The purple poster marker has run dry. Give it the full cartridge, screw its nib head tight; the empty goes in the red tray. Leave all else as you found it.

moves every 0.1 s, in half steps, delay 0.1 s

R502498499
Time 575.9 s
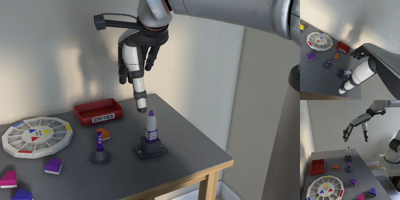C527 R489584434500600500471500596136t521485675i530648677m506649678r482650673l460647646e563524320

hold
Ri501500500m501500500r500485502l500497502
Ri503500500m502500500r501441491l502469509
Ri503500500m503500500r502417458l509424494
Rr503431425l510415454
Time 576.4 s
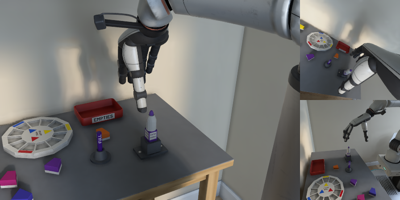C527 R489584434500600500471500596136t521485675i533648677m508649678r483587660l464607655e563524320

Rr502470435l506447436
R500500500r501494467l501487452
Rr501500492l500501479
Rr501500497l501501493
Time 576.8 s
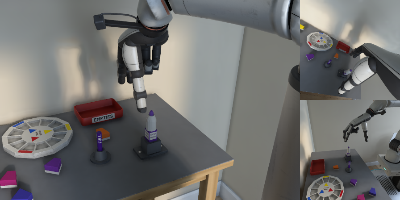C527 R489584434500600500472500596136t521484675i533648677m509649678r486557596l469555589e563524320

B504500500
Rl501501498 B511500500
B516500500
B512500500
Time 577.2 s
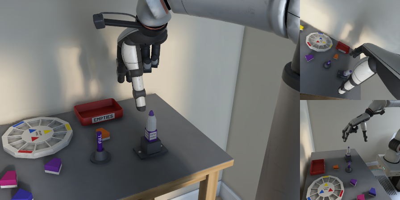C527 R488584438500600500472500596136t521484675i533648677m509649678r486557594l470556585e562524323

hold
Ri501500500
hold
hold
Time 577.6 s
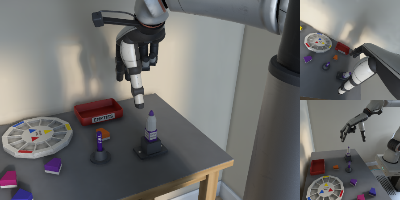C527 R488584439500600500471500596136t521484675i534648677m509649678r486557594l470556585e562524325

hold
R505502503500516500500t500504501i500493501m500496500
R511506507500534500500t500509501i500488501m500491500
R511510509500546500500t500511501i500486500m500488500
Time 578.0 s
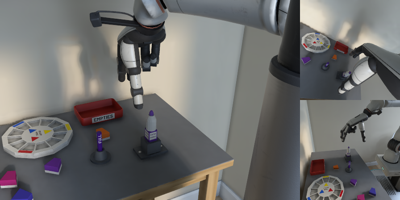C527 R489585440500600500483500599132t522489676i534640678m509645678r486557594l470556585e562523326

R512510511500552500500t500513500i500489500m500488500
R514510511502552499500t500512500i500488500m500488500
R514512511501552498500t500512500i500487500m500488500
R514512511499552498500t500513500i500488500m500488500
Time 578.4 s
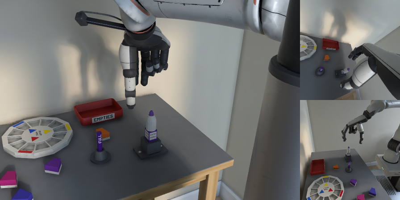C527 R491587442499600501523500597100t522505677i534624678m509629678r486557594l470556585e558523331

R512512511499552498500t500512500i500488500m500488500
R514510511499552498500t500511500i500488500m500488500
R513512509499552498500t500510500i500490500m500488500
R514512511499552498500t500510500i500495500m500489500
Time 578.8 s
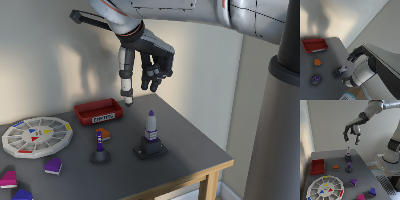C527 R494590444499600501559500581070t522519677i534609678m509613678r486557594l470556585e551522339

R514512511499552498500t500503500i500497500m500495500
R514512511498552499500t500502500i500499500m500497500
R516512512498554499500t500499500
R516512512499554498500t500506499i500496499m500496499r500500498l500500498
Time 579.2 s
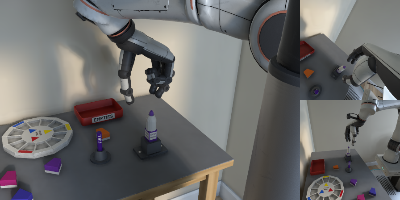C527 R497592446500600500585500552061t522524677i534606678m509607678r486557594l470556585e542523349

R515512510499554498500t500502500i499500500m500499500r499500500l500500499
R514512511498552501500t500505500i500498500m500498500
R514512511498550501500t500500501i500502500m500502500r500500501
R513510509499544498500
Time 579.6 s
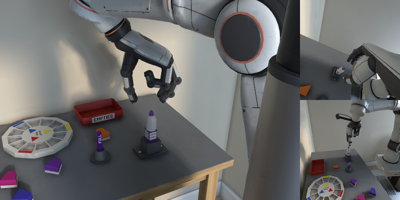C527 R499595449499600500599501515055t522528677i534604678m509605678r486557593l470556584e534527360

R510508505499534498500i500502500
R507504502498520501500
R504502501498510501500
R504500501500504500500
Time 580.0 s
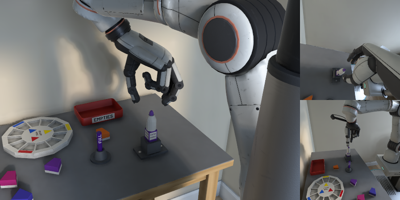C527 R500596450500600500600500497058t522527677i534606678m509606677r486557593l470556584e531529365

hold
hold
R501498498
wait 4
R503498497
R505496496
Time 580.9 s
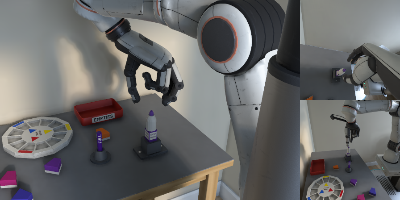C527 R501597450500600500600500497058t522527677i534606678m509606677r486557593l470556584e531529365

hold
R502498499
hold
hold
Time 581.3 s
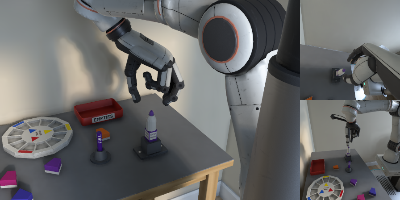C527 R501596450500600500600500497058t522527677i534606678m509606677r486557593l470556584e531529365

R502508499500516500500t500507499i500496500m500496500
R502520499500536500500
R500530500500552500500i500496500m500496500
R500534500500562500500t500503500i500496500m500496500
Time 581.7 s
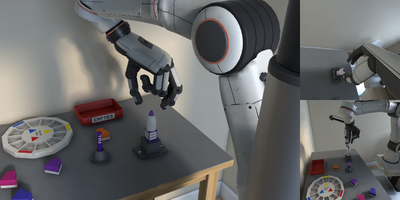C527 R500600450500600500597500474048t522533676i534602678m509603677r486557593l470556584e528532370

R501540502500566500500i500496500m500496500
R502540501500566500500t500502500i500496500m500496500
R504538499501566502500i500499500m500499500
R504538499499564502500t501513497i499494499m500494498r500501497l500500498
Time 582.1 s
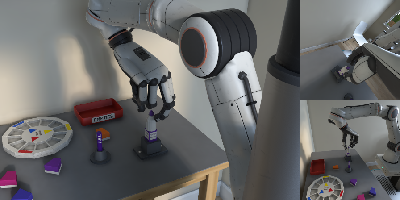C527 R500609450501600501572500430041t522535676i533598678m509598677r486557593l470556584e526538381

R504530499499554502500t499500500i500499500m501500500r500500501l501500500
R502522499501540502500t500508498i500495499m500496499r500500498l501500498
R501508498501520502500t499495502i501501501m500501502r500500502l500500501
Rt500500501i500497501m500497501
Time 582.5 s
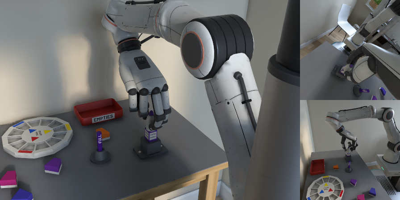C527 R500614450500600500547500412031t522542675i533594677m509595677r486557592l470556583e527540386

R504498499t499499502m500497501
R504500499500500500500t500504500i500495500m500495500
Rt500504500i500494500m500495500
R502498499t500505500i500494500m500495500
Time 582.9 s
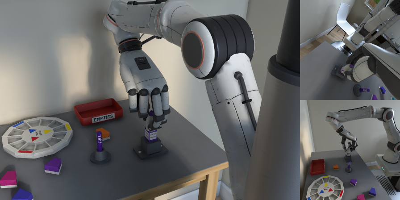C527 R500614450500600500547500412026t521542677i534590678m509590678r486557594l469556584e527540386

Ri500494500m500495500
Rt500499500i500499500m500495500
Rt500504499i500496499m500499499
Rt502519495i498490497m500493497r500500497l501500498
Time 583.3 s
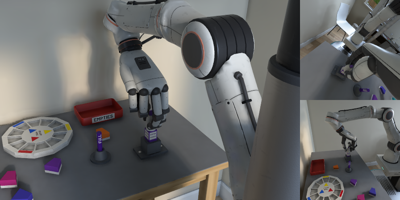C527 R500614450500600500547500412022t521542677i534587679m509586678r486557594l469556584e527540386

Rt503531490i498485495m499489495r500500496l501501496
Rm499488495r500500496
Ri497484495m499487495r500500496l501501496
Rr500500496l501501497
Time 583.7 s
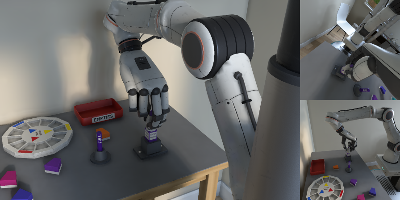C527 R500614450500600500547500412018t521546676i534586678m508586677r486557589l470557580e527541386

Rm500488495r500500496l500501497
Rr499501496l500501497
R501498498500492500500
R499498498501450502500i497484494r500501496l500501497
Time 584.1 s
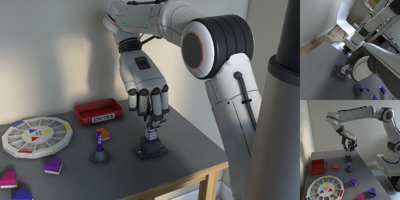C527 R500614450500600500549500413018t521546676i534586679m509585678r486558584l470558576e527540386

R499498498501406502500
R500498500500384500500t501529490i497482494r500501497l500501497
R501496502502380499500t499533487i497479492m500488494r499502498
R500496500502380499500t499536486i496478492m499485493
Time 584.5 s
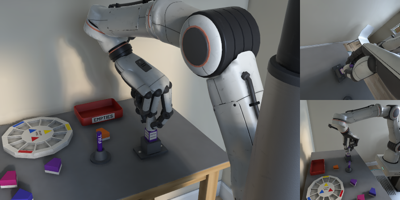C527 R500614450499600499596500474018t523546676i534587679m509585677r486559580l469560573e528533372

R499498498502386499500t501538484i496478491m499484492r499502499
R499498498502390499500i496478492
R499498498502396501500t503538485
R499498498502398501500
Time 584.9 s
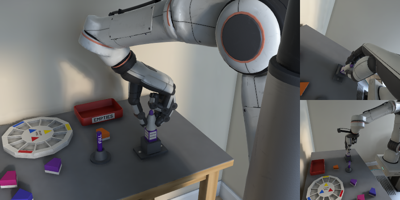C527 R501614450500600499585500553017t520547676i535586678m508586677r485560580l469560572e540524353

R499498498502398501500
R499498498501406502500
R499498498501418504500
R499498498503432503500
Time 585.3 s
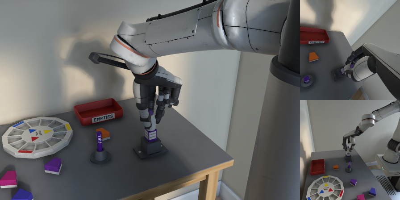C527 R501614450501600499529501596017t520547676i535585678m508586677r485560580l469560572e553522337

R499500498503438503500
R499500498501444502500t506538485m500483492
R501500498501452502500
R500500500501458502500
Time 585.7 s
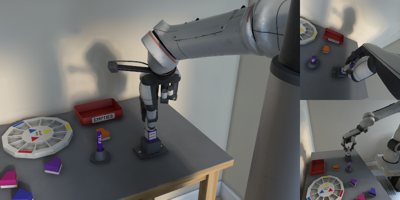C527 R501614450501600500486501599017t520547676i535585678m508586677r485560580l469560572e557523330

R500500500501460502500
R500500500501460502500
R499500498501460502500
R501500498499460502500
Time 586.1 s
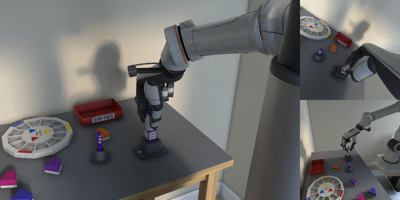C527 R501614450501600500457500590017t520547676i535585678m509586677r485560580l469560572e556523329

R502500499499458502500
R500500500499456502500t507537485i495478491
R499500498500458500500
R499500498500458500500
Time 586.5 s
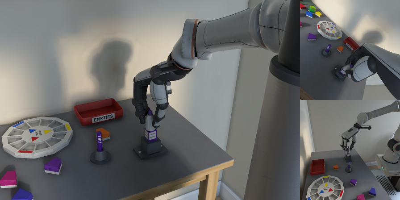C527 R501614450501600500430500572017t521547676i534586678m509585677r485560580l469560572e554522334

R499500498499454502500
R500500500499444502500
R500500500498438501500
R499500498498436501500
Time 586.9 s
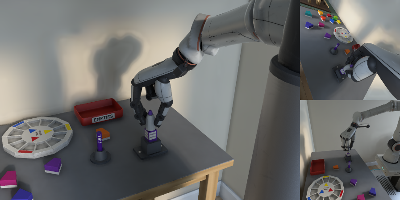C527 R501614450500600501408500538017t521547676i534586678m509585677r485560580l469560572e551522344

R499500498498426501500
R499500498498416501500
R499500498498412499500
R499500498496408499500
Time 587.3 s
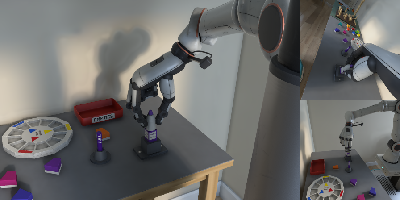C527 R501613450500600502402500479017t521546676i534586678m509585677r485560580l469560572e548526362

R500500500496404499500t505537485i496479492m499485493
R500500500496432499500t502518495i498490497m500493497
R499500498498472499500t499500500i500499500m501500500
R501500498498496499500t499499500i500501500m500501500
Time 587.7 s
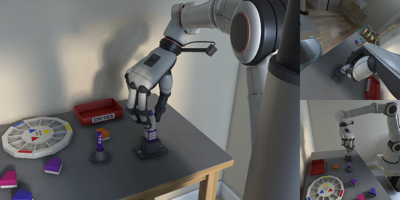C527 R500613450499600501424500435019t522545677i534586679m509585677r485560580l469560572e544531376

R501500498497506497500t499499500i500502500m500502500
R502502499499530498500t500499499i500502499m500502499
R504500499500566500500t500498500i500503500m500503500
R505498496500588500500t500493499i499509499m500509500r500498506l500500503
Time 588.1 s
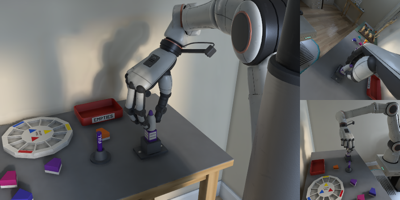C527 R501614450500600499410500456025t521542676i535589678m509588677r485560580l469560572e546529371

R503498497502592499500t500494500i499507500m500507501r500498505l501497507
R501498498504592501500t500496500r501496506l502495506
R503496497504586501500r500499507l501498506
R503496497504574501500m500501500l500501504
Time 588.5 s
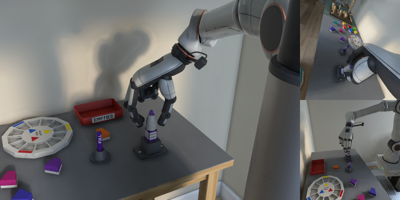C527 R501614450500600498402501522038t521536676i534596678m509595678r486557588l470555580e550523351

R501496498506568500500t500501500i500499500r500501505l500501504
R501498498506564498500r500500503
R501496498504554499500r500500502
R501498498504546499500l501499501
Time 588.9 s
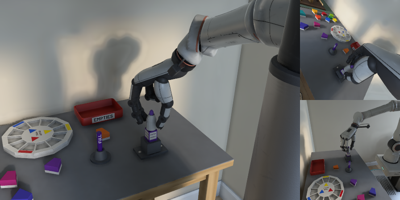C527 R501614450500600499423501564037t521537676i534595678m509596678r486557593l469556583e553522337

R501498498504544499500r500500501
R501498498502544499500
R500496500502542499500
R500498500502542499500
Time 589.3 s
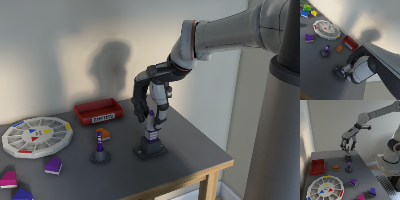C527 R501614449500600499448501586037t521537676i534595678m509596678r486557594l470556584e555522331

R500498500504540499500
R499498498502540499500
R498498499501540498500
R500498500501540498500
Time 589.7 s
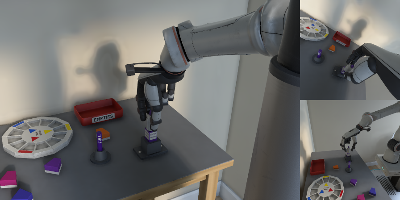C527 R501614449499600499477500597037t521537676i534595678m509596678r486557594l470556584e557523329

R500498500501542498500
R500498500499548498500
R498498501499556498500
R500500500501562498500
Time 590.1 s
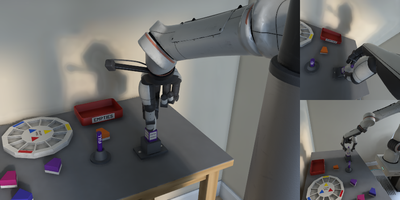C527 R501614449499600499514501599037t521537676i534595678m509596678r486557594l470556584e556522333

R500500500501568498500
R501500502499580498500
R501500502498594499500
R499502502498600499500
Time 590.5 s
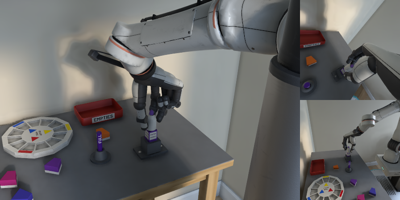C527 R501613450498600501569500573037t521537676i534595678m509596678r486557594l470556584e547523345

R500502500497600497500
R500502500497604497500
R501502502498608499500
R502502501496612499500t500501500i500499500
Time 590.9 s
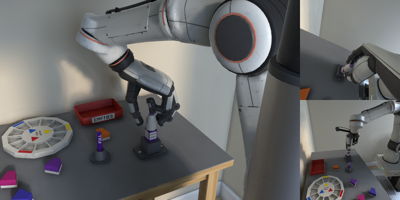C527 R500613450500600502600500502037t521537676i534595678m509596678r486557594l470556584e531529364

R502502499496616501500t501507499i500496499m500497499r500500498l500500499
R502504499498618501500t500504500i500495500m500496500r500499500l500500501
R504504501498616501500t500504500i500496500m500496500r500500501l500500501
R502502501497596503500t500502501i500496501m500496501r500500501
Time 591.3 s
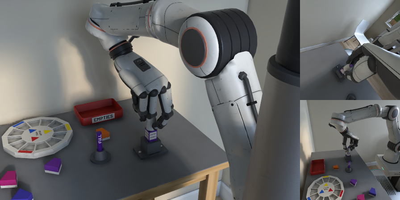C527 R500614450501600502566500425028t521542676i534591678m509592678r486557594l470555585e526539382

R502500499497550503500t500503500i500495500m500496500
Rt500504500i500494500m500495500
Rt500505500i500497500m500495500
Rt499500500i500499500m500499500
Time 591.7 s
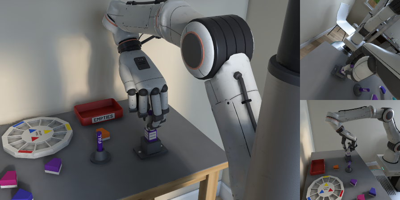C527 R500614450500600500547500412022t522544677i534587679m509588678r486557594l470555585e527541386

R502500499500478500500t501514496i499492497m500494497r500500498l500500498
R502500499500432500500t502528490i497485495m499488494r500500496l501500496
R499498498500394500500t503530489i497485494m499487494r500500496l501501496
R499496498500382500500t503532488i497483494m499486494r500500496l501501496
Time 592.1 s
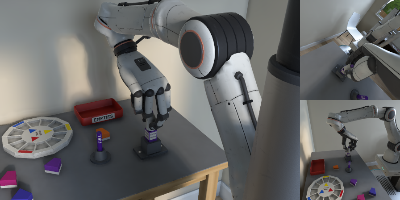C527 R500614450500600500581500442018t522547676i534586678m508587677r486557590l470556582e526537379

R499496498500382500500t503534487i497481493m500484493r500500496l501501496
R499496498500386500500t503536485i497480492m500483492r500501496
R499496496502388499500i496481493r500501496l500501497
R499496496502392501500r500501496l500501497
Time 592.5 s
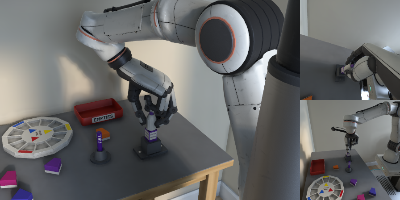C527 R501614450500600499597500524017t522547676i535585678m508587677r486558585l470557577e534527360

R499496496501394502500
R501496498502398501500r499501496l500501497
R501496496502400501500
R501496496502412501500
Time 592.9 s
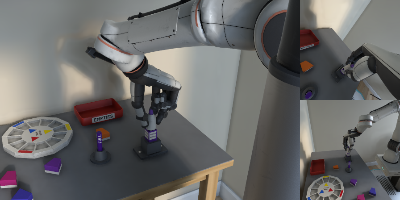C527 R500614450501600499552501585017t522547676i534586678m508587677r486558581l469559574e549522342

R501498498503426503500i497480493r500502499l500501499
R501498498501434504500
R501498498501436504500
R502498499501444502500r499502499
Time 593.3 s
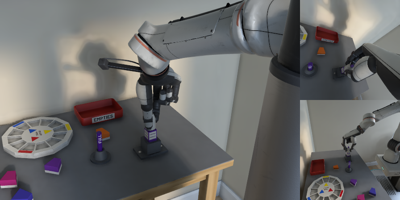C527 R500614450501600499502501600017t522547676i535585678m508587677r486560580l469560573e556522332

R502498499501454502500
R502498499501460504500
R502498499501460504500
R502498499501458502500
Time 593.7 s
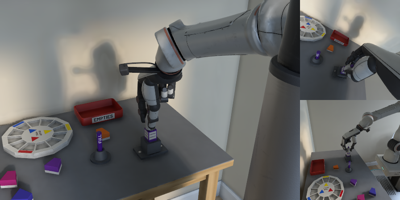C527 R501614450500600500468500595017t522547676i535585678m508587677r485561580l469560573e556523329

R502498499500460500500
R502498499501458502500
R502500499501458502500
R502500499498458501500
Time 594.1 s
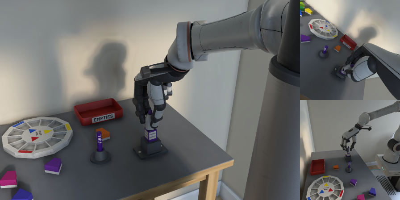C527 R501614450500600500441500580017t522547676i535585678m508587677r485561580l469560573e555522331

R500500500498458501500
R500498500501456502500
R502498499501450502500
R500500500498440501500
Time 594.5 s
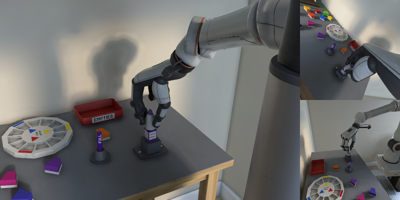C527 R501614450500600501417500555017t522547676i535585678m508587677r485561580l469560573e552522338

R500500500498436501500
R500500500498432501500
R500500500498422501500
R500500500496414499500
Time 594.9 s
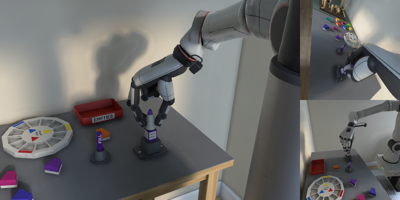C527 R501614450500600502400500506017t522547676i535585678m508587677r485561580l469560573e550524354

R500500500496408499500
R499500498498406499500
R499500498498412499500t502527490i496485494m500487494
R499500498496446499500t500509497i499495498m500495498
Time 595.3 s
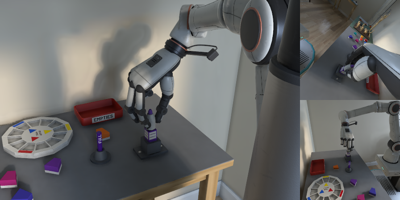C527 R501613450499600502419500442017t522547676i535585678m509587677r485561579l469560573e545530373

Rt500499500i500501500m500501500
R501500498497502497500
R501500498499512498500t500499500i500502500m500502500
R501500498499544498500t500499500i500503500m500503500
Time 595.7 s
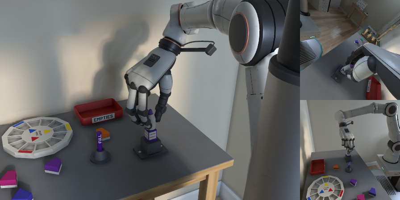C527 R500614450500600500421500438022t522544676i535586678m509588677r485561580l469560573e545531375

R502500499500578500500t500496500i500508500m500506500r500499502l500499502
R504498499501592502500t500493500i499509500m500507500r500500505l500500504
R503496497502594501500i499506500m500504500r500499506l501498505
R503496497504592501500t500497500r501495506l502497508
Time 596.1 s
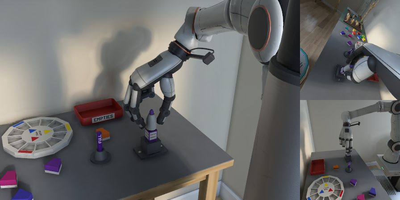C527 R501614450500600498400500496037t522537676i534595678m509595678r485560584l468559576e549525359

R503496495504582501500r501496506l502497505
R501498496504570501500r500499506l501498504
R501498498504566499500r500501505l500500503
R501498498504560499500r500500503
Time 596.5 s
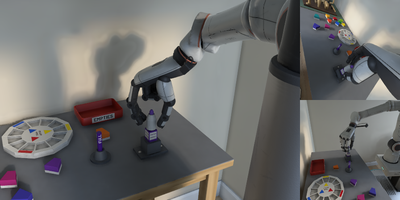C527 R501614450500600498414501550037t522537676i534596678m509595678r486557592l470556583e552522341

R501496498504550499500r500500502l500500502
R501498498504546499500
R499498498504544499500
R499498498502542499500
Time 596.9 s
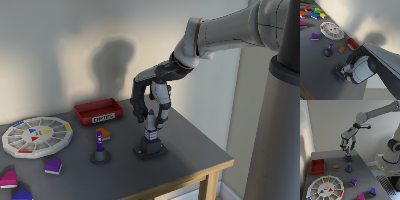C527 R501614450500600499438501578037t522537676i534596678m509595678r486557594l469556585e554522332

R499498498502540499500
R499498498502540499500
R499498498502540499500
R500498500501540498500
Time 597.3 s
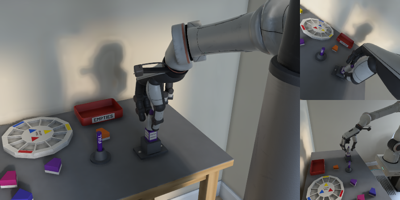C527 R501614449499600499465500594037t522537676i534596678m509595678r486557594l469556585e556523329

R500498500501540498500
R500498500501540498500
R499498498499544498500
R500498500499552498500
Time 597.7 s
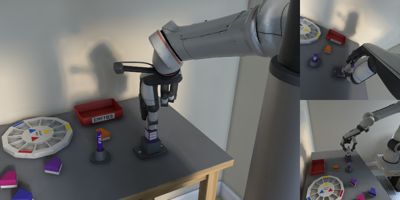C527 R501614449499600499497501600037t522537676i534596678m509595678r486557594l469556585e557522330

R500498500501560498500
R500500500501564498500
R499500502499574498500
R501500502498588499500
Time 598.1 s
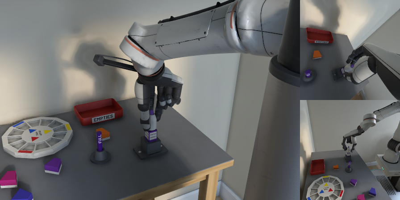C527 R501614450499600501545500590037t522537676i534596678m509595678r486557594l469556585e552522338

R501500502499596496500
R500500500499598496500
R500502500498602499500
R501502502496606499500
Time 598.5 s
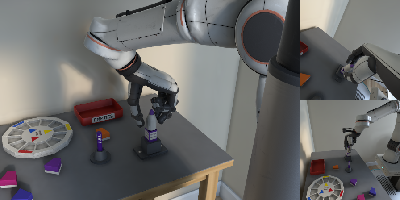C527 R500613450499600502594500535037t522537676i534596678m509595678r486557594l469556585e537525356

R501502502496610499500t500501500i500498500m500499500
R502502499496614499500t500502500i500499500
R504504499498618499500t500509498i499496499m500496499r500500498l501500498
R502504499498620501500t499503500i500496500m500497500r499500500l501500500
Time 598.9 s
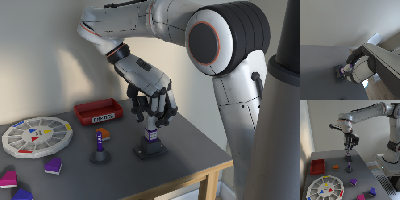C527 R500613450501600502587500451033t522540676i534594678m509594677r486557593l470556584e526535376

R502502499497614503500t499502500i500496500m500496500r500500501
R502500499497576503500t500500501i500497500m500497501r500500501
R502500499497532503500t500502500i500496500m500496500
R499500498499506502500t500503500i500496500m500496500
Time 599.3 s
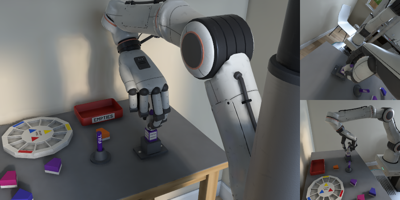C527 R500614450501600500547500412025t521542676i534589678m509589678r486557594l470556585e527541386

Rt500503500i500496500m500495500
Rt500498500i500501500
R502498499500496500500t501511497i499494498m500495498r500500498l500500498
R502498499500460500500t503526492i498487496m500490495r500500496l500500496
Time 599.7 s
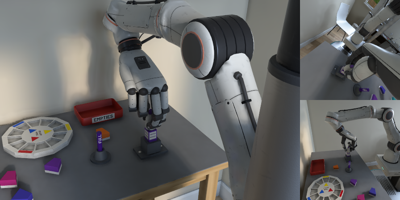C527 R500614450500600500548500412022t521543676i534587678m509586678r486557593l470556584e527541386

R502498499501412502500t504535487i497483494m499485492r500500496l501500496
R499498498500386500500t503534487i497483494r500500496l501501496
R499498498500380500500t503534486i497481493m499484492r500500496l501501496
R498496499500382500500r500501496
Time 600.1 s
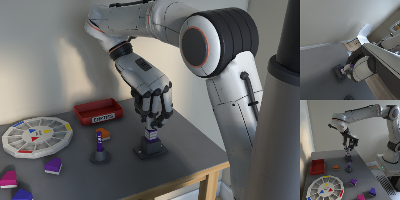C527 R500614450499600499595500468018t522547675i534587678m508585677r486557588l470556579e527534373

R499496498502384499500t503533487r500501496l500501497
R499496498502390501500i496481493r500501496l500501497
R499496498502394501500
R498498499502396501500r499501497l500501497
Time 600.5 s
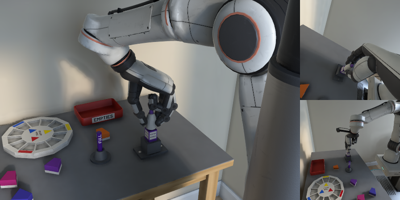C527 R501614450500600499587501550017t521547675i534586678m508586677r486558583l470558575e539524353

R498498499502398501500
R498498499502402501500r499502498l500501498
R498498499502418501500
R499498498503432503500
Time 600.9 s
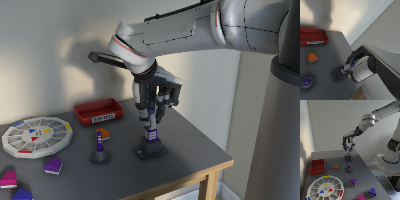C527 R501614450501600499533501595017t520547675i534586678m508586677r486559581l469559573e553522337

R499498498501436504500t505533487r500502498
R499498498501442504500
R500498500501450502500
R500498500501456502500
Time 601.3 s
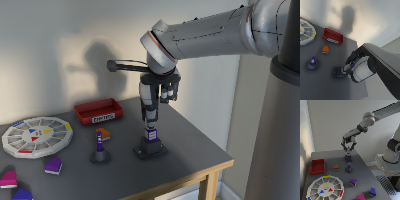C527 R501614450501600499488501599017t520547675i534586678m508586677r486561579l469559572e557523330

R499498498501460502500
R499500498501462502500
R500500500501460502500
R500500500499460502500
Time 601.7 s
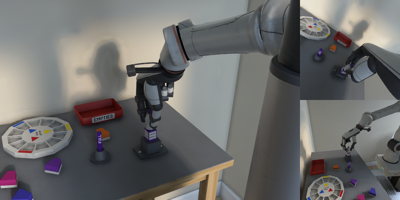C527 R501614450501600500458500591017t520547675i534586678m508586677r486561579l469559572e556523329

R500500500499458502500
R499500498499458502500
R499500498501458502500
R499500498500458500500
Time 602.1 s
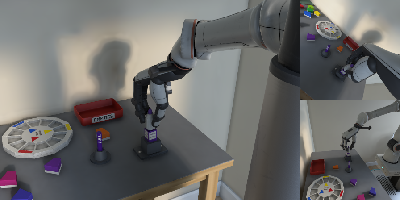C527 R501613450500600501432500573017t521547675i534586678m508586677r486561579l469559572e554522333

R499500498498456501500
R499500498498446501500
R499500498499438502500
R499500498498434501500
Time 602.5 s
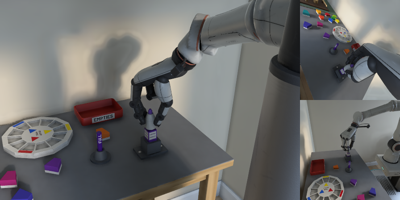C527 R501613450500600501408500540017t521547675i534586678m508586677r486561579l469559572e551522343

R499500498498430501500
R499500498496418501500
R499500498496410501500
R499500498498408499500
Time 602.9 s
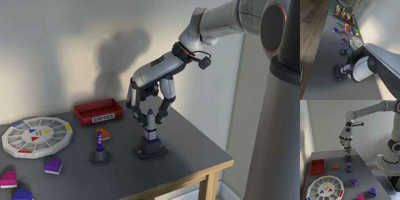C527 R501613450500600502402500482017t521547675i534586678m508585677r486561579l469559572e549525361

R499500498498404499500
R499500498495422497500t503519494i498489496m500491496
R499500498495462497500t500502500i500499500m500499500
Rt499499500i500501500m500501500
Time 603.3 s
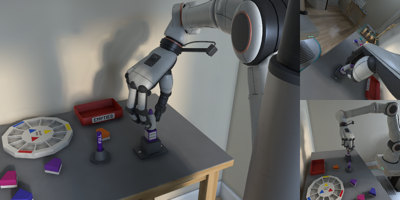C527 R501613450499600501424500435019t522546676i534587678m508585677r486561579l469559572e544531376

R501500498498504499500t499499500i500502500m500502500
R501500498499524498500t499499500i500502500m500502500
R502500499500560500500t500499499i500503500m500503500
R504498499500586500500t500494500i500506500m500507500r500499502l500499502
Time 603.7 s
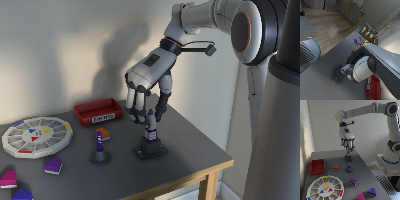C527 R500613450500600500412500453025t520543676i534589678m508588677r486561579l469559572e546529371

R503498497502594499500t501493500m501507500r500497509l501497508
R503498497504594501500t501495501i499504500r500499507l500499506
R503496497504586501500r500499504l501499503
R503496497504574501500t500501500r500497505l501500502
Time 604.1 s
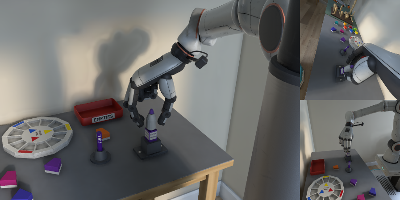C527 R501614450501600498402501519037t521536676i534595678m509595677r486559587l469557579e550523352

R501498498504568501500t500501500r500497505l501500502
R501498498504566501500l500500504
R501496498504558501500r500501502
R501496498504548499500r500501502
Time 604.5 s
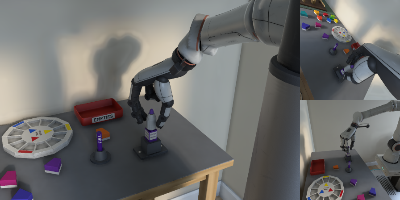C527 R501613450500600499422500562036t521537676i533595678m509595677r486556592l469556582e553522337

R501498498504544499500r500501502l501500502
R501498498504542499500l501499501
R501498498502542499500l501499501
R499498498502542499500
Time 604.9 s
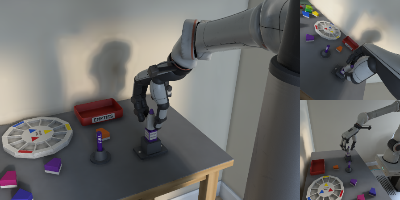C527 R501614449499600499446500584036t521537676i533595678m509595677r486557594l470556584e555522330

R500498500501542498500
R500498500501542498500
R500498500502540499500
R499498498502540499500
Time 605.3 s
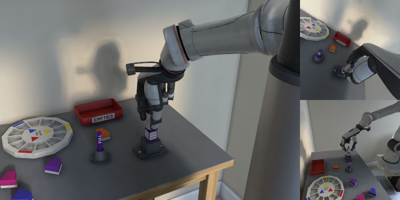C527 R501614449499600499475500597036t521537676i533595678m509595677r486557594l470556584e557523329

R500498500501542498500
R500498500499546498500
R500498500499556498500
R500500500501562498500
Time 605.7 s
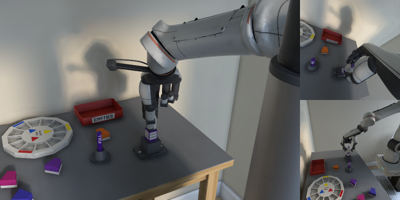C527 R501613449499600500512501599036t521537676i533595678m509595677r486557594l470556584e556522332

R499500502501566498500
R501500502499578498500
R501500502497592497500
R501500502497598497500
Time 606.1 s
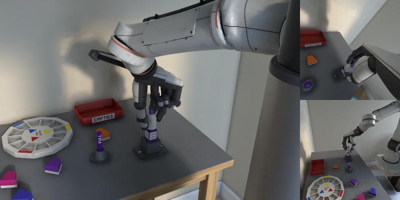C527 R501613450499600501565500576036t521537676i533595678m509595677r486557594l470556584e547522344

R500502500498602499500
R500502500498604499500
R501500502497608497500
R502502501498612499500m500501500
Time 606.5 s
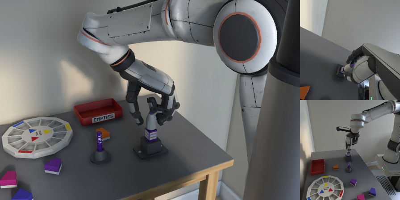C527 R500613450500600502600500506036t521537676i533595678m509595677r486557594l470556584e532528363

R502504499496614501500t500506499i500498499m500498499r500500499l500500499
R504502499496616501500t500503500i500497500m500497500r499500500l500500501
R502502501498620501500t500504501i500497501m500496501r499500500l500500501
R502502501498604501500t500502501m500497501r500500501
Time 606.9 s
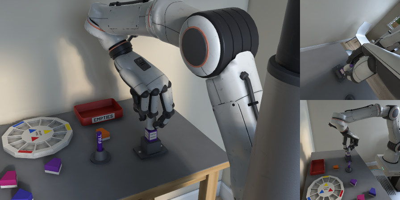C527 R500613450501600502569501428030t521541676i533593678m509593678r485557594l470556585e526538382

R502500499497560503500t500504500i500495500m500496500
R501500498497518503500t500505500i500494500m500495500
R501498498t500505500i500494500m500495500
Rt500499500i500499500m500495500
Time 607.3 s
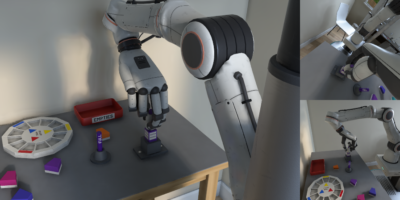C527 R500613450500600500547500412022t521544677i534588679m509588678r486557594l469556585e527541386

Rt501511497i499494498m500496498r500500498l501500499
Rt502526491i498487495m499490495r500500496l501500496
R502500499500498500500t503535487i498484494m499487493r500500496
R502498499500466500500t503528490i498486495m499489495r500500496l501501496
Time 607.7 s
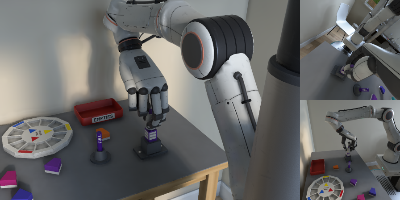C527 R500613450500600500548500412018t521546676i534586678m508586677r486557591l470556582e527541386

R501498498501422502500m500488495r500500496l501501496
R499496498501396502500t503529489i497484495m500486494r500500496
R499496498502390499500t503533487i497482494m500485493r500501496l500501497
R499496498502388499500t504537485i496480493m499483492r500501496l500501497
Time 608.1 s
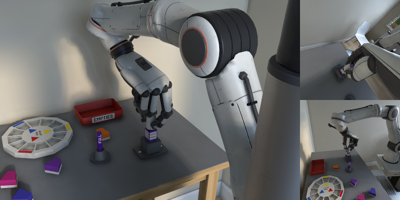C527 R500614450499600499593500463018t522547676i534586678m509587677r486557586l470557577e527534374

R499498498502390499500r500501496l500501497
R499498498502392499500t504537485r500501496l500501497
R499496498502392499500l500501497
R499498496502394501500r499502498l500501498
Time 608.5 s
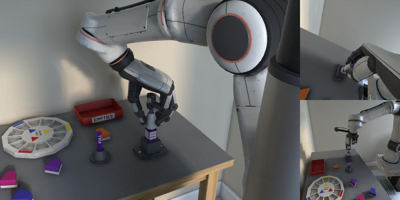C527 R501613450500600499590500543018t522547676i534586678m508586677r486558581l469559573e537525355

R499498496502398501500
R499498498501402502500
R499498498501408502500r500502499
R499498498503416503500
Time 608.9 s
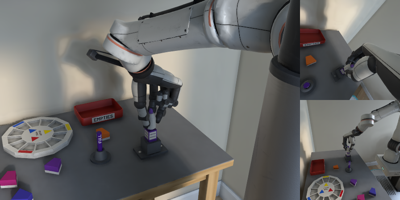C527 R501613450501600498538501593018t521547676i533586678m508586677r486560580l469559573e552522339

R499498498503430503500
R501498498503444503500
R502500499501454504500
R500500500501456502500
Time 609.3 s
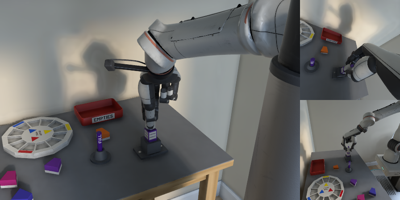C527 R501613450500600500493501600018t521547676i533586678m508586677r486561580l469559572e557522330

R500500500501456502500
R502500499501458502500
R502500499501458502500
R502500499501460502500
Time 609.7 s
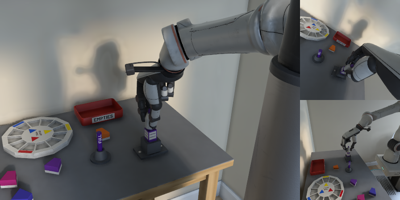C527 R501613450501600500461500592018t521547676i533586678m508586677r486561580l469559572e556523329

R502500499500458500500
R500500500498458501500
R500500500499456502500
R502500499499452502500
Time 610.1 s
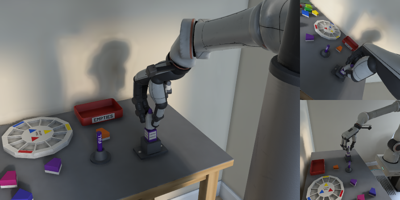C527 R501613450501600500433500574018t521547676i534586678m508586677r486561580l469559572e554522333

R500500500500450500500
R500500500500450500500
R500500500499446502500
R500500500499432502500
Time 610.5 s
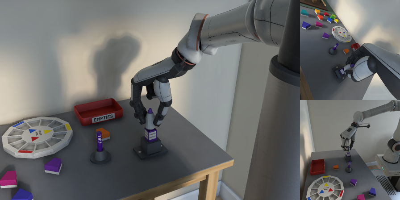C527 R501613450500600501410500543018t521547676i534586678m508586677r486561580l469559572e552522342

R500500500498424501500
R499500498498418499500
R499500498498408499500
R499502498496404499500
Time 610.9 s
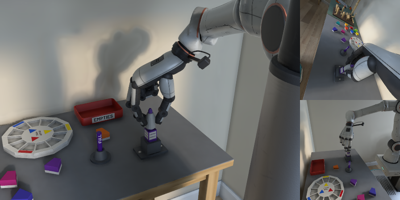C527 R501613450500600502402501482018t521547676i534586678m508586677r486561580l469559572e549525361

R500502500496408499500
R500500500496410499500
R499494498495438497500
R499486498
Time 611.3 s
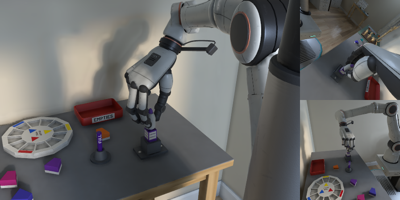C527 R501612450499600501430500429018t521547676i534586678m508586677r486561580l469559572e544532377

R501484498497496497500
R501490498
hold
hold
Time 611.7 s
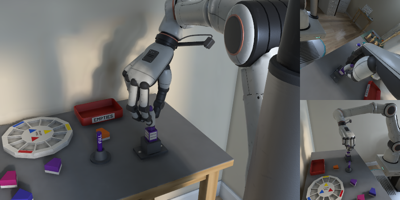C527 R500610450500600500431500428018t521547676i534586678m508586677r486561580l469559572e543532378

R504474499
R501452496500504500500
R492448481500518500500
R481460464500534500500
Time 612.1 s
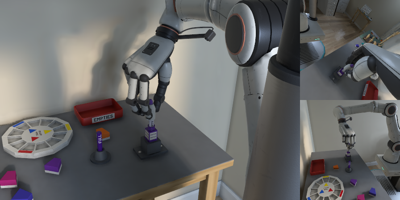C527 R500603449500600500427500432018t521547676i534586678m508586677r486561580l469559572e544531375

R471478446500554500500
R463496432500568500500
R461508426502572501500
R462518428503570503500
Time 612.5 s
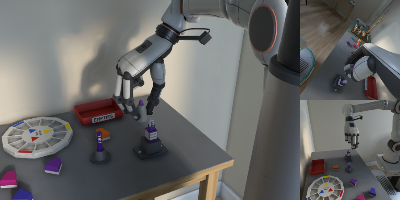C527 R492601436501600499404501471018t521547676i534586678m508586677r486561580l469559572e549523352

R471548444503556503500
R483578463502534501500
R492596481501516502500
R500598492
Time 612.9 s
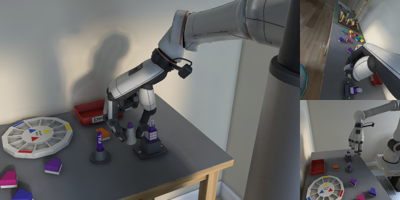C527 R487616427501600499400501500018t521547676i534586678m508586677r486561580l469559572e552522340

R504586499
R504574499502500501500
R502554499
R501532498t502528490i497484495m500487495
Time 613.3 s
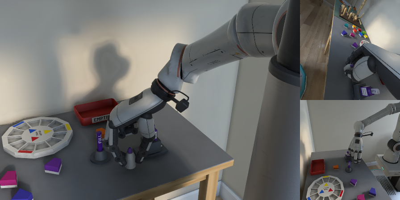C527 R488632427500600499400500501018t521547676i534586678m508586677r486561580l469559572e550522345

R501516498t501510497i499495498m500496498
Rt500499500i500501500m500501500
Rt500499500i500501500
R502500499t500499500i500502500m500502500
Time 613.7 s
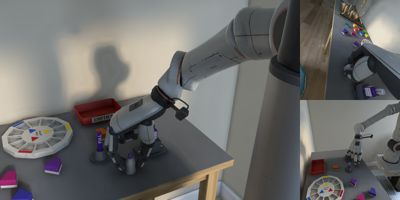C527 R488634427500600500400500501023t521544676i534588678m508588677r486561580l469559572e550522345

Rt500499500i500502500m500502500
Rt500495500i500506500m500506500r500499502l500499502
Rt500492500i500507500m500508500r500498506
Rt500494500i500505500m500505500r500498505l501497507
Rt500498500r500498509l501498505
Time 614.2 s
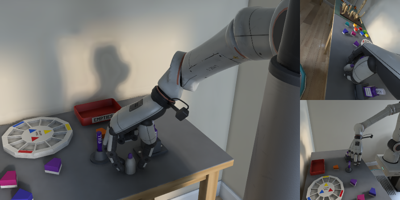C527 R488634427500600500400500501037t521537676i534595678m508596677r486559585l469557576e550522346

hold
Rr500499507l500500502
Rr500500503l500500502
Rr500500502l500500502
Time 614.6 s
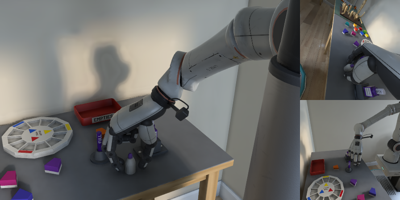C527 R488634427500600500400500501037t521538676i534596678m508596677r486557593l469556581e550522346

Rl501500502
R500494500t500498500i500502499m501501500l501500502
R500474500i500502499l501500503
R502448499i500501500
R502418499l500499502
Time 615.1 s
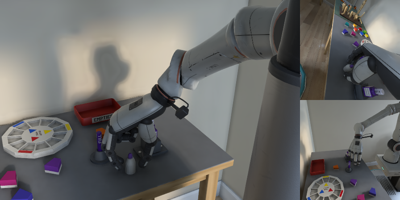C527 R487631427500600500400500500039t521536676i534597677m509597677r486557594l470556584e551522343

R503402503500502500500
R509396516500510500500
R518406532498520501500t500503500i500497500m500498500
R534432559498538501500t500505500i500495500m500496500
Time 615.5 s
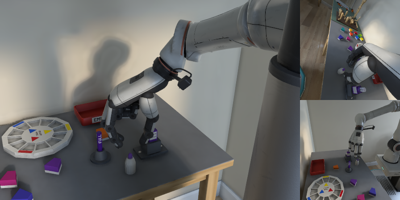C527 R489610429500600501400500506039t521536676i534597678m509597677r486557594l470555585e553522336

R549462581499554498500i500495500
R550490583500554500500t500504500i500496500m500496500
R542506573502548499500t501503500m499499500l500500499
R528526546502532499500t500501500i500498500m500499500l501500500
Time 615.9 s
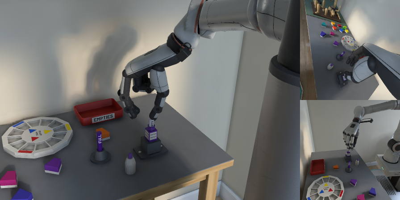C527 R498603445499600499409500541028t521541676i534591678m509592677r486557594l470555585e552522338

R514540521502514499500t500501500
R506546507t501508498i499495499m500496499r500500498l500501498
R502538501t500501500i500498500m500499500r499500500l500501500
R501524498t500503500i500496500m500496500
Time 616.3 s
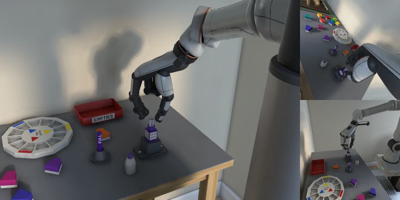C527 R501611450500600499413500550021t522546676i533587678m509590677r486557593l470556584e552522341

R501508498502502499500t499500501i500497500m500497501l500500501
Rt500502500i500495500m500496500r500500501
Rt500503500i500496500m500496500
Rt500504500i500496500m500495500
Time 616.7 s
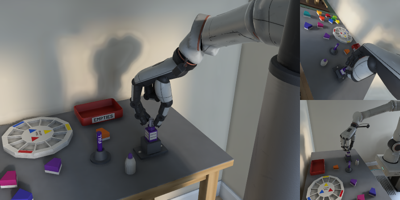C527 R501614450500600500414500551016t522547676i534583678m509586678r486557594l469556584e552522340

Ri500495500
Rt500503500m500495500
Rt500504500i500495500m500495500
Ri500495500m500495500
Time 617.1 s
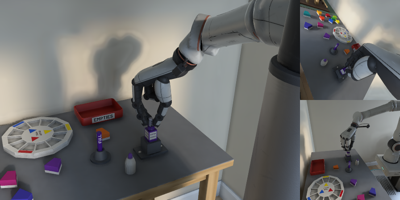C527 R501614450500600500414500551007t522551676i534578678m509580678r486557594l469556584e552522340

Rt500502499i500499499m500499499
Rt501510496i499497498m499496497r500500497l501500498
Rt502518494i498494497m499493496r500500496l501501496
Rt502520493i498492497m499491496r500500496
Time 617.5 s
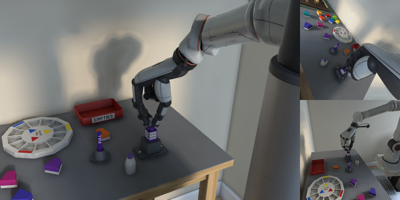C527 R501614450500600500414500551003t522553676i534576677m509579677r486557592l470556583e552522340

Rt501518494r500500496l501501496
Rt500511497i499495498m500493497r500500496l501501497
Rt500510497r500501496l501501497
Rr500501496l500501497
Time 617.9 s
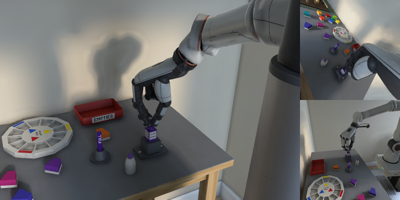C527 R501614450500600500414500551001t522554676i534575677m509579677r486557587l470557578e552522340

Rr500501496l500501497
hold
Rr500501496l500501497
R499498502
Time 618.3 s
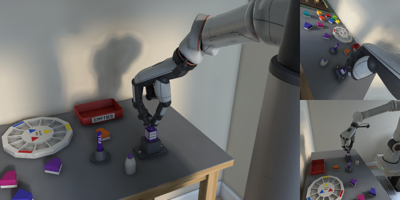C527 R501614450500600500414500551001t522554676i534575677m509579677r486558583l469559575e552522340

R495498506
R494496508i499496499r499502499l500500499
R495488506t500515495m500493497
R497482505t500518494i498496499r499502499
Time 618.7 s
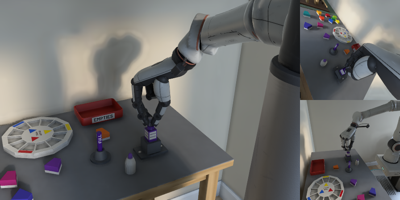C527 R500613450500600499414500551002t522552676i534573677m509577677r486560580l469559573e552522341

R497476505t500520493i498495498m499493497
R497472505
R497470505
R497472505
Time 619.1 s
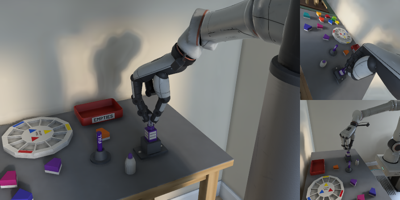C527 R500610450500600499414500551001t522552676i533574677m508577677r485561580l469559572e552522340

R499474504
R499478504
R499482504
hold
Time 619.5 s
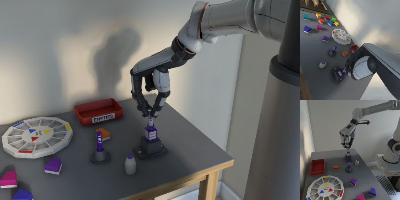C527 R500606451500600500414500551001t522553676i533574677m508577677r485561580l469559572e552522340

R499490502
Rt499520493m500493496
hold
hold
R497486503
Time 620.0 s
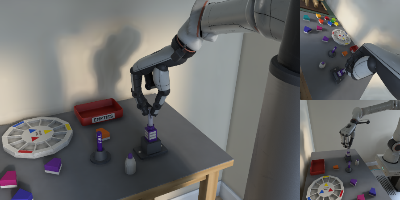C527 R500606451500600499414500551001t522553676i533574677m508577677r485561580l469559572e552522340

R495478506
R495470506
R495468506
R495468506
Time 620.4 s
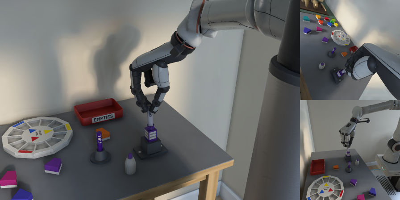C527 R499602451500600500414500551001t522554676i533574677m509578677r485561580l469559572e552522340

R495470504t498518493
R496476501t498514495i499495498
R500478500t498510496i499497498m500493496r500501499
R500480500i499497499
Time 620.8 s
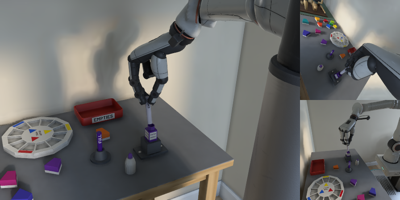C527 R498597452500600500414500551001t521554676i533575677m509579678r485561579l469559572e552522340

R500482500
R501488498t498511496
R502492499
Rt499512496m500492497
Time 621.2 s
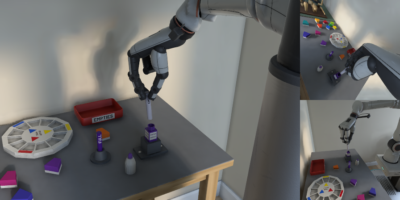C527 R498594452500600500414500551001t521554675i533575677m509579677r486561579l469559572e552522339

Rt499513496
hold
Ri499496498m499491496
R498498501m499492496
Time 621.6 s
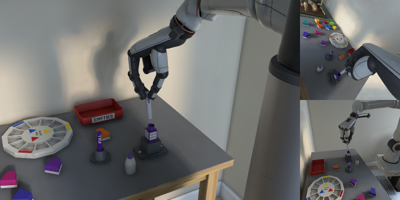C527 R498594452500600500414500551001t521554676i533575677m509580678r486561579l469559572e552522340

R490492515497504505500t499511497i499498499m499493497
R477488534493510512500t499509497
R455500566486518523500t499508497m500494497
R437516590482524530500i500498499
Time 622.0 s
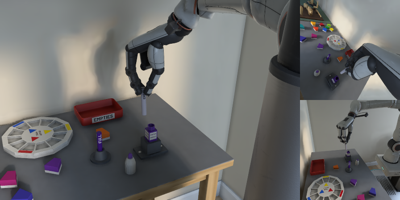C527 R492593459491599495418495557002t521554676i533575677m509580678r486561579l469559572e550523348

R431530604477528534500
R429534605477528536500t499508498i500499500m500494498
R431538598477528534500t499507498
R432544595476528532500
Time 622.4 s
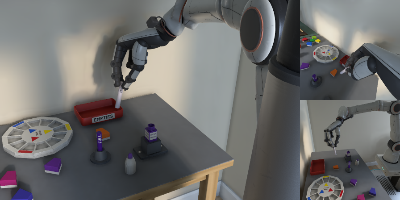C527 R475599481466592480432491573002t521554676i534575677m509580678r486561579l469559572e545530373

R437550590477524530500
R441552582479522527500
R452544564483518520500
R467530545487514514500
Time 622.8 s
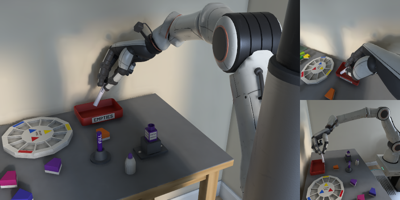C527 R462610498447580470445495583002t521554676i533575677m509580678r486561579l469559572e540542393

R484512524495510510500
R494502508
Rt500506498
hold
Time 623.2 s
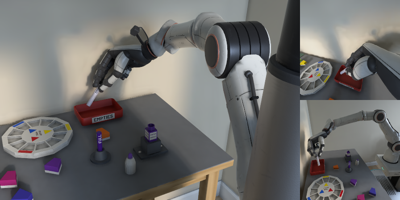C527 R459611501443577470448495586002t521554676i533575677m509580678r486561579l469559572e539545396

hold
R502518499
R502536499
R502546499
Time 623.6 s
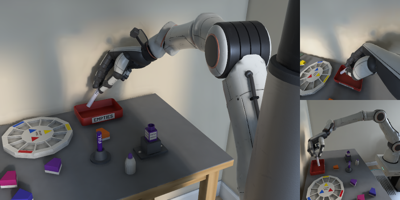C527 R459616501443577471449494586002t521553676i533575677m509579678r486561579l469559572e539546396

R504542499
R504536499
R502524499t500505499m500495498
R501512498t500502499i500499500m500498499
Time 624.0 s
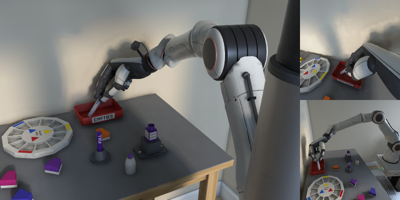C527 R459623502443577471449494586002t521553676i533575677m509579678r486561579l469559572e539547398

R501502498t500499500i500501500m500501500
Rt500499500i500502500
Rt500498500i500503500m500502500
Rt500498500i500503500m500502500
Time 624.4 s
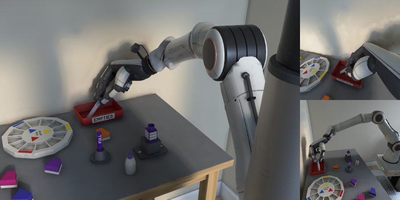C527 R459624501443577471449494586006t521551676i534577678m509581678r486561579l469559572e539547398

Rt500494500i500508500m500506500r500499502l500499502
Rt500493500i500510500m500507500l500500504
Rt500496501m500505500r500497508l501499505
Rr500498505l502497508
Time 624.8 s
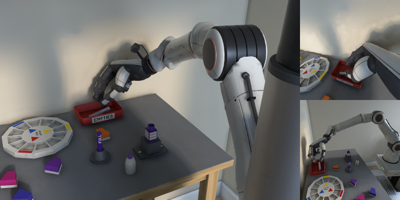C527 R459624501443577471449494586021t521545676i534587677m509588678r486559583l468559576e539547398

Rr501496506
Rr500497505l500499503
Rr500498504l500500503
Rr500500503
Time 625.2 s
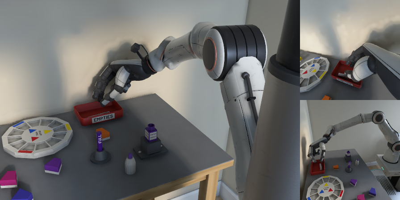C527 R459624501443577471449494586021t521545677i534588678m509588678r486555590l469556582e539547398

Rr500501502
R501494498t500499500i500501501m500501500r500501502l501499501
R500472500
R501444496i500501500r500501502
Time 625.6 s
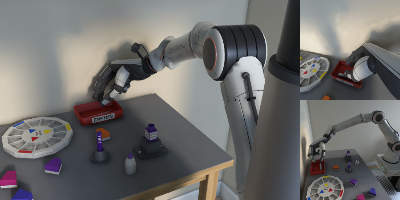C527 R459622502443577471449494586023t521544677i534589678m509589678r486556593l470555584e539547398

R503422480503498497500r500501501
R503416462507496489500t500498500i500502500m500501500
R504436428515494479500
R506464394521492471500m500501500
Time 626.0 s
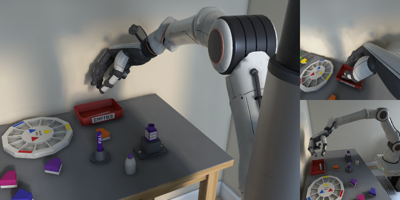C527 R460607493449582474447493584026t521543677i534590678m509590678r486557594l470555584e540538386

R506482373524488468500
R506490367523486464500
R506496367522486462500
R504496365522486462500
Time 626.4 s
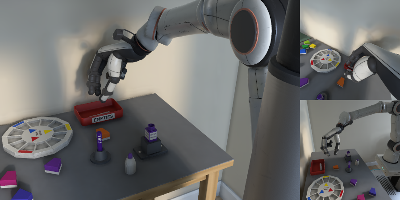C527 R463605466473596488439493579027t521542677i534591678m509591678r486557594l470555584e544525358

R506498371518486463500
R505500377516486464500
R505514417511488474500
R503528455504492484500
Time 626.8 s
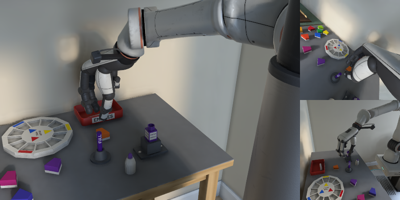C527 R465606443496600501432497573027t521542677i534591678m509591678r486557594l470555584e551522339

R501526481
R500510494
hold
R502500499500500500500
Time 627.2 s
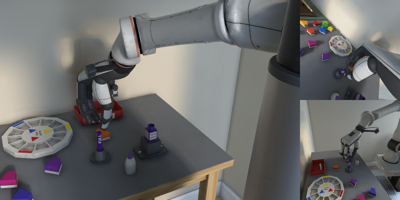C527 R465610441500600500431500572027t521542677i534591678m509591678r486557594l470555584e551522339

hold
hold
hold
R505516496t500501500i500499500m500499500
R507534496t500504500i500497500m500497500
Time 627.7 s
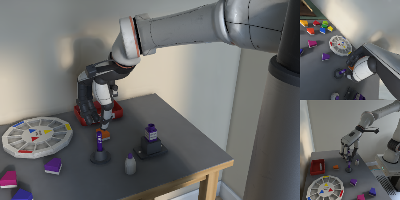C527 R465610441500600500431499572027t521542677i534591678m509591678r486557594l470555584e551522339

R507540496t501505499i500498499m500498499
R504534499t501509498i499496499m500496499r500501497l500501498
R502520499t500502500i500499500m500499500r499500500l500501500
Rt500505499i500497500m500497500r500500498l500500499
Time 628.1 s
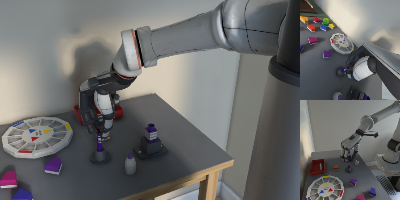C527 R466618440500600500431500572016t522550676i533587677m509587677r486558592l470556583e550522341

R502498499500500500500t500508498i500495499m500496499r500500496l501501496
Rt500500501i500498500m500498500r500500501l501500501
Rt499500502i500497501m500496501
Rt499494502
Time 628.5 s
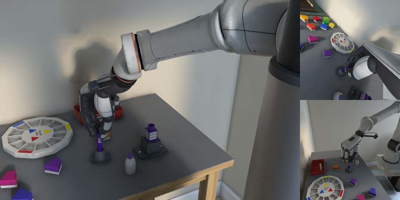C527 R466619440500600500431500572010t522552676i533584677m509584677r486557592l470556583e550522341

Rt500497500i500495500m500495500
Ri500494500m500494500
Ri500494500m500494500
Ri500494500m500495500
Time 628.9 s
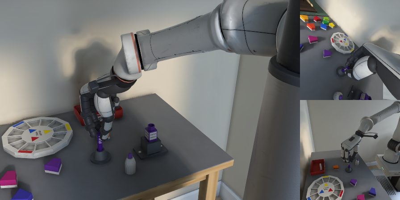C527 R466619440500600500431500572008t521549677i534578678m509578678r486557594l470556585e550522341

Rt500505499i500498499m500499499
Rt501511497i499498498m499498498r500500497l500500497
Rt502516495i499497497m499496497r500500496
Rt501514496i498495498r500500496l501500496
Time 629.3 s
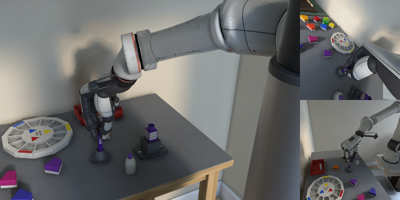C527 R466619440500600500431500572004t521551676i534576678m509576678r486557592l470556583e550522341

Ri498493498m500494497r500500496l501501496
Rt500510497r500500496
Rr500501496l501501497
Rr500501496l500501497
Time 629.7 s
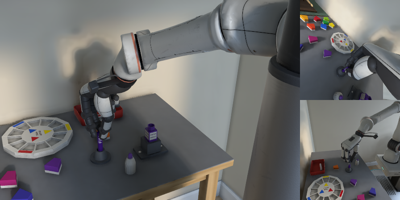C527 R466619440500600500431500572002t522553676i533577678m509576677r486557587l470557578e550522341

R502494499
R502470499r500501496l500501497
R502442499
R504416501t500511497r499501497l500501497
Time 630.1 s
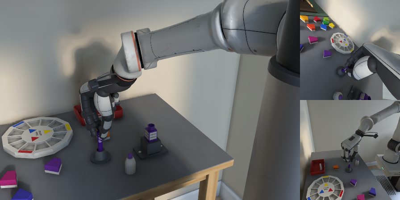C527 R466615440500600500431500572002t522552676i533577678m509575677r486558582l470558575e552522339

R511404503499498498500
R534406511499492498500r499502498
R564420519500486500500
R595450526498480501500
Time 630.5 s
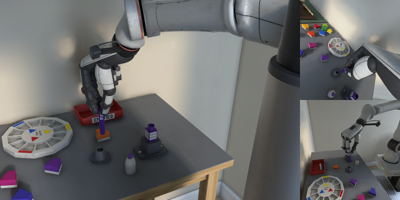C527 R471595442500600501428500569002t521552676i533577678m509576677r486560580l469559573e554522335

R615480531498474499500
R620494533498474499500
R607500531498478501500
R571514521499484498500
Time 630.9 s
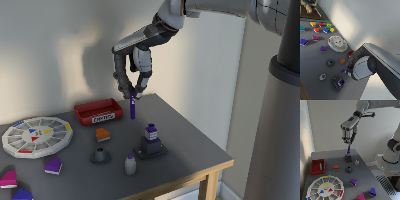C527 R494590448499600500417499555002t521552676i533577678m509575677r486560580l469559572e553522335

R536526510
R513520502
R506508500499500498500
hold
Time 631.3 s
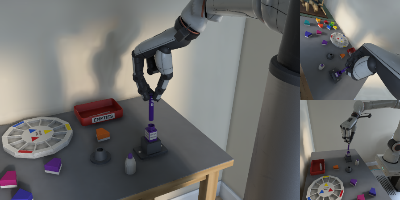C527 R501594450500600500414500551002t521552676i533577678m509576677r486560580l469559572e553522337

hold
hold
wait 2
R503508497497500503500
R503514497493500504500
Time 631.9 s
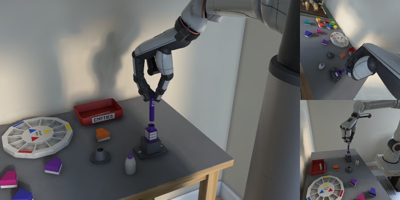C527 R501594450500600500414500551002t521552676i533577678m509576677r486560580l469559572e553522337

R502516499
R501514502
R501512502
R500510500
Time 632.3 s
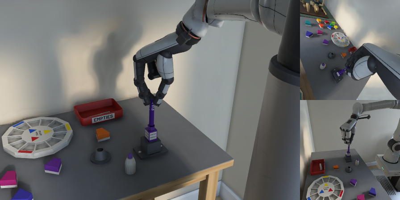C527 R502598450499600497414500551002t521552676i533577678m509576677r486560580l469559572e552522339

R500506500
R502504499
hold
hold
R501516498t499513496i498492497r500501500
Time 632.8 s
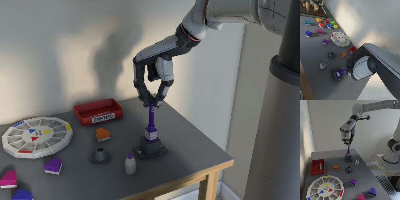C527 R501599450498600497414500551002t521552676i533577678m509575677r486560580l469559572e552522339

R501528498t499515495i498491496m500494497
R501536498t500516495
R501536498m499493497r500501499
R501540498m499493497
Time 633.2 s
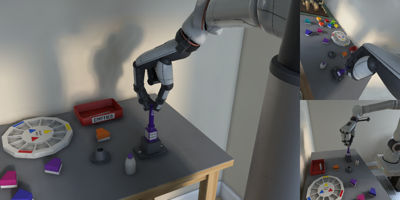C527 R501603450498600497414500551001t521553676i533576677m509575677r486561580l469559572e552522340

R501540498
R501542498502500499500
R501540498
R501538498
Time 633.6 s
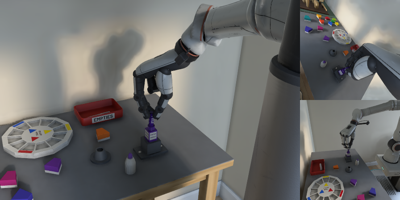C527 R501610450499600498414500551001t520553676i533576677m508575677r486561579l469559572e552522341

R501536498
R501526498
hold
hold
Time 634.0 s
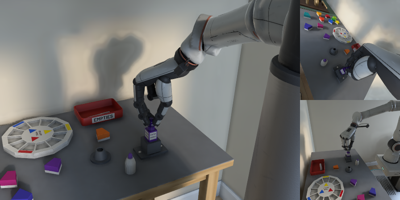C527 R501614450498600499414499551001t520553676i533575677m508574676r486561579l469559572e552522341

R502506499
R502500499t501512496i499494498m500496498
R502500499t500504499i500498499m500499499
Rt500499500i499500500m500500499
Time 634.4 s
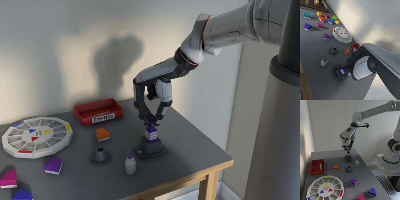C527 R501613450499600498414500551001t520553676i534576677m508575677r486561579l469559572e552522341

R499500498i499501500m500501500
Rt500498500i499502500m500502500
Rt500498500i500502500m500503500
Rt500494500i500507500m500508501r500499502l500499502
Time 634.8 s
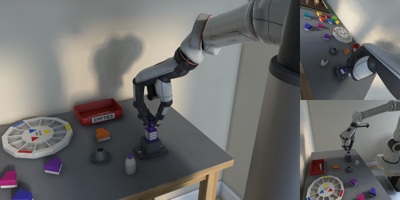C527 R501613450499600498414500551005t520550676i533579678m508576676r486561579l469559572e552522341

R502498499t501491500i500511500m500514501
Rt501494500m501511501r500497508l501497507
Rt501498500i500505500m501505500r500498505l501498505
Rr500496506
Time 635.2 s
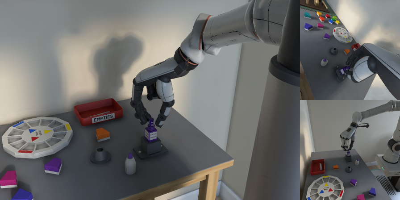C527 R501613450499600498414500551025t521543676i533589678m509590678r486558585l469556577e552522341

R500492500502500499500m500499500r500497505l501498504
R500486500503500497500
R501488498r500500503l501499503
R501494498r500501502l501501502
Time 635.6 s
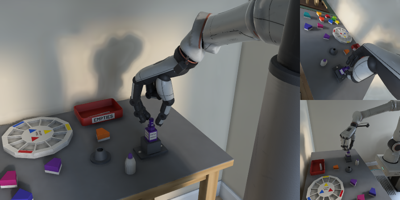C527 R501612450500600500414500551024t521543676i533589678m509589677r486555591l470554582e552522340

hold
Rr500501502l500501502
hold
hold
R500474500t500493500i500507500m500508500
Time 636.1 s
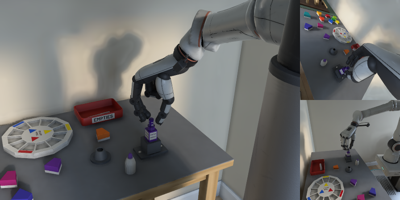C527 R501611450500600500414500551024t521543676i533589678m509589677r486557594l470555584e552522340

R498452492500494500500t500490500i500510500m500510500
R482454466500478500500
R464474435500458500500
R452490414500444500500
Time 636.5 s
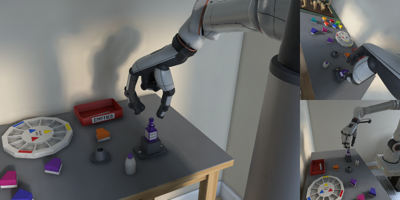C527 R497603443500600500407500536043t521534676i533599678m509599678r486557594l470555584e553522337

R448506409498440501500
R460534428498454501500
R474562455496470501500
R489568478496486501500
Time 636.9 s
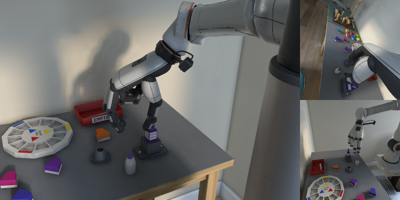C527 R488610428501600501400501502044t521534676i533599678m509599678r486557594l470555584e553522337

R498556492
R501530498
R502510499
hold
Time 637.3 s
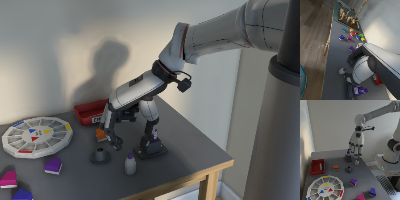C527 R488618427500600500400500500044t521534676i533599678m509599678r486557594l470555584e552522339

R502500499
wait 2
R502520499
R500542500t500503500i500499500m500498500
R500552500t500504500i500497500m500496500
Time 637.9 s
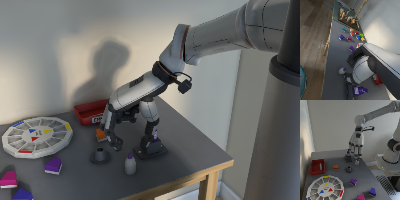C527 R488621427500600500400500500044t521534676i533599678m509599678r486557594l470555584e551522341

R502550499
R502548499t500499500i500501500m500501500
R502540499t501506499i500498500m500498499r500501499l500500499
R502524499t500500501i500499500m500500501r500501500l501500500
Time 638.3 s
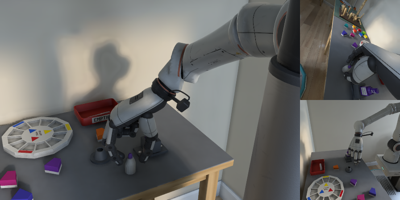C527 R488632427500600500400500500039t521536676i533598678m509596677r486557594l470555584e550522345

Rt501504500i500498500m500497500r500500499
Rt501514497i499493499m500492498r499500496l500501497
Rt500502500i500497500m500498500r499500500l500500501
Rt499501501i501497501m500497501r500500502l500500501
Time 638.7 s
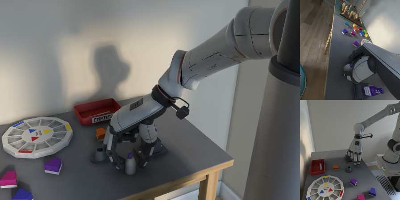C527 R488634427500600500400500500024t522546675i533592677m509590676r486557591l470556582e550522346

Rt499500500i501500500m500499500r500500502
Rt502519495i499491498m499490497r500501497l500500497
Rt504533488i498483495m499484493r500500496l501500496
Rt504534487i497482495m499483493r500500496l501501496
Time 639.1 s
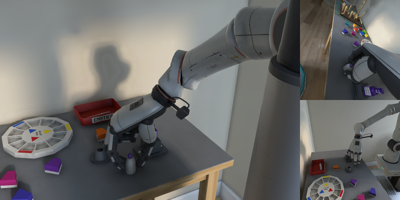C527 R488634427500600500400500500020t522548675i534591677m509588677r486557591l469556583e550522345

Ri497482494m499483493r500500496l501501496
Rt503532487i497481494r500500496
Rt502530488i498482494m500485494r500501496l501501497
Rt500523492i498486496m501489496r500501496l500501497
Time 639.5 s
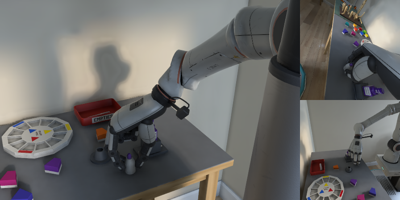C527 R488634427500600500400500500017t523549675i534590678m508586676r486557586l470557578e550522345

Rt500521493i497487496m501490496r500501496l500501497
Ri497487496r500501496l500501497
Rl500501497
Rt500523492r499502498
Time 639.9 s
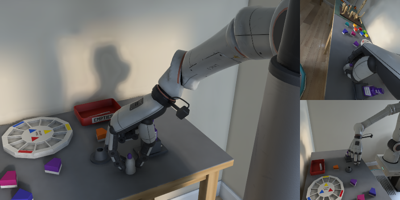C527 R488634427500600500400500500019t522548675i533590678m509587677r486559582l469558574e550522345

R500500500
hold
Rr500502499
hold
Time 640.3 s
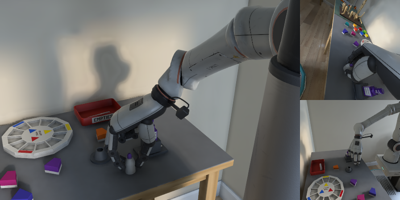C527 R488634427500600500400500500018t522548675i534590678m509587677r486561580l469559572e550522346

hold
R500476500
R500448500
R500420500t500524491m499488495
R502404499
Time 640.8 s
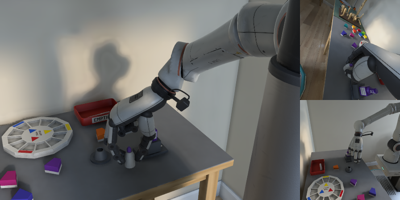C527 R488624427500600500400500500018t522548675i534590678m509587677r486561580l469559572e551522341

R503398503500496500500t501528490i498485495m499487494
R507402510498490501500t501531488i498483494m500485493
R520422532498470501500t502533487i497482494m500484493
R530448554498448499500
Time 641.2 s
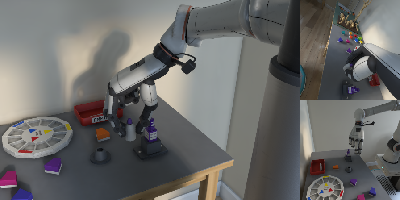C527 R490604430499600501401499489018t522549675i534589677m509587677r486561580l469559572e551522341

R538476566498436499500
R539494570498432499500
R539502568498434499500
R535504561497440497500
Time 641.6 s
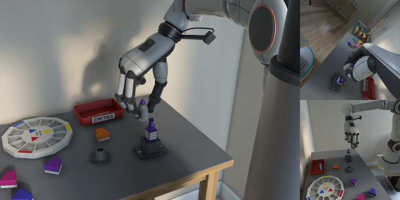C527 R498600444499600501417499444018t522549675i534590677m509587677r486561580l469559572e546527367

R525514541497458497500
R513522521499478498500
R507516508499490498500
hold
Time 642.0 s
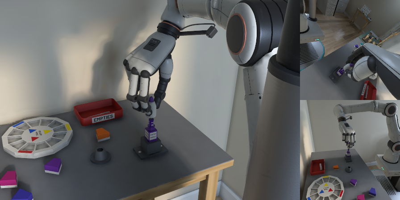C527 R501603451499600500431499428018t522549675i534590677m509587677r486561580l469559572e543532378

R502502499t500527490i498485495m499487494r499500499l500501499
Rt500522492i498488496m500490495
Rm500490496
Rl501500500
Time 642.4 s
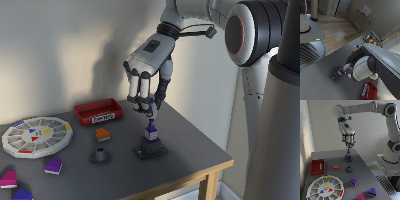C527 R501604451500600500431500428018t521548675i534590677m509587677r485561579l468560571e543532378

hold
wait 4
R501496498
hold
hold
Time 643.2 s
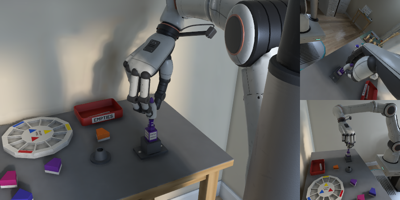C527 R501604451500600500431500428018t521549675i534590677m509587677r485561579l469560572e543532378

hold
R502514499
R502528499
R504530499
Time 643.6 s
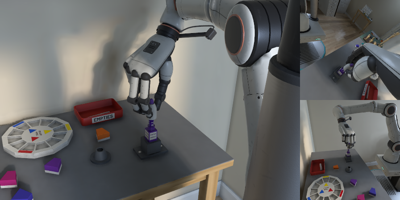C527 R501607451500600500431500428018t521549675i534590677m509587677r485561579l469560572e543533379

R504522499t500523492i498486496m499488495
R502516499t500522492i498487496
R499512498m500489495
R499510496t501521493
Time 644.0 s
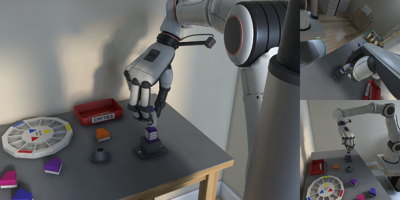C527 R501611451500600500431500428018t521549675i534590678m508587677r485561579l469560572e543533379

R501510498
R501506498
R502502499
hold
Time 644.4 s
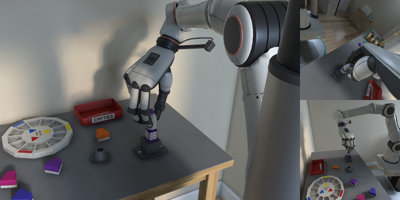C527 R501613451500600500431500428018t521548675i534589677m509587677r485561579l469560572e543533379

hold
R501500498t502526491i497486496m499487495
Rt502530489i497484495m499486494
R501500498502506499500t503533487i497483494m499484493
R501500498502538499500
R503500497500572500500
R505500496501590502500i497483494
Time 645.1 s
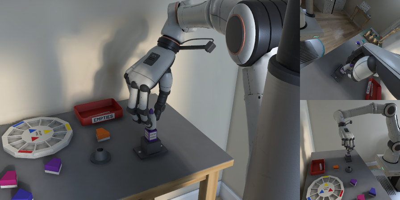C527 R501613451501600500418500442018t520548675i534589677m508587677r485561579l469560572e546530373

R505500496502594501500
R503500497504596501500
R503500495504590501500
R503500495504578501500
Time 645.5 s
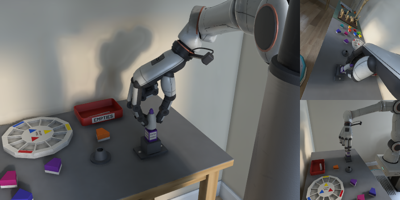C527 R502613450500600499400501508018t520548675i534589677m508587677r485561579l469560572e550523353

R503500495504576501500
R501500498504566501500
R501498498504554501500
R499500498504548499500
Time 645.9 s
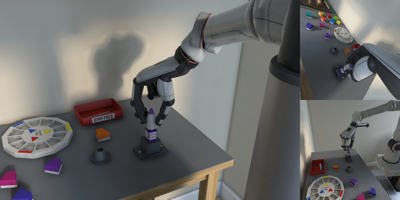C527 R502613450499600499418500557018t520548675i534589677m508586677r485561579l469560572e553522337

R499500498501546498500
R499498498502546499500
R499498498502544499500t504533486
R499500496502542499500
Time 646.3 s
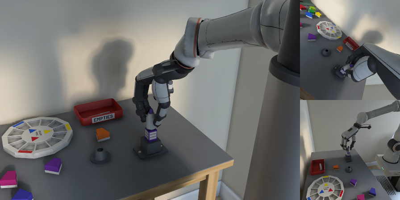C527 R502613450499600499443500582018t520548675i534589677m508586677r485561579l469560572e555522330

R498498499502540499500
R498498499501540498500
R499498498501540498500
R499498498500540500500
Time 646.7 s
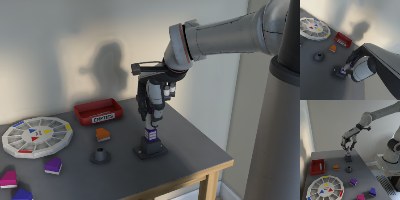C527 R502613449499600500471500596017t521549675i534589677m508587677r485561579l469560572e557523328

R499500498500546500500
R498500499499552498500
R498498501499554498500
R498498501499554498500
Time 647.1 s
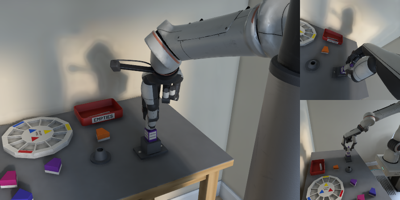C527 R501613449499600500507500600017t520549675i534589677m508587677r485561579l469560572e557522331

R498498501499562498500
R498498501499582498500
R498500501498594499500
R496500501498600499500
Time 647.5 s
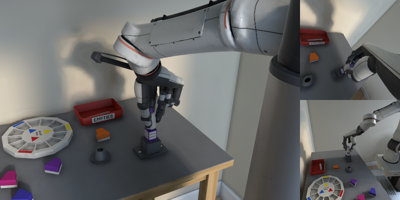C527 R501613449499600501558500581017t520549675i534589677m508587677r485561579l469560572e548522343

R497500503497602497500
R499500502498606499500
R499500502498608499500t505533487i496482494
R499500502496610501500
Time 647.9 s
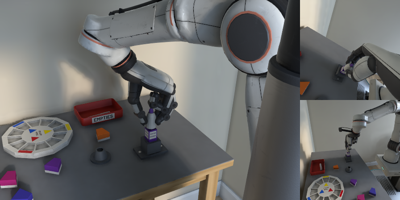C527 R500613450500600502599500517017t521549675i534589677m508587677r485561579l469560572e532528363

R499502502496610501500
R501502502496612501500
R501502502499616502500
R501500502499592502500t502517495i499490497m500492497
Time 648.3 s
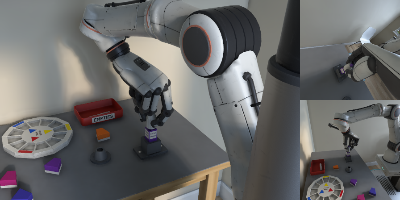C527 R500613450501600501579500438018t521549675i533589678m508587677r485561579l469560572e526538382

R502500499497544503500t499500500i500499500m500499500l500500501
R501498498499508504500t500499500i500501500m500501500l500500501
R499498498499496502500t500499500i500502500m500502500l501500500
R502498499499470502500i500502500m500502500l501500500
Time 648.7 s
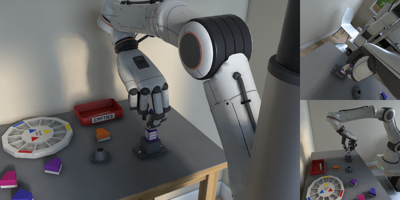C527 R500613450500600501557500418022t521546676i534591678m508588677r485561579l468560572e526540385

R504500499500428500500t500498500i500503500m500503500
R503496495500398500500t500492500i500506500m500507500r501497504l501497503
R501496496500390500500t500492500i500505500m501507500r501496505l500498503
R501496498500388500500i500501500m501504500r500498509l501499506
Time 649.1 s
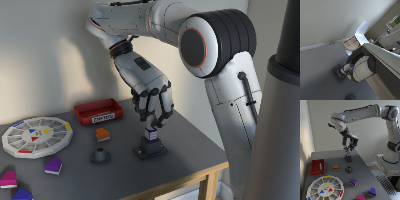C527 R500613450500600500592500461032t521541676i534596678m508594677r486559581l469558574e527533373

R501496498502388499500r500499505l501499504
R501496498502392499500r500500503l502497505
R501496496502394501500t500500501m500500501r500500503l501498505
R501498496502394501500r500500503l501498504
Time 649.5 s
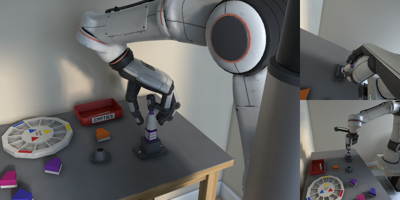C527 R500613450500600499591500541037t521538676i534596678m509596677r486557588l470555580e539524353

R503498495502398501500r500500503l500500503
R505498496501400502500r500500503l500500502
R503496497502412501500r500500503
R503496497502428501500l501501501
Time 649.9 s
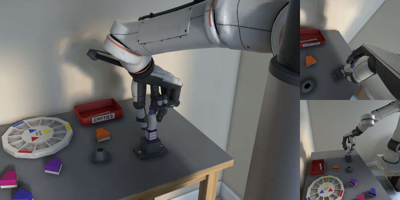C527 R501613450501600499538501593037t521538677i534596678m509596678r486557592l469555584e553522337

R503496497503442503500
R504498499501446504500
R504498501501448502500
R504498501502452501500
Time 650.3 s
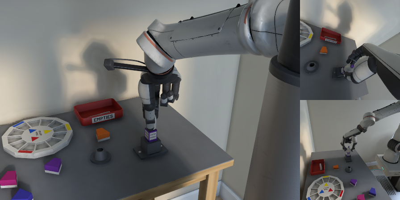C527 R501613449501600499493501600037t521538677i534596678m509596678r486557594l470556584e557523330

R504498501502458501500
R504498501501460502500
R504498501501458502500
R504498501501460502500
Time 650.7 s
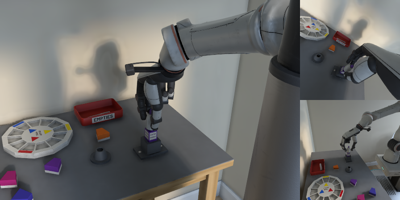C527 R501613450501600500461500592037t521538677i534596678m509596678r486557594l470556584e556523329

R502498501499460502500
R502500501499456502500
R502500501498454501500
R502498501500454500500
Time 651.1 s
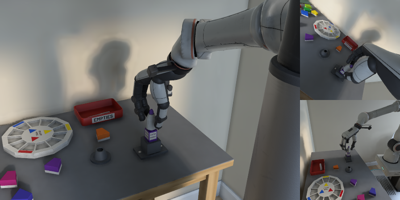C527 R501613450501600500433500575037t521538677i534596678m509596678r486557594l470556584e554522333

R502500499499454502500
R502500499499448502500
R501500502498438501500
R501500502498430501500
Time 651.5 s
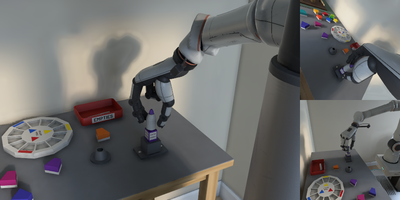C527 R501613450501600501410500544037t521538677i534596678m509596678r486557594l470556584e551522344

R500500500496424501500t500501500i500501501m500499500
R502500499496416501500t501505499i500499500m500497499r500500499
R501500502496408499500t500502500i500497500m500497500r500499500
R501500502496406499500t500505500i500494500m500495500
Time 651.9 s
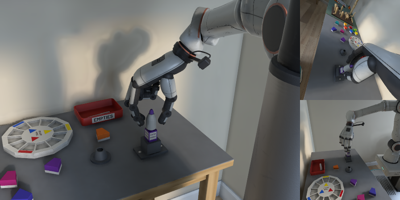C527 R501613450500600502401500485033t522540676i534595678m509594678r486557593l470556584e548526363

R500502500496408499500i500495500m500495500
R500502500496418499500t500504500i500494500m500495500
R500500500495452497500t500504500i500494500m500495500
R500500500497486497500t500504500i500494500m500495500
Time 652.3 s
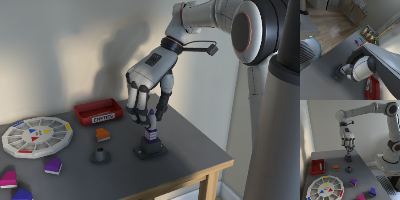C527 R501613451499600501429500429023t522544677i534589678m509588678r486557594l470556584e543532378

Rt500501499i500498499m500499499
Rt501516495i498492497m499494497r500501498l500500498
R502500499498510501500t503531489i497485495m499488494r500500496l500500496
R504498499500544500500t504539484i497480492m499483492r500500496l501500496
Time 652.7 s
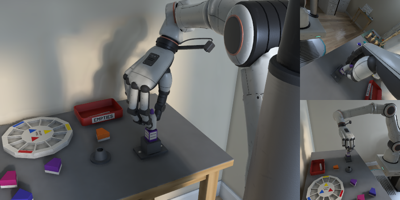C527 R501613451500600500430500428019t521546676i534588678m509586677r486557593l470556583e543532379

R503498497500576500500t505537485r500500496l501501496
R503498497502592499500i496479492r500500496l501501496
R503496497502596501500m499483493r500500496
R503496497504596501500r500501496l500501497
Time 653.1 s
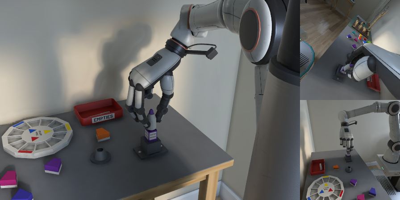C527 R501613451501600499403501477017t520548676i535587678m509586677r486557587l470557578e549526362

R501496498504586501500r500501496l500501497
R501496498504578501500
R501496498504574501500r499501497l500501497
R501496498504564501500
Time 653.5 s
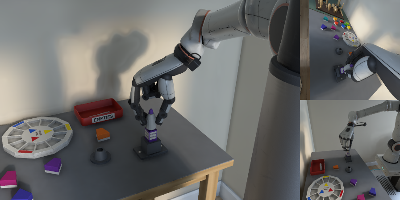C527 R502613450500600498408501539017t520547676i534587678m508585677r486557583l470558575e551522343

R501496498504552501500
R499498498504548499500r500502498l500501499
R499498498504546499500
R499496498504546499500
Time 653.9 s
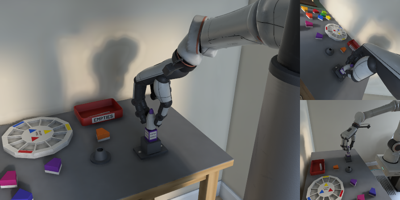C527 R502613450500600499430501572017t520547676i534587678m508585677r486559580l469559572e554522333

R499496498502544499500t507536485r499502499
R499498498502542499500
R499496498502542499500
R498496499502540499500
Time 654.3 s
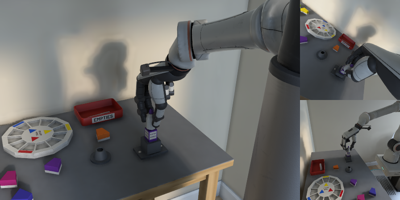C527 R502613450500600499458500591017t521548676i534587678m508585677r485561579l469560572e556523329

R498498501502540499500
R500498500502542499500
R499498498499546498500
R498498499499552498500
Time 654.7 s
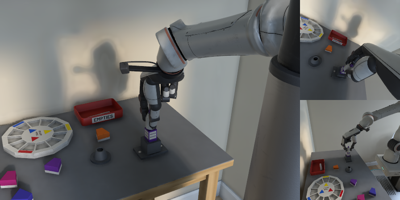C527 R502613450499600500489500599017t521548676i534587678m508585677r485561579l469560572e557523330

R498498501501554498500
R500498500501554498500
R500498500499568498500
R500498500499586498500
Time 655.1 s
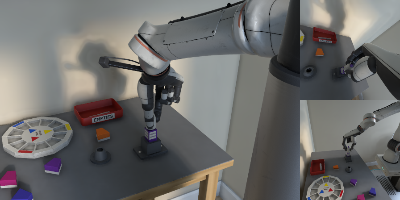C527 R501613449499600500530500595017t521548676i534587678m508585677r485561579l469560572e553522337

R498498501499596498500
R498498501499602498500
R498500501498604499500
R498502501498606499500
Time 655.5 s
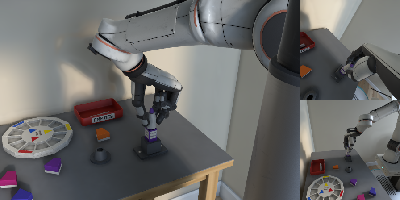C527 R501613449499600501586500551017t521548676i534587678m508585677r485561579l469560572e539525354

R498502501498606499500
R501502502498610499500
R500502500498612501500
R500502500498614501500
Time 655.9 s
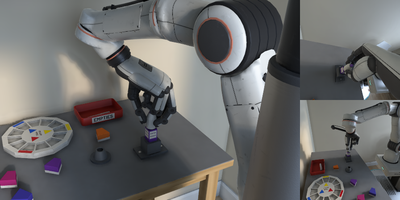C527 R500613450500600502596500473017t521548676i534587678m508585677r485561579l469560572e527534373

R500502500499618502500t505533487i496480493m500485493
R500500500497580503500t502515495i498491497m500493497
R502498499497532503500t500499500i500501500m499500500
R502498499499504502500m500501500
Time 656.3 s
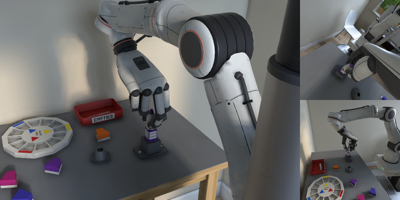C527 R500613450501600500557500418018t521547676i534588678m508585677r485561579l469560572e527540384

R501498498501494502500t500499500i500502500m500502500
R502498499500462500500t500499500i500502500m500502500
R502498499500420500500t500497500i500503500m500503500
R502498499500396500500t500492500i500507500m500508500r500498506l501498505
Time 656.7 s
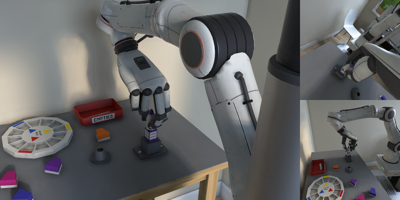C527 R500613450500600500572500430024t521544676i534591678m508588678r485561579l469560572e526537380

R501496498500388500500i500505500m501507500r500498505l500498504
R501496498500388500500t501496500r500497510l501497508
R501496498502388499500r500500506l500499505
R501496498502392499500r500500505l500501504
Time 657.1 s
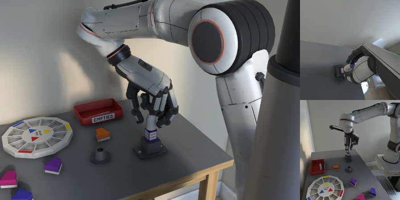C527 R500614450500600499600501507037t521537676i534596678m509596678r486558588l469556579e533528362

R501496498502396499500r500500503l501500502
R501498498502396501500i499499500l501500502
R503498495502398501500r500499502
R503496495502402501500r500499502l500499502
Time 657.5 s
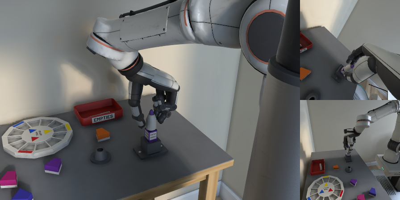C527 R501614450501600499565501576037t521537676i534596678m509596678r486558592l469557583e548522343

R503496497503416503500
R504496499503434503500l501499501
R504498499501444502500l501500501
R504498499501446502500
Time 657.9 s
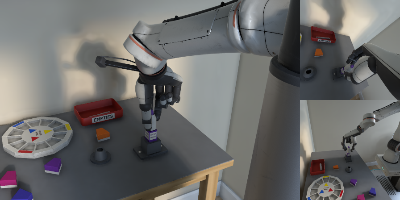C527 R501614450501600499512501599037t521537676i533595678m509596678r486557594l469556584e556522332

R504498501503450503500
R504496501503454503500
R504498501501458502500
R502496501501460502500
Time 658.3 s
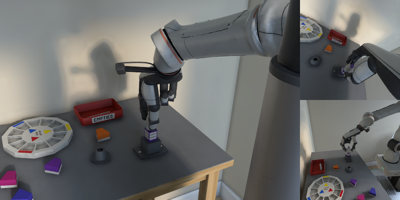C527 R501614449501600500475500597037t521537676i533595678m509596678r486557594l470556585e557523329

R502498501501460502500
R504498501501460502500
R504498501499458502500
R502498501498456501500
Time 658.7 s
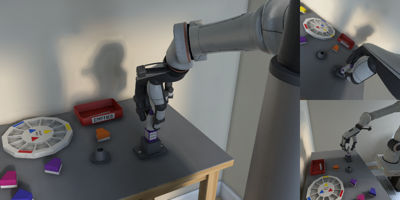C527 R501613450501600500446500584037t521537676i533595678m509596678r486557594l470556585e555522330

R502500501498454501500
R502500501501454502500
R502500501499454502500
R502500501499446502500
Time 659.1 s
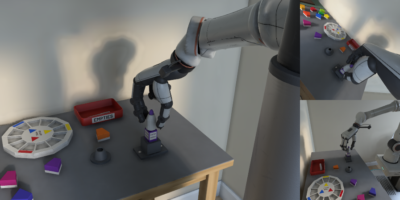C527 R501613450501600501421500561037t522537676i533595678m509596678r486557594l470556585e553522337

R501500502498436501500
R501500502498428501500
R500500500496422501500t500499500i500499499
R502500501496414501500t500504499i500497499m500498499r500500499l500500499
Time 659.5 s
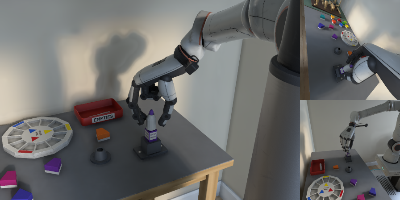C527 R501613450500600502401500516037t522537676i533595678m509596678r486557594l470556585e550523353

R501500502496408499500t500500501i500499500m500499500r500501500l501500500
R500500500496408499500t500503501i500497501m500496501r500500501
R500500500496404499500t500502501i500497501r500500501
R501500502495420497500t500505500i500495500m500495500
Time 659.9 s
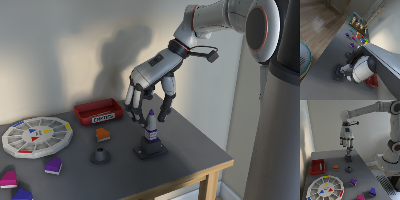C527 R501613450499600502414500449032t522539677i533592678m509593678r486557594l470556585e546530373

R498500501495458497500t500506500i500494500m500494500
Ri500494500m500494500
Rt499500500i500499500m500495500
Rt500499499i500500499m500494499
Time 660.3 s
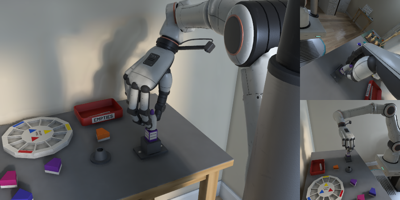C527 R501613451499600500431500428023t521543677i534588679m509586678r486557594l470556585e543533379

Rt501508498i500494498m500497498r500500499
R504500499t502524493i498487496m499492496r500500496l500500497
R504500499t503532490i498483495m499488494l500500496
R504500499t503530490i497484495r500500496l501500496
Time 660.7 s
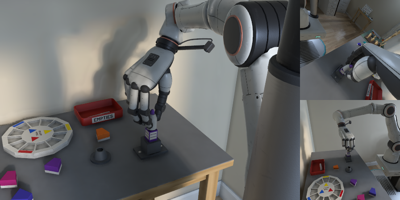C527 R501613451500600500431500428019t521545676i534587678m508584677r486557592l470556583e543533379

Ri497483495r500500496l501501496
Ri496483494m500487494r500500496
Rt504533488i496480493m500485493r500501496l501501497
R502500499502502499500t505538485i496478492m499483492r500501496l500501497
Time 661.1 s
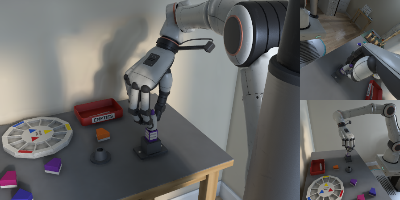C527 R501613451500600500431499428018t521546676i534587679m509584677r486557587l470557578e543533379

R502500499502530499500r500501496l500501497
R503500497502566499500r500501496l500501497
R503500497502588499500i495478492l500501497
R503500497502594501500r499502498
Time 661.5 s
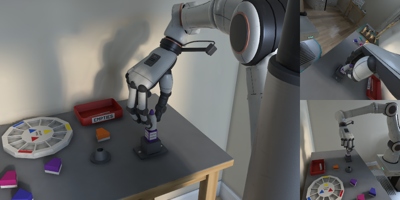C527 R501613451501600499411500454017t520547676i535586678m508584677r486558582l470558574e547528369

R503500497502594501500
R503498497504588501500
R503498497504582501500r500502498l500501499
R503498497504578501500
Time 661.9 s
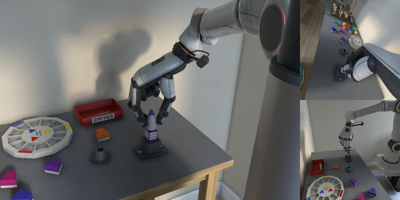C527 R501614450501600498402501519017t520547676i535586679m508584677r486559581l469559573e551523350

R503498497504570501500
R501498498504556501500
R501498498504548499500
R501498498504546499500
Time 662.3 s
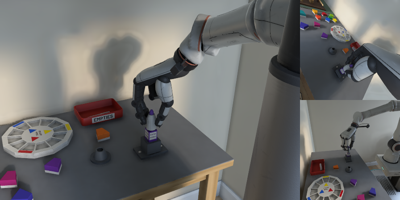C527 R502614450499600499422500563017t520547676i535587679m508583677r486561579l469560572e553522336

R499498498502546499500t507538485i495477491
R499498498502544499500
R499498498502542499500
R499498498502542499500
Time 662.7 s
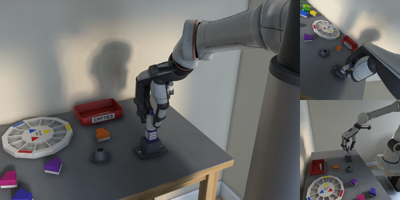C527 R502614450499600499448500586017t521547676i535587679m507583677r486561579l469560572e555522330

R498498499501542498500
R498498499499540498500
R498498499500540500500
R500500500500544500500
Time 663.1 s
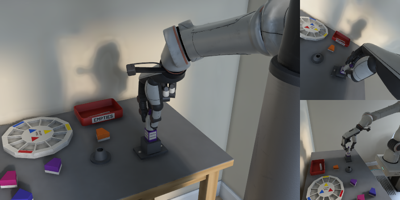C527 R501614450499600500477500597017t521547676i535587679m507583677r486561579l469560572e557523329

R499500498499550498500
R498500499499554498500
R498498501499554498500
R500500500499560498500
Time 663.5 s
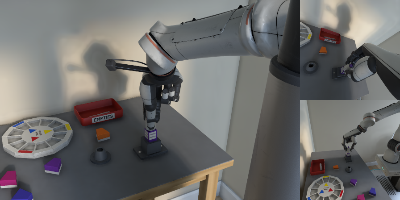C527 R501614450499600500515500599017t521547676i535587679m507583677r486561579l469560572e556522333

R500500500499578498500i495476491
R500500500499594498500
R499500502498600499500
R499500502498602499500
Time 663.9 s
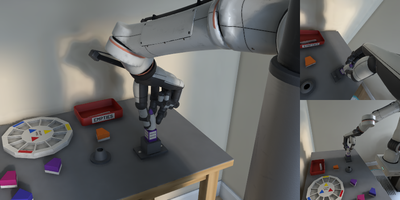C527 R501614450499600501569500572017t521546676i534587679m507583677r486561579l469560572e544523347

R499500502498604499500
R501500502498606499500
R501500502498610501500
R500500500498614501500
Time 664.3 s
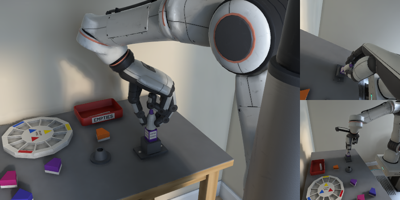C527 R501613450500600502600500502017t521546676i534587679m507583677r486561579l469560572e530530367

R500500500496618501500
R500502500497620503500
R500502500499596502500t503522493i497486495m501492496
R500500500499548502500t500502500i500499500m500499500
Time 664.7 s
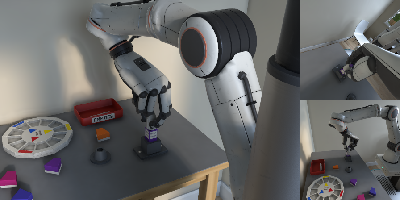C527 R500614450501600501566500425017t521546676i534587679m507583677r486561579l469560572e526539383

R502500499499512502500t500499500i500501500m500501500
R501500498499496502500t500499500i500502500m499501500
R501498498499474502500t500499499m500502499
R502498499498434501500t500499500i500502500m500502500
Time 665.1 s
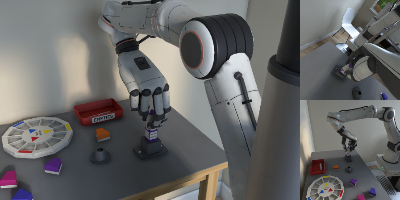C527 R500614450500600500559500420022t521544677i535589679m507585677r486561579l469560572e526539383

R500498500500400500500t500493499i499507499m501509500r500499502l500499502
R499498498500386500500t500493500m501511500r500497509l501496505
R501496496500384500500t500495500m501509500r500499507l501498505
R501496496502388499500i500501500m501503501r500499504l501498508
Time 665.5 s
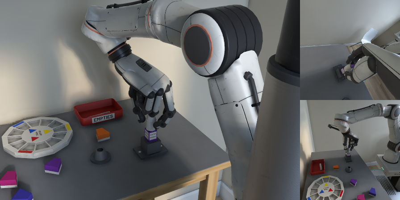C527 R501614450500600499598500481036t521537676i534596678m508595677r486558585l469557576e529531368

R499496496502392501500r500500503l501499506
R501498498502398501500t500501500l501499506
R503498497502398499500m500499500r500500503
R503496495502400499500r500500503
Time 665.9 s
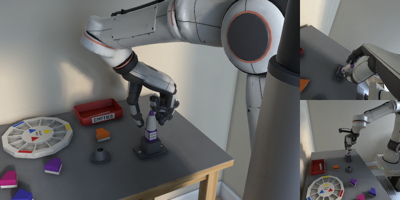C527 R501614450500600499581500559038t521537676i534596678m509596678r486558589l470556583e543523349

R503496495501402502500r500500503l500500501
R503496497501412504500
R504496499503430503500r500499502
R503498497503444503500
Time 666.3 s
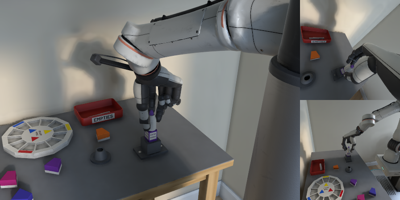C527 R501614450501600499524501597037t521537676i534596678m509596678r486558592l470556585e555522334

R503498497501448502500
R506498498501450502500
R504498501501454502500
R504498501501458502500
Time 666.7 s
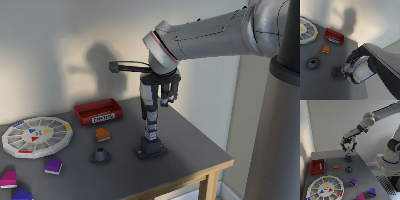C527 R501614449501600500485501599037t521537676i534596678m509596678r486557593l470556585e557523329

R505498503501460502500
R504498501501460502500
R504498501499460502500
R502498501499460502500
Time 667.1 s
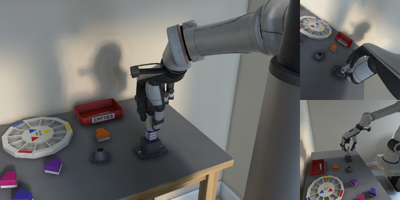C527 R501614450501600500454500589037t521537676i534596678m509596678r486557593l470556585e555522330

R502500501499456502500
R502500501499456502500
R502498501499456502500
R502500499499456502500
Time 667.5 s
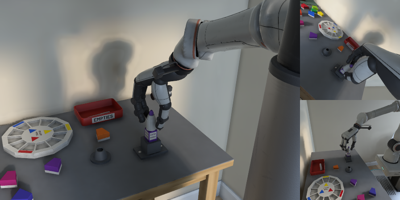C527 R502614450501600501428500569037t521537676i534596678m509596678r486557593l470556585e553522335

R500498500499452502500
R500498500498440501500
R502500501498430501500
R501500502496426501500t500502500i500498500m500498500
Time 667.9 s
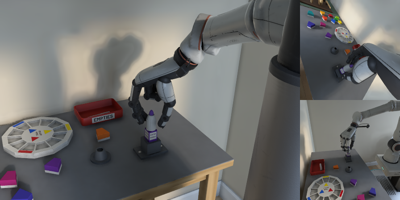C527 R502614450501600502406500534037t521537676i534596678m509596678r486557593l470556585e551523347

R501500502496418501500t501504499m500497499l501500499
R500500500496408499500t500501500m500499500l501500500
R500502500496406499500t500503500i500495500m500495500
R500500500496406499500
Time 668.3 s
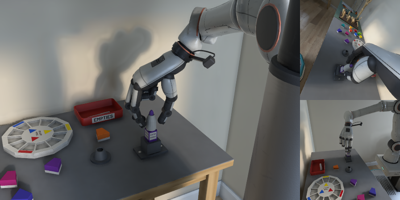C527 R501614450500600502405500470032t521540676i534594678m509594678r486557593l470556584e547527367

R500500500495414497500t500503500i500495500m500495500
R500500500495446497500t500503500i500495500m500495500
R500500500t500503500i500495500m500495500
Rt500503501i499500500m500495500
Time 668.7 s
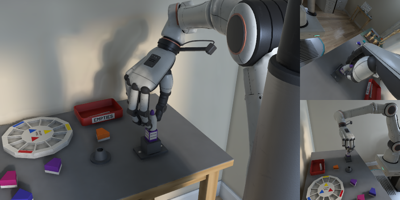C527 R501614451499600501431500428023t521543676i534588678m509587678r486557593l470556584e543532378

Rt500506499i499495499m500497499
R502500499499506498500t502521493i498488496m500491495r500500497l500500497
R501500498500538500500t503526491i498485495m499488494r500500496l500500496
R503498497500574500500t503525491r500500496l501500496
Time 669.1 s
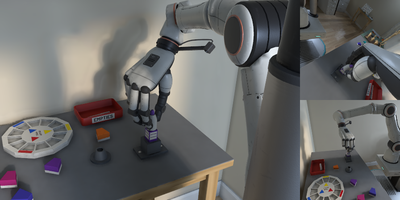C527 R501614451500600500427500431019t521546676i534587678m509585677r486557592l470556583e544531377

R505498496500590500500t503528490i497484494m499487494r500500496l501501496
R503498497502594501500t504531488i497482494m500485493r499500496
R503496497504594501500t505535486i496480493m500483492r499501496l500501497
R503496497504588501500r500501496l500501497
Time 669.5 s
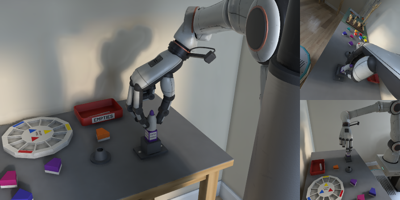C527 R501614450501600499400501491018t521547676i534587678m509585677r486557586l470557578e549524358

R503496497505582503500t505534486r500501496l500501497
R501496498504576501500r500501496l500501497
R501496498504564501500
R501496498504552501500r499502498l500501498
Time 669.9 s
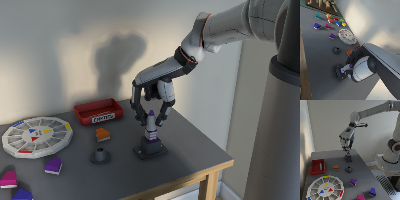C527 R502614450500600499413501549018t521547676i534587678m509585677r486558582l469558574e552522341

R501496498504548499500
R499496498502548499500
R499496498502548499500r500502499
R499496498502544499500
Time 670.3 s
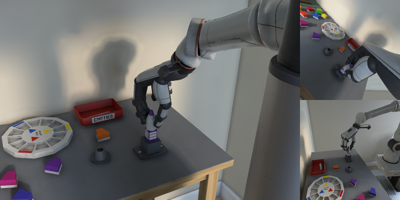C527 R502614450499600499436500577018t521547675i534587678m509585677r485560580l469559573e554522332

R499498498502542499500
R499498498502542499500
R499498498501540498500
R498496499501540498500
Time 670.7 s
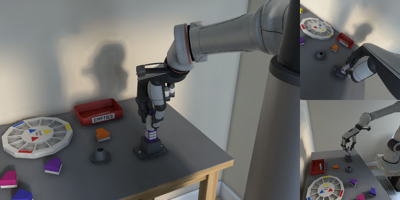C527 R502614450499600500464500593017t521547675i534587678m509585677r486561580l469559573e556523329

R498498499502542499500
R500498500500546500500
R500498500499548498500
R498498501499548498500
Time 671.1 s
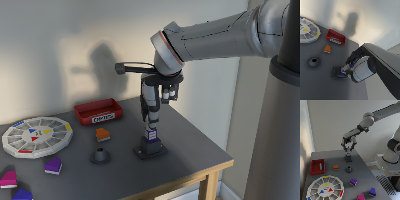C527 R502614450499600500497500600017t521547675i534587678m509585677r486561580l469559573e557522331

R500498500499552498500
R500498500499570498500
R498498501499590498500
R498498501499598498500
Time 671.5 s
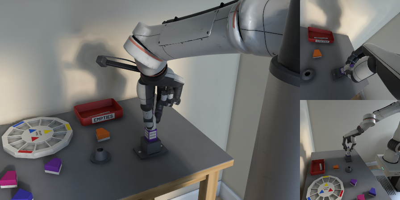C527 R501614450499600500543500590017t521547675i534587678m509585677r486561580l469559573e551522340

R498500501499602498500
R501500502498602499500
R501500502498604499500
R501500502498610499500
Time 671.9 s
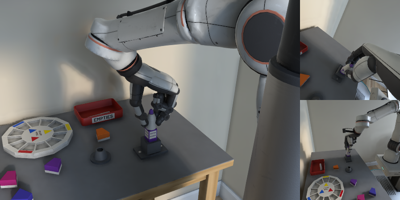C527 R501614450499600501594500535018t521547675i534587678m509585677r486561580l469559573e535526358

R500500500498614499500
R500502500498614501500t506534487i497480492
R500502500499616502500
R502502499497600503500t510534487
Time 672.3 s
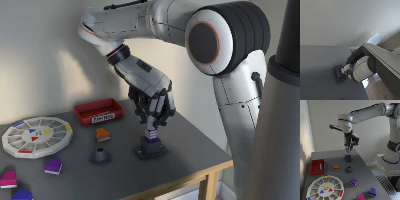C527 R500614450501600502588500453017t517547675i535585678m510586678r486561580l469559573e526536378

R500502500496554501500t513534487m498481491
R499500498t517534487i495484494m498480491
hold
Rt519533487i495483494
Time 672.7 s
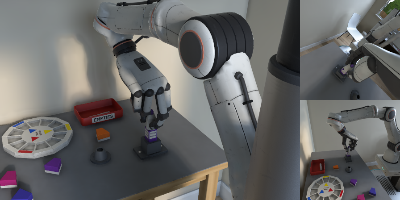C527 R500614450501600500567500426016t513548675i535585677m509586678r486561580l469559573e526539383

Rt512521494i497489496m499488495
Rt501504499i500497499m500498499
R502500499501502502500t499499500i501500500m500501500
Rt500499500i500501500m500502500
Rt501498500i500502500m500502500
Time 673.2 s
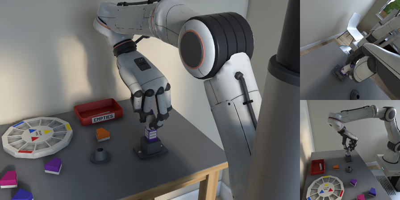C527 R500614450500600500567500426020t512546675i536586678m509588678r486561580l469559573e526539383

Rt501498500m500503500
R501498498t501497500i500503500m500504500
Rm500503500
Rt500499500m500501500
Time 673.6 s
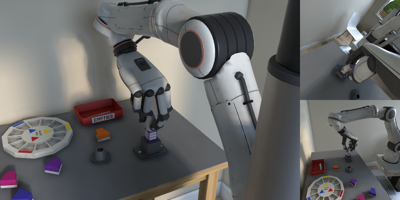C527 R500614450500600500567500425026t513543675i535589678m509592678r486561580l469559573e526539383

Rt502499501r500499502l500499502
R502492499500494500500t505495501i499505500m500504500r500500505l500498505
R502474499500480500500t506489501i499511500m500510500r500499506
R501450498500464500500t505486501i499515500m500513500r500499504l501498507
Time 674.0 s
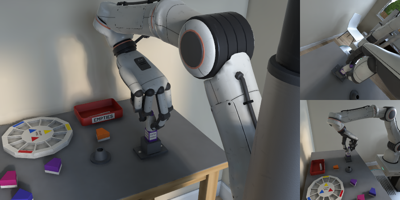C527 R500612450500600500572500430037t517537676i534595678m509596678r486560585l469557577e526538381

R501426498500446500500t503489501m500510500r500496506l501499506
R502414499500434500500t502494500r500497505l501499506
R500410500500432500500r500498505l501500503
R499420498499438498500r500500503l501500502
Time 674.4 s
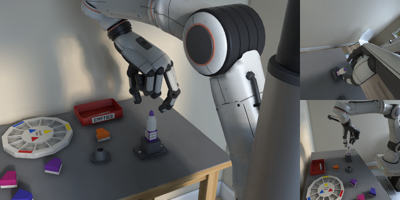C527 R500595450499600500595501469058t520527676i534606678m509606678r486557591l469556584e528533372

R501438498501452498500t501500500r500500503
R502460499502468499500
R502480499502486499500
hold
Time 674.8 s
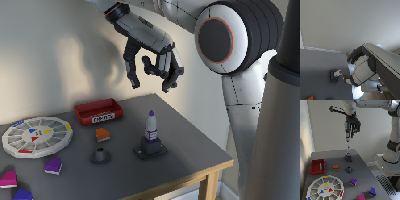C527 R500585450500600500600500495058t521527676i534606678m509606678r486557594l470556585e531529366

R502498499500500500500
hold
hold
hold
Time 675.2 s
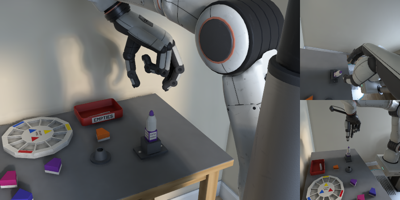C527 R500585450500600500600500495058t521527676i534606678m509606678r486557594l470556585e531529366

hold
hold
hold
hold
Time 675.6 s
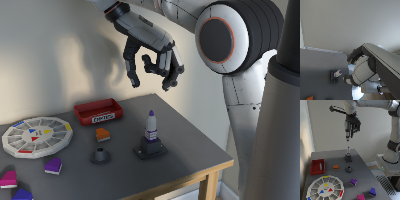C527 R500585450500600500600500495058t521527676i534606678m509606678r486557594l470556585e530529366

hold
hold
hold
hold
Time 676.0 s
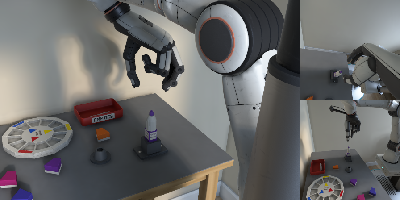C527 R500585450500600500600500495058t521527676i534606678m509606678r486557594l470556585e530529366

done
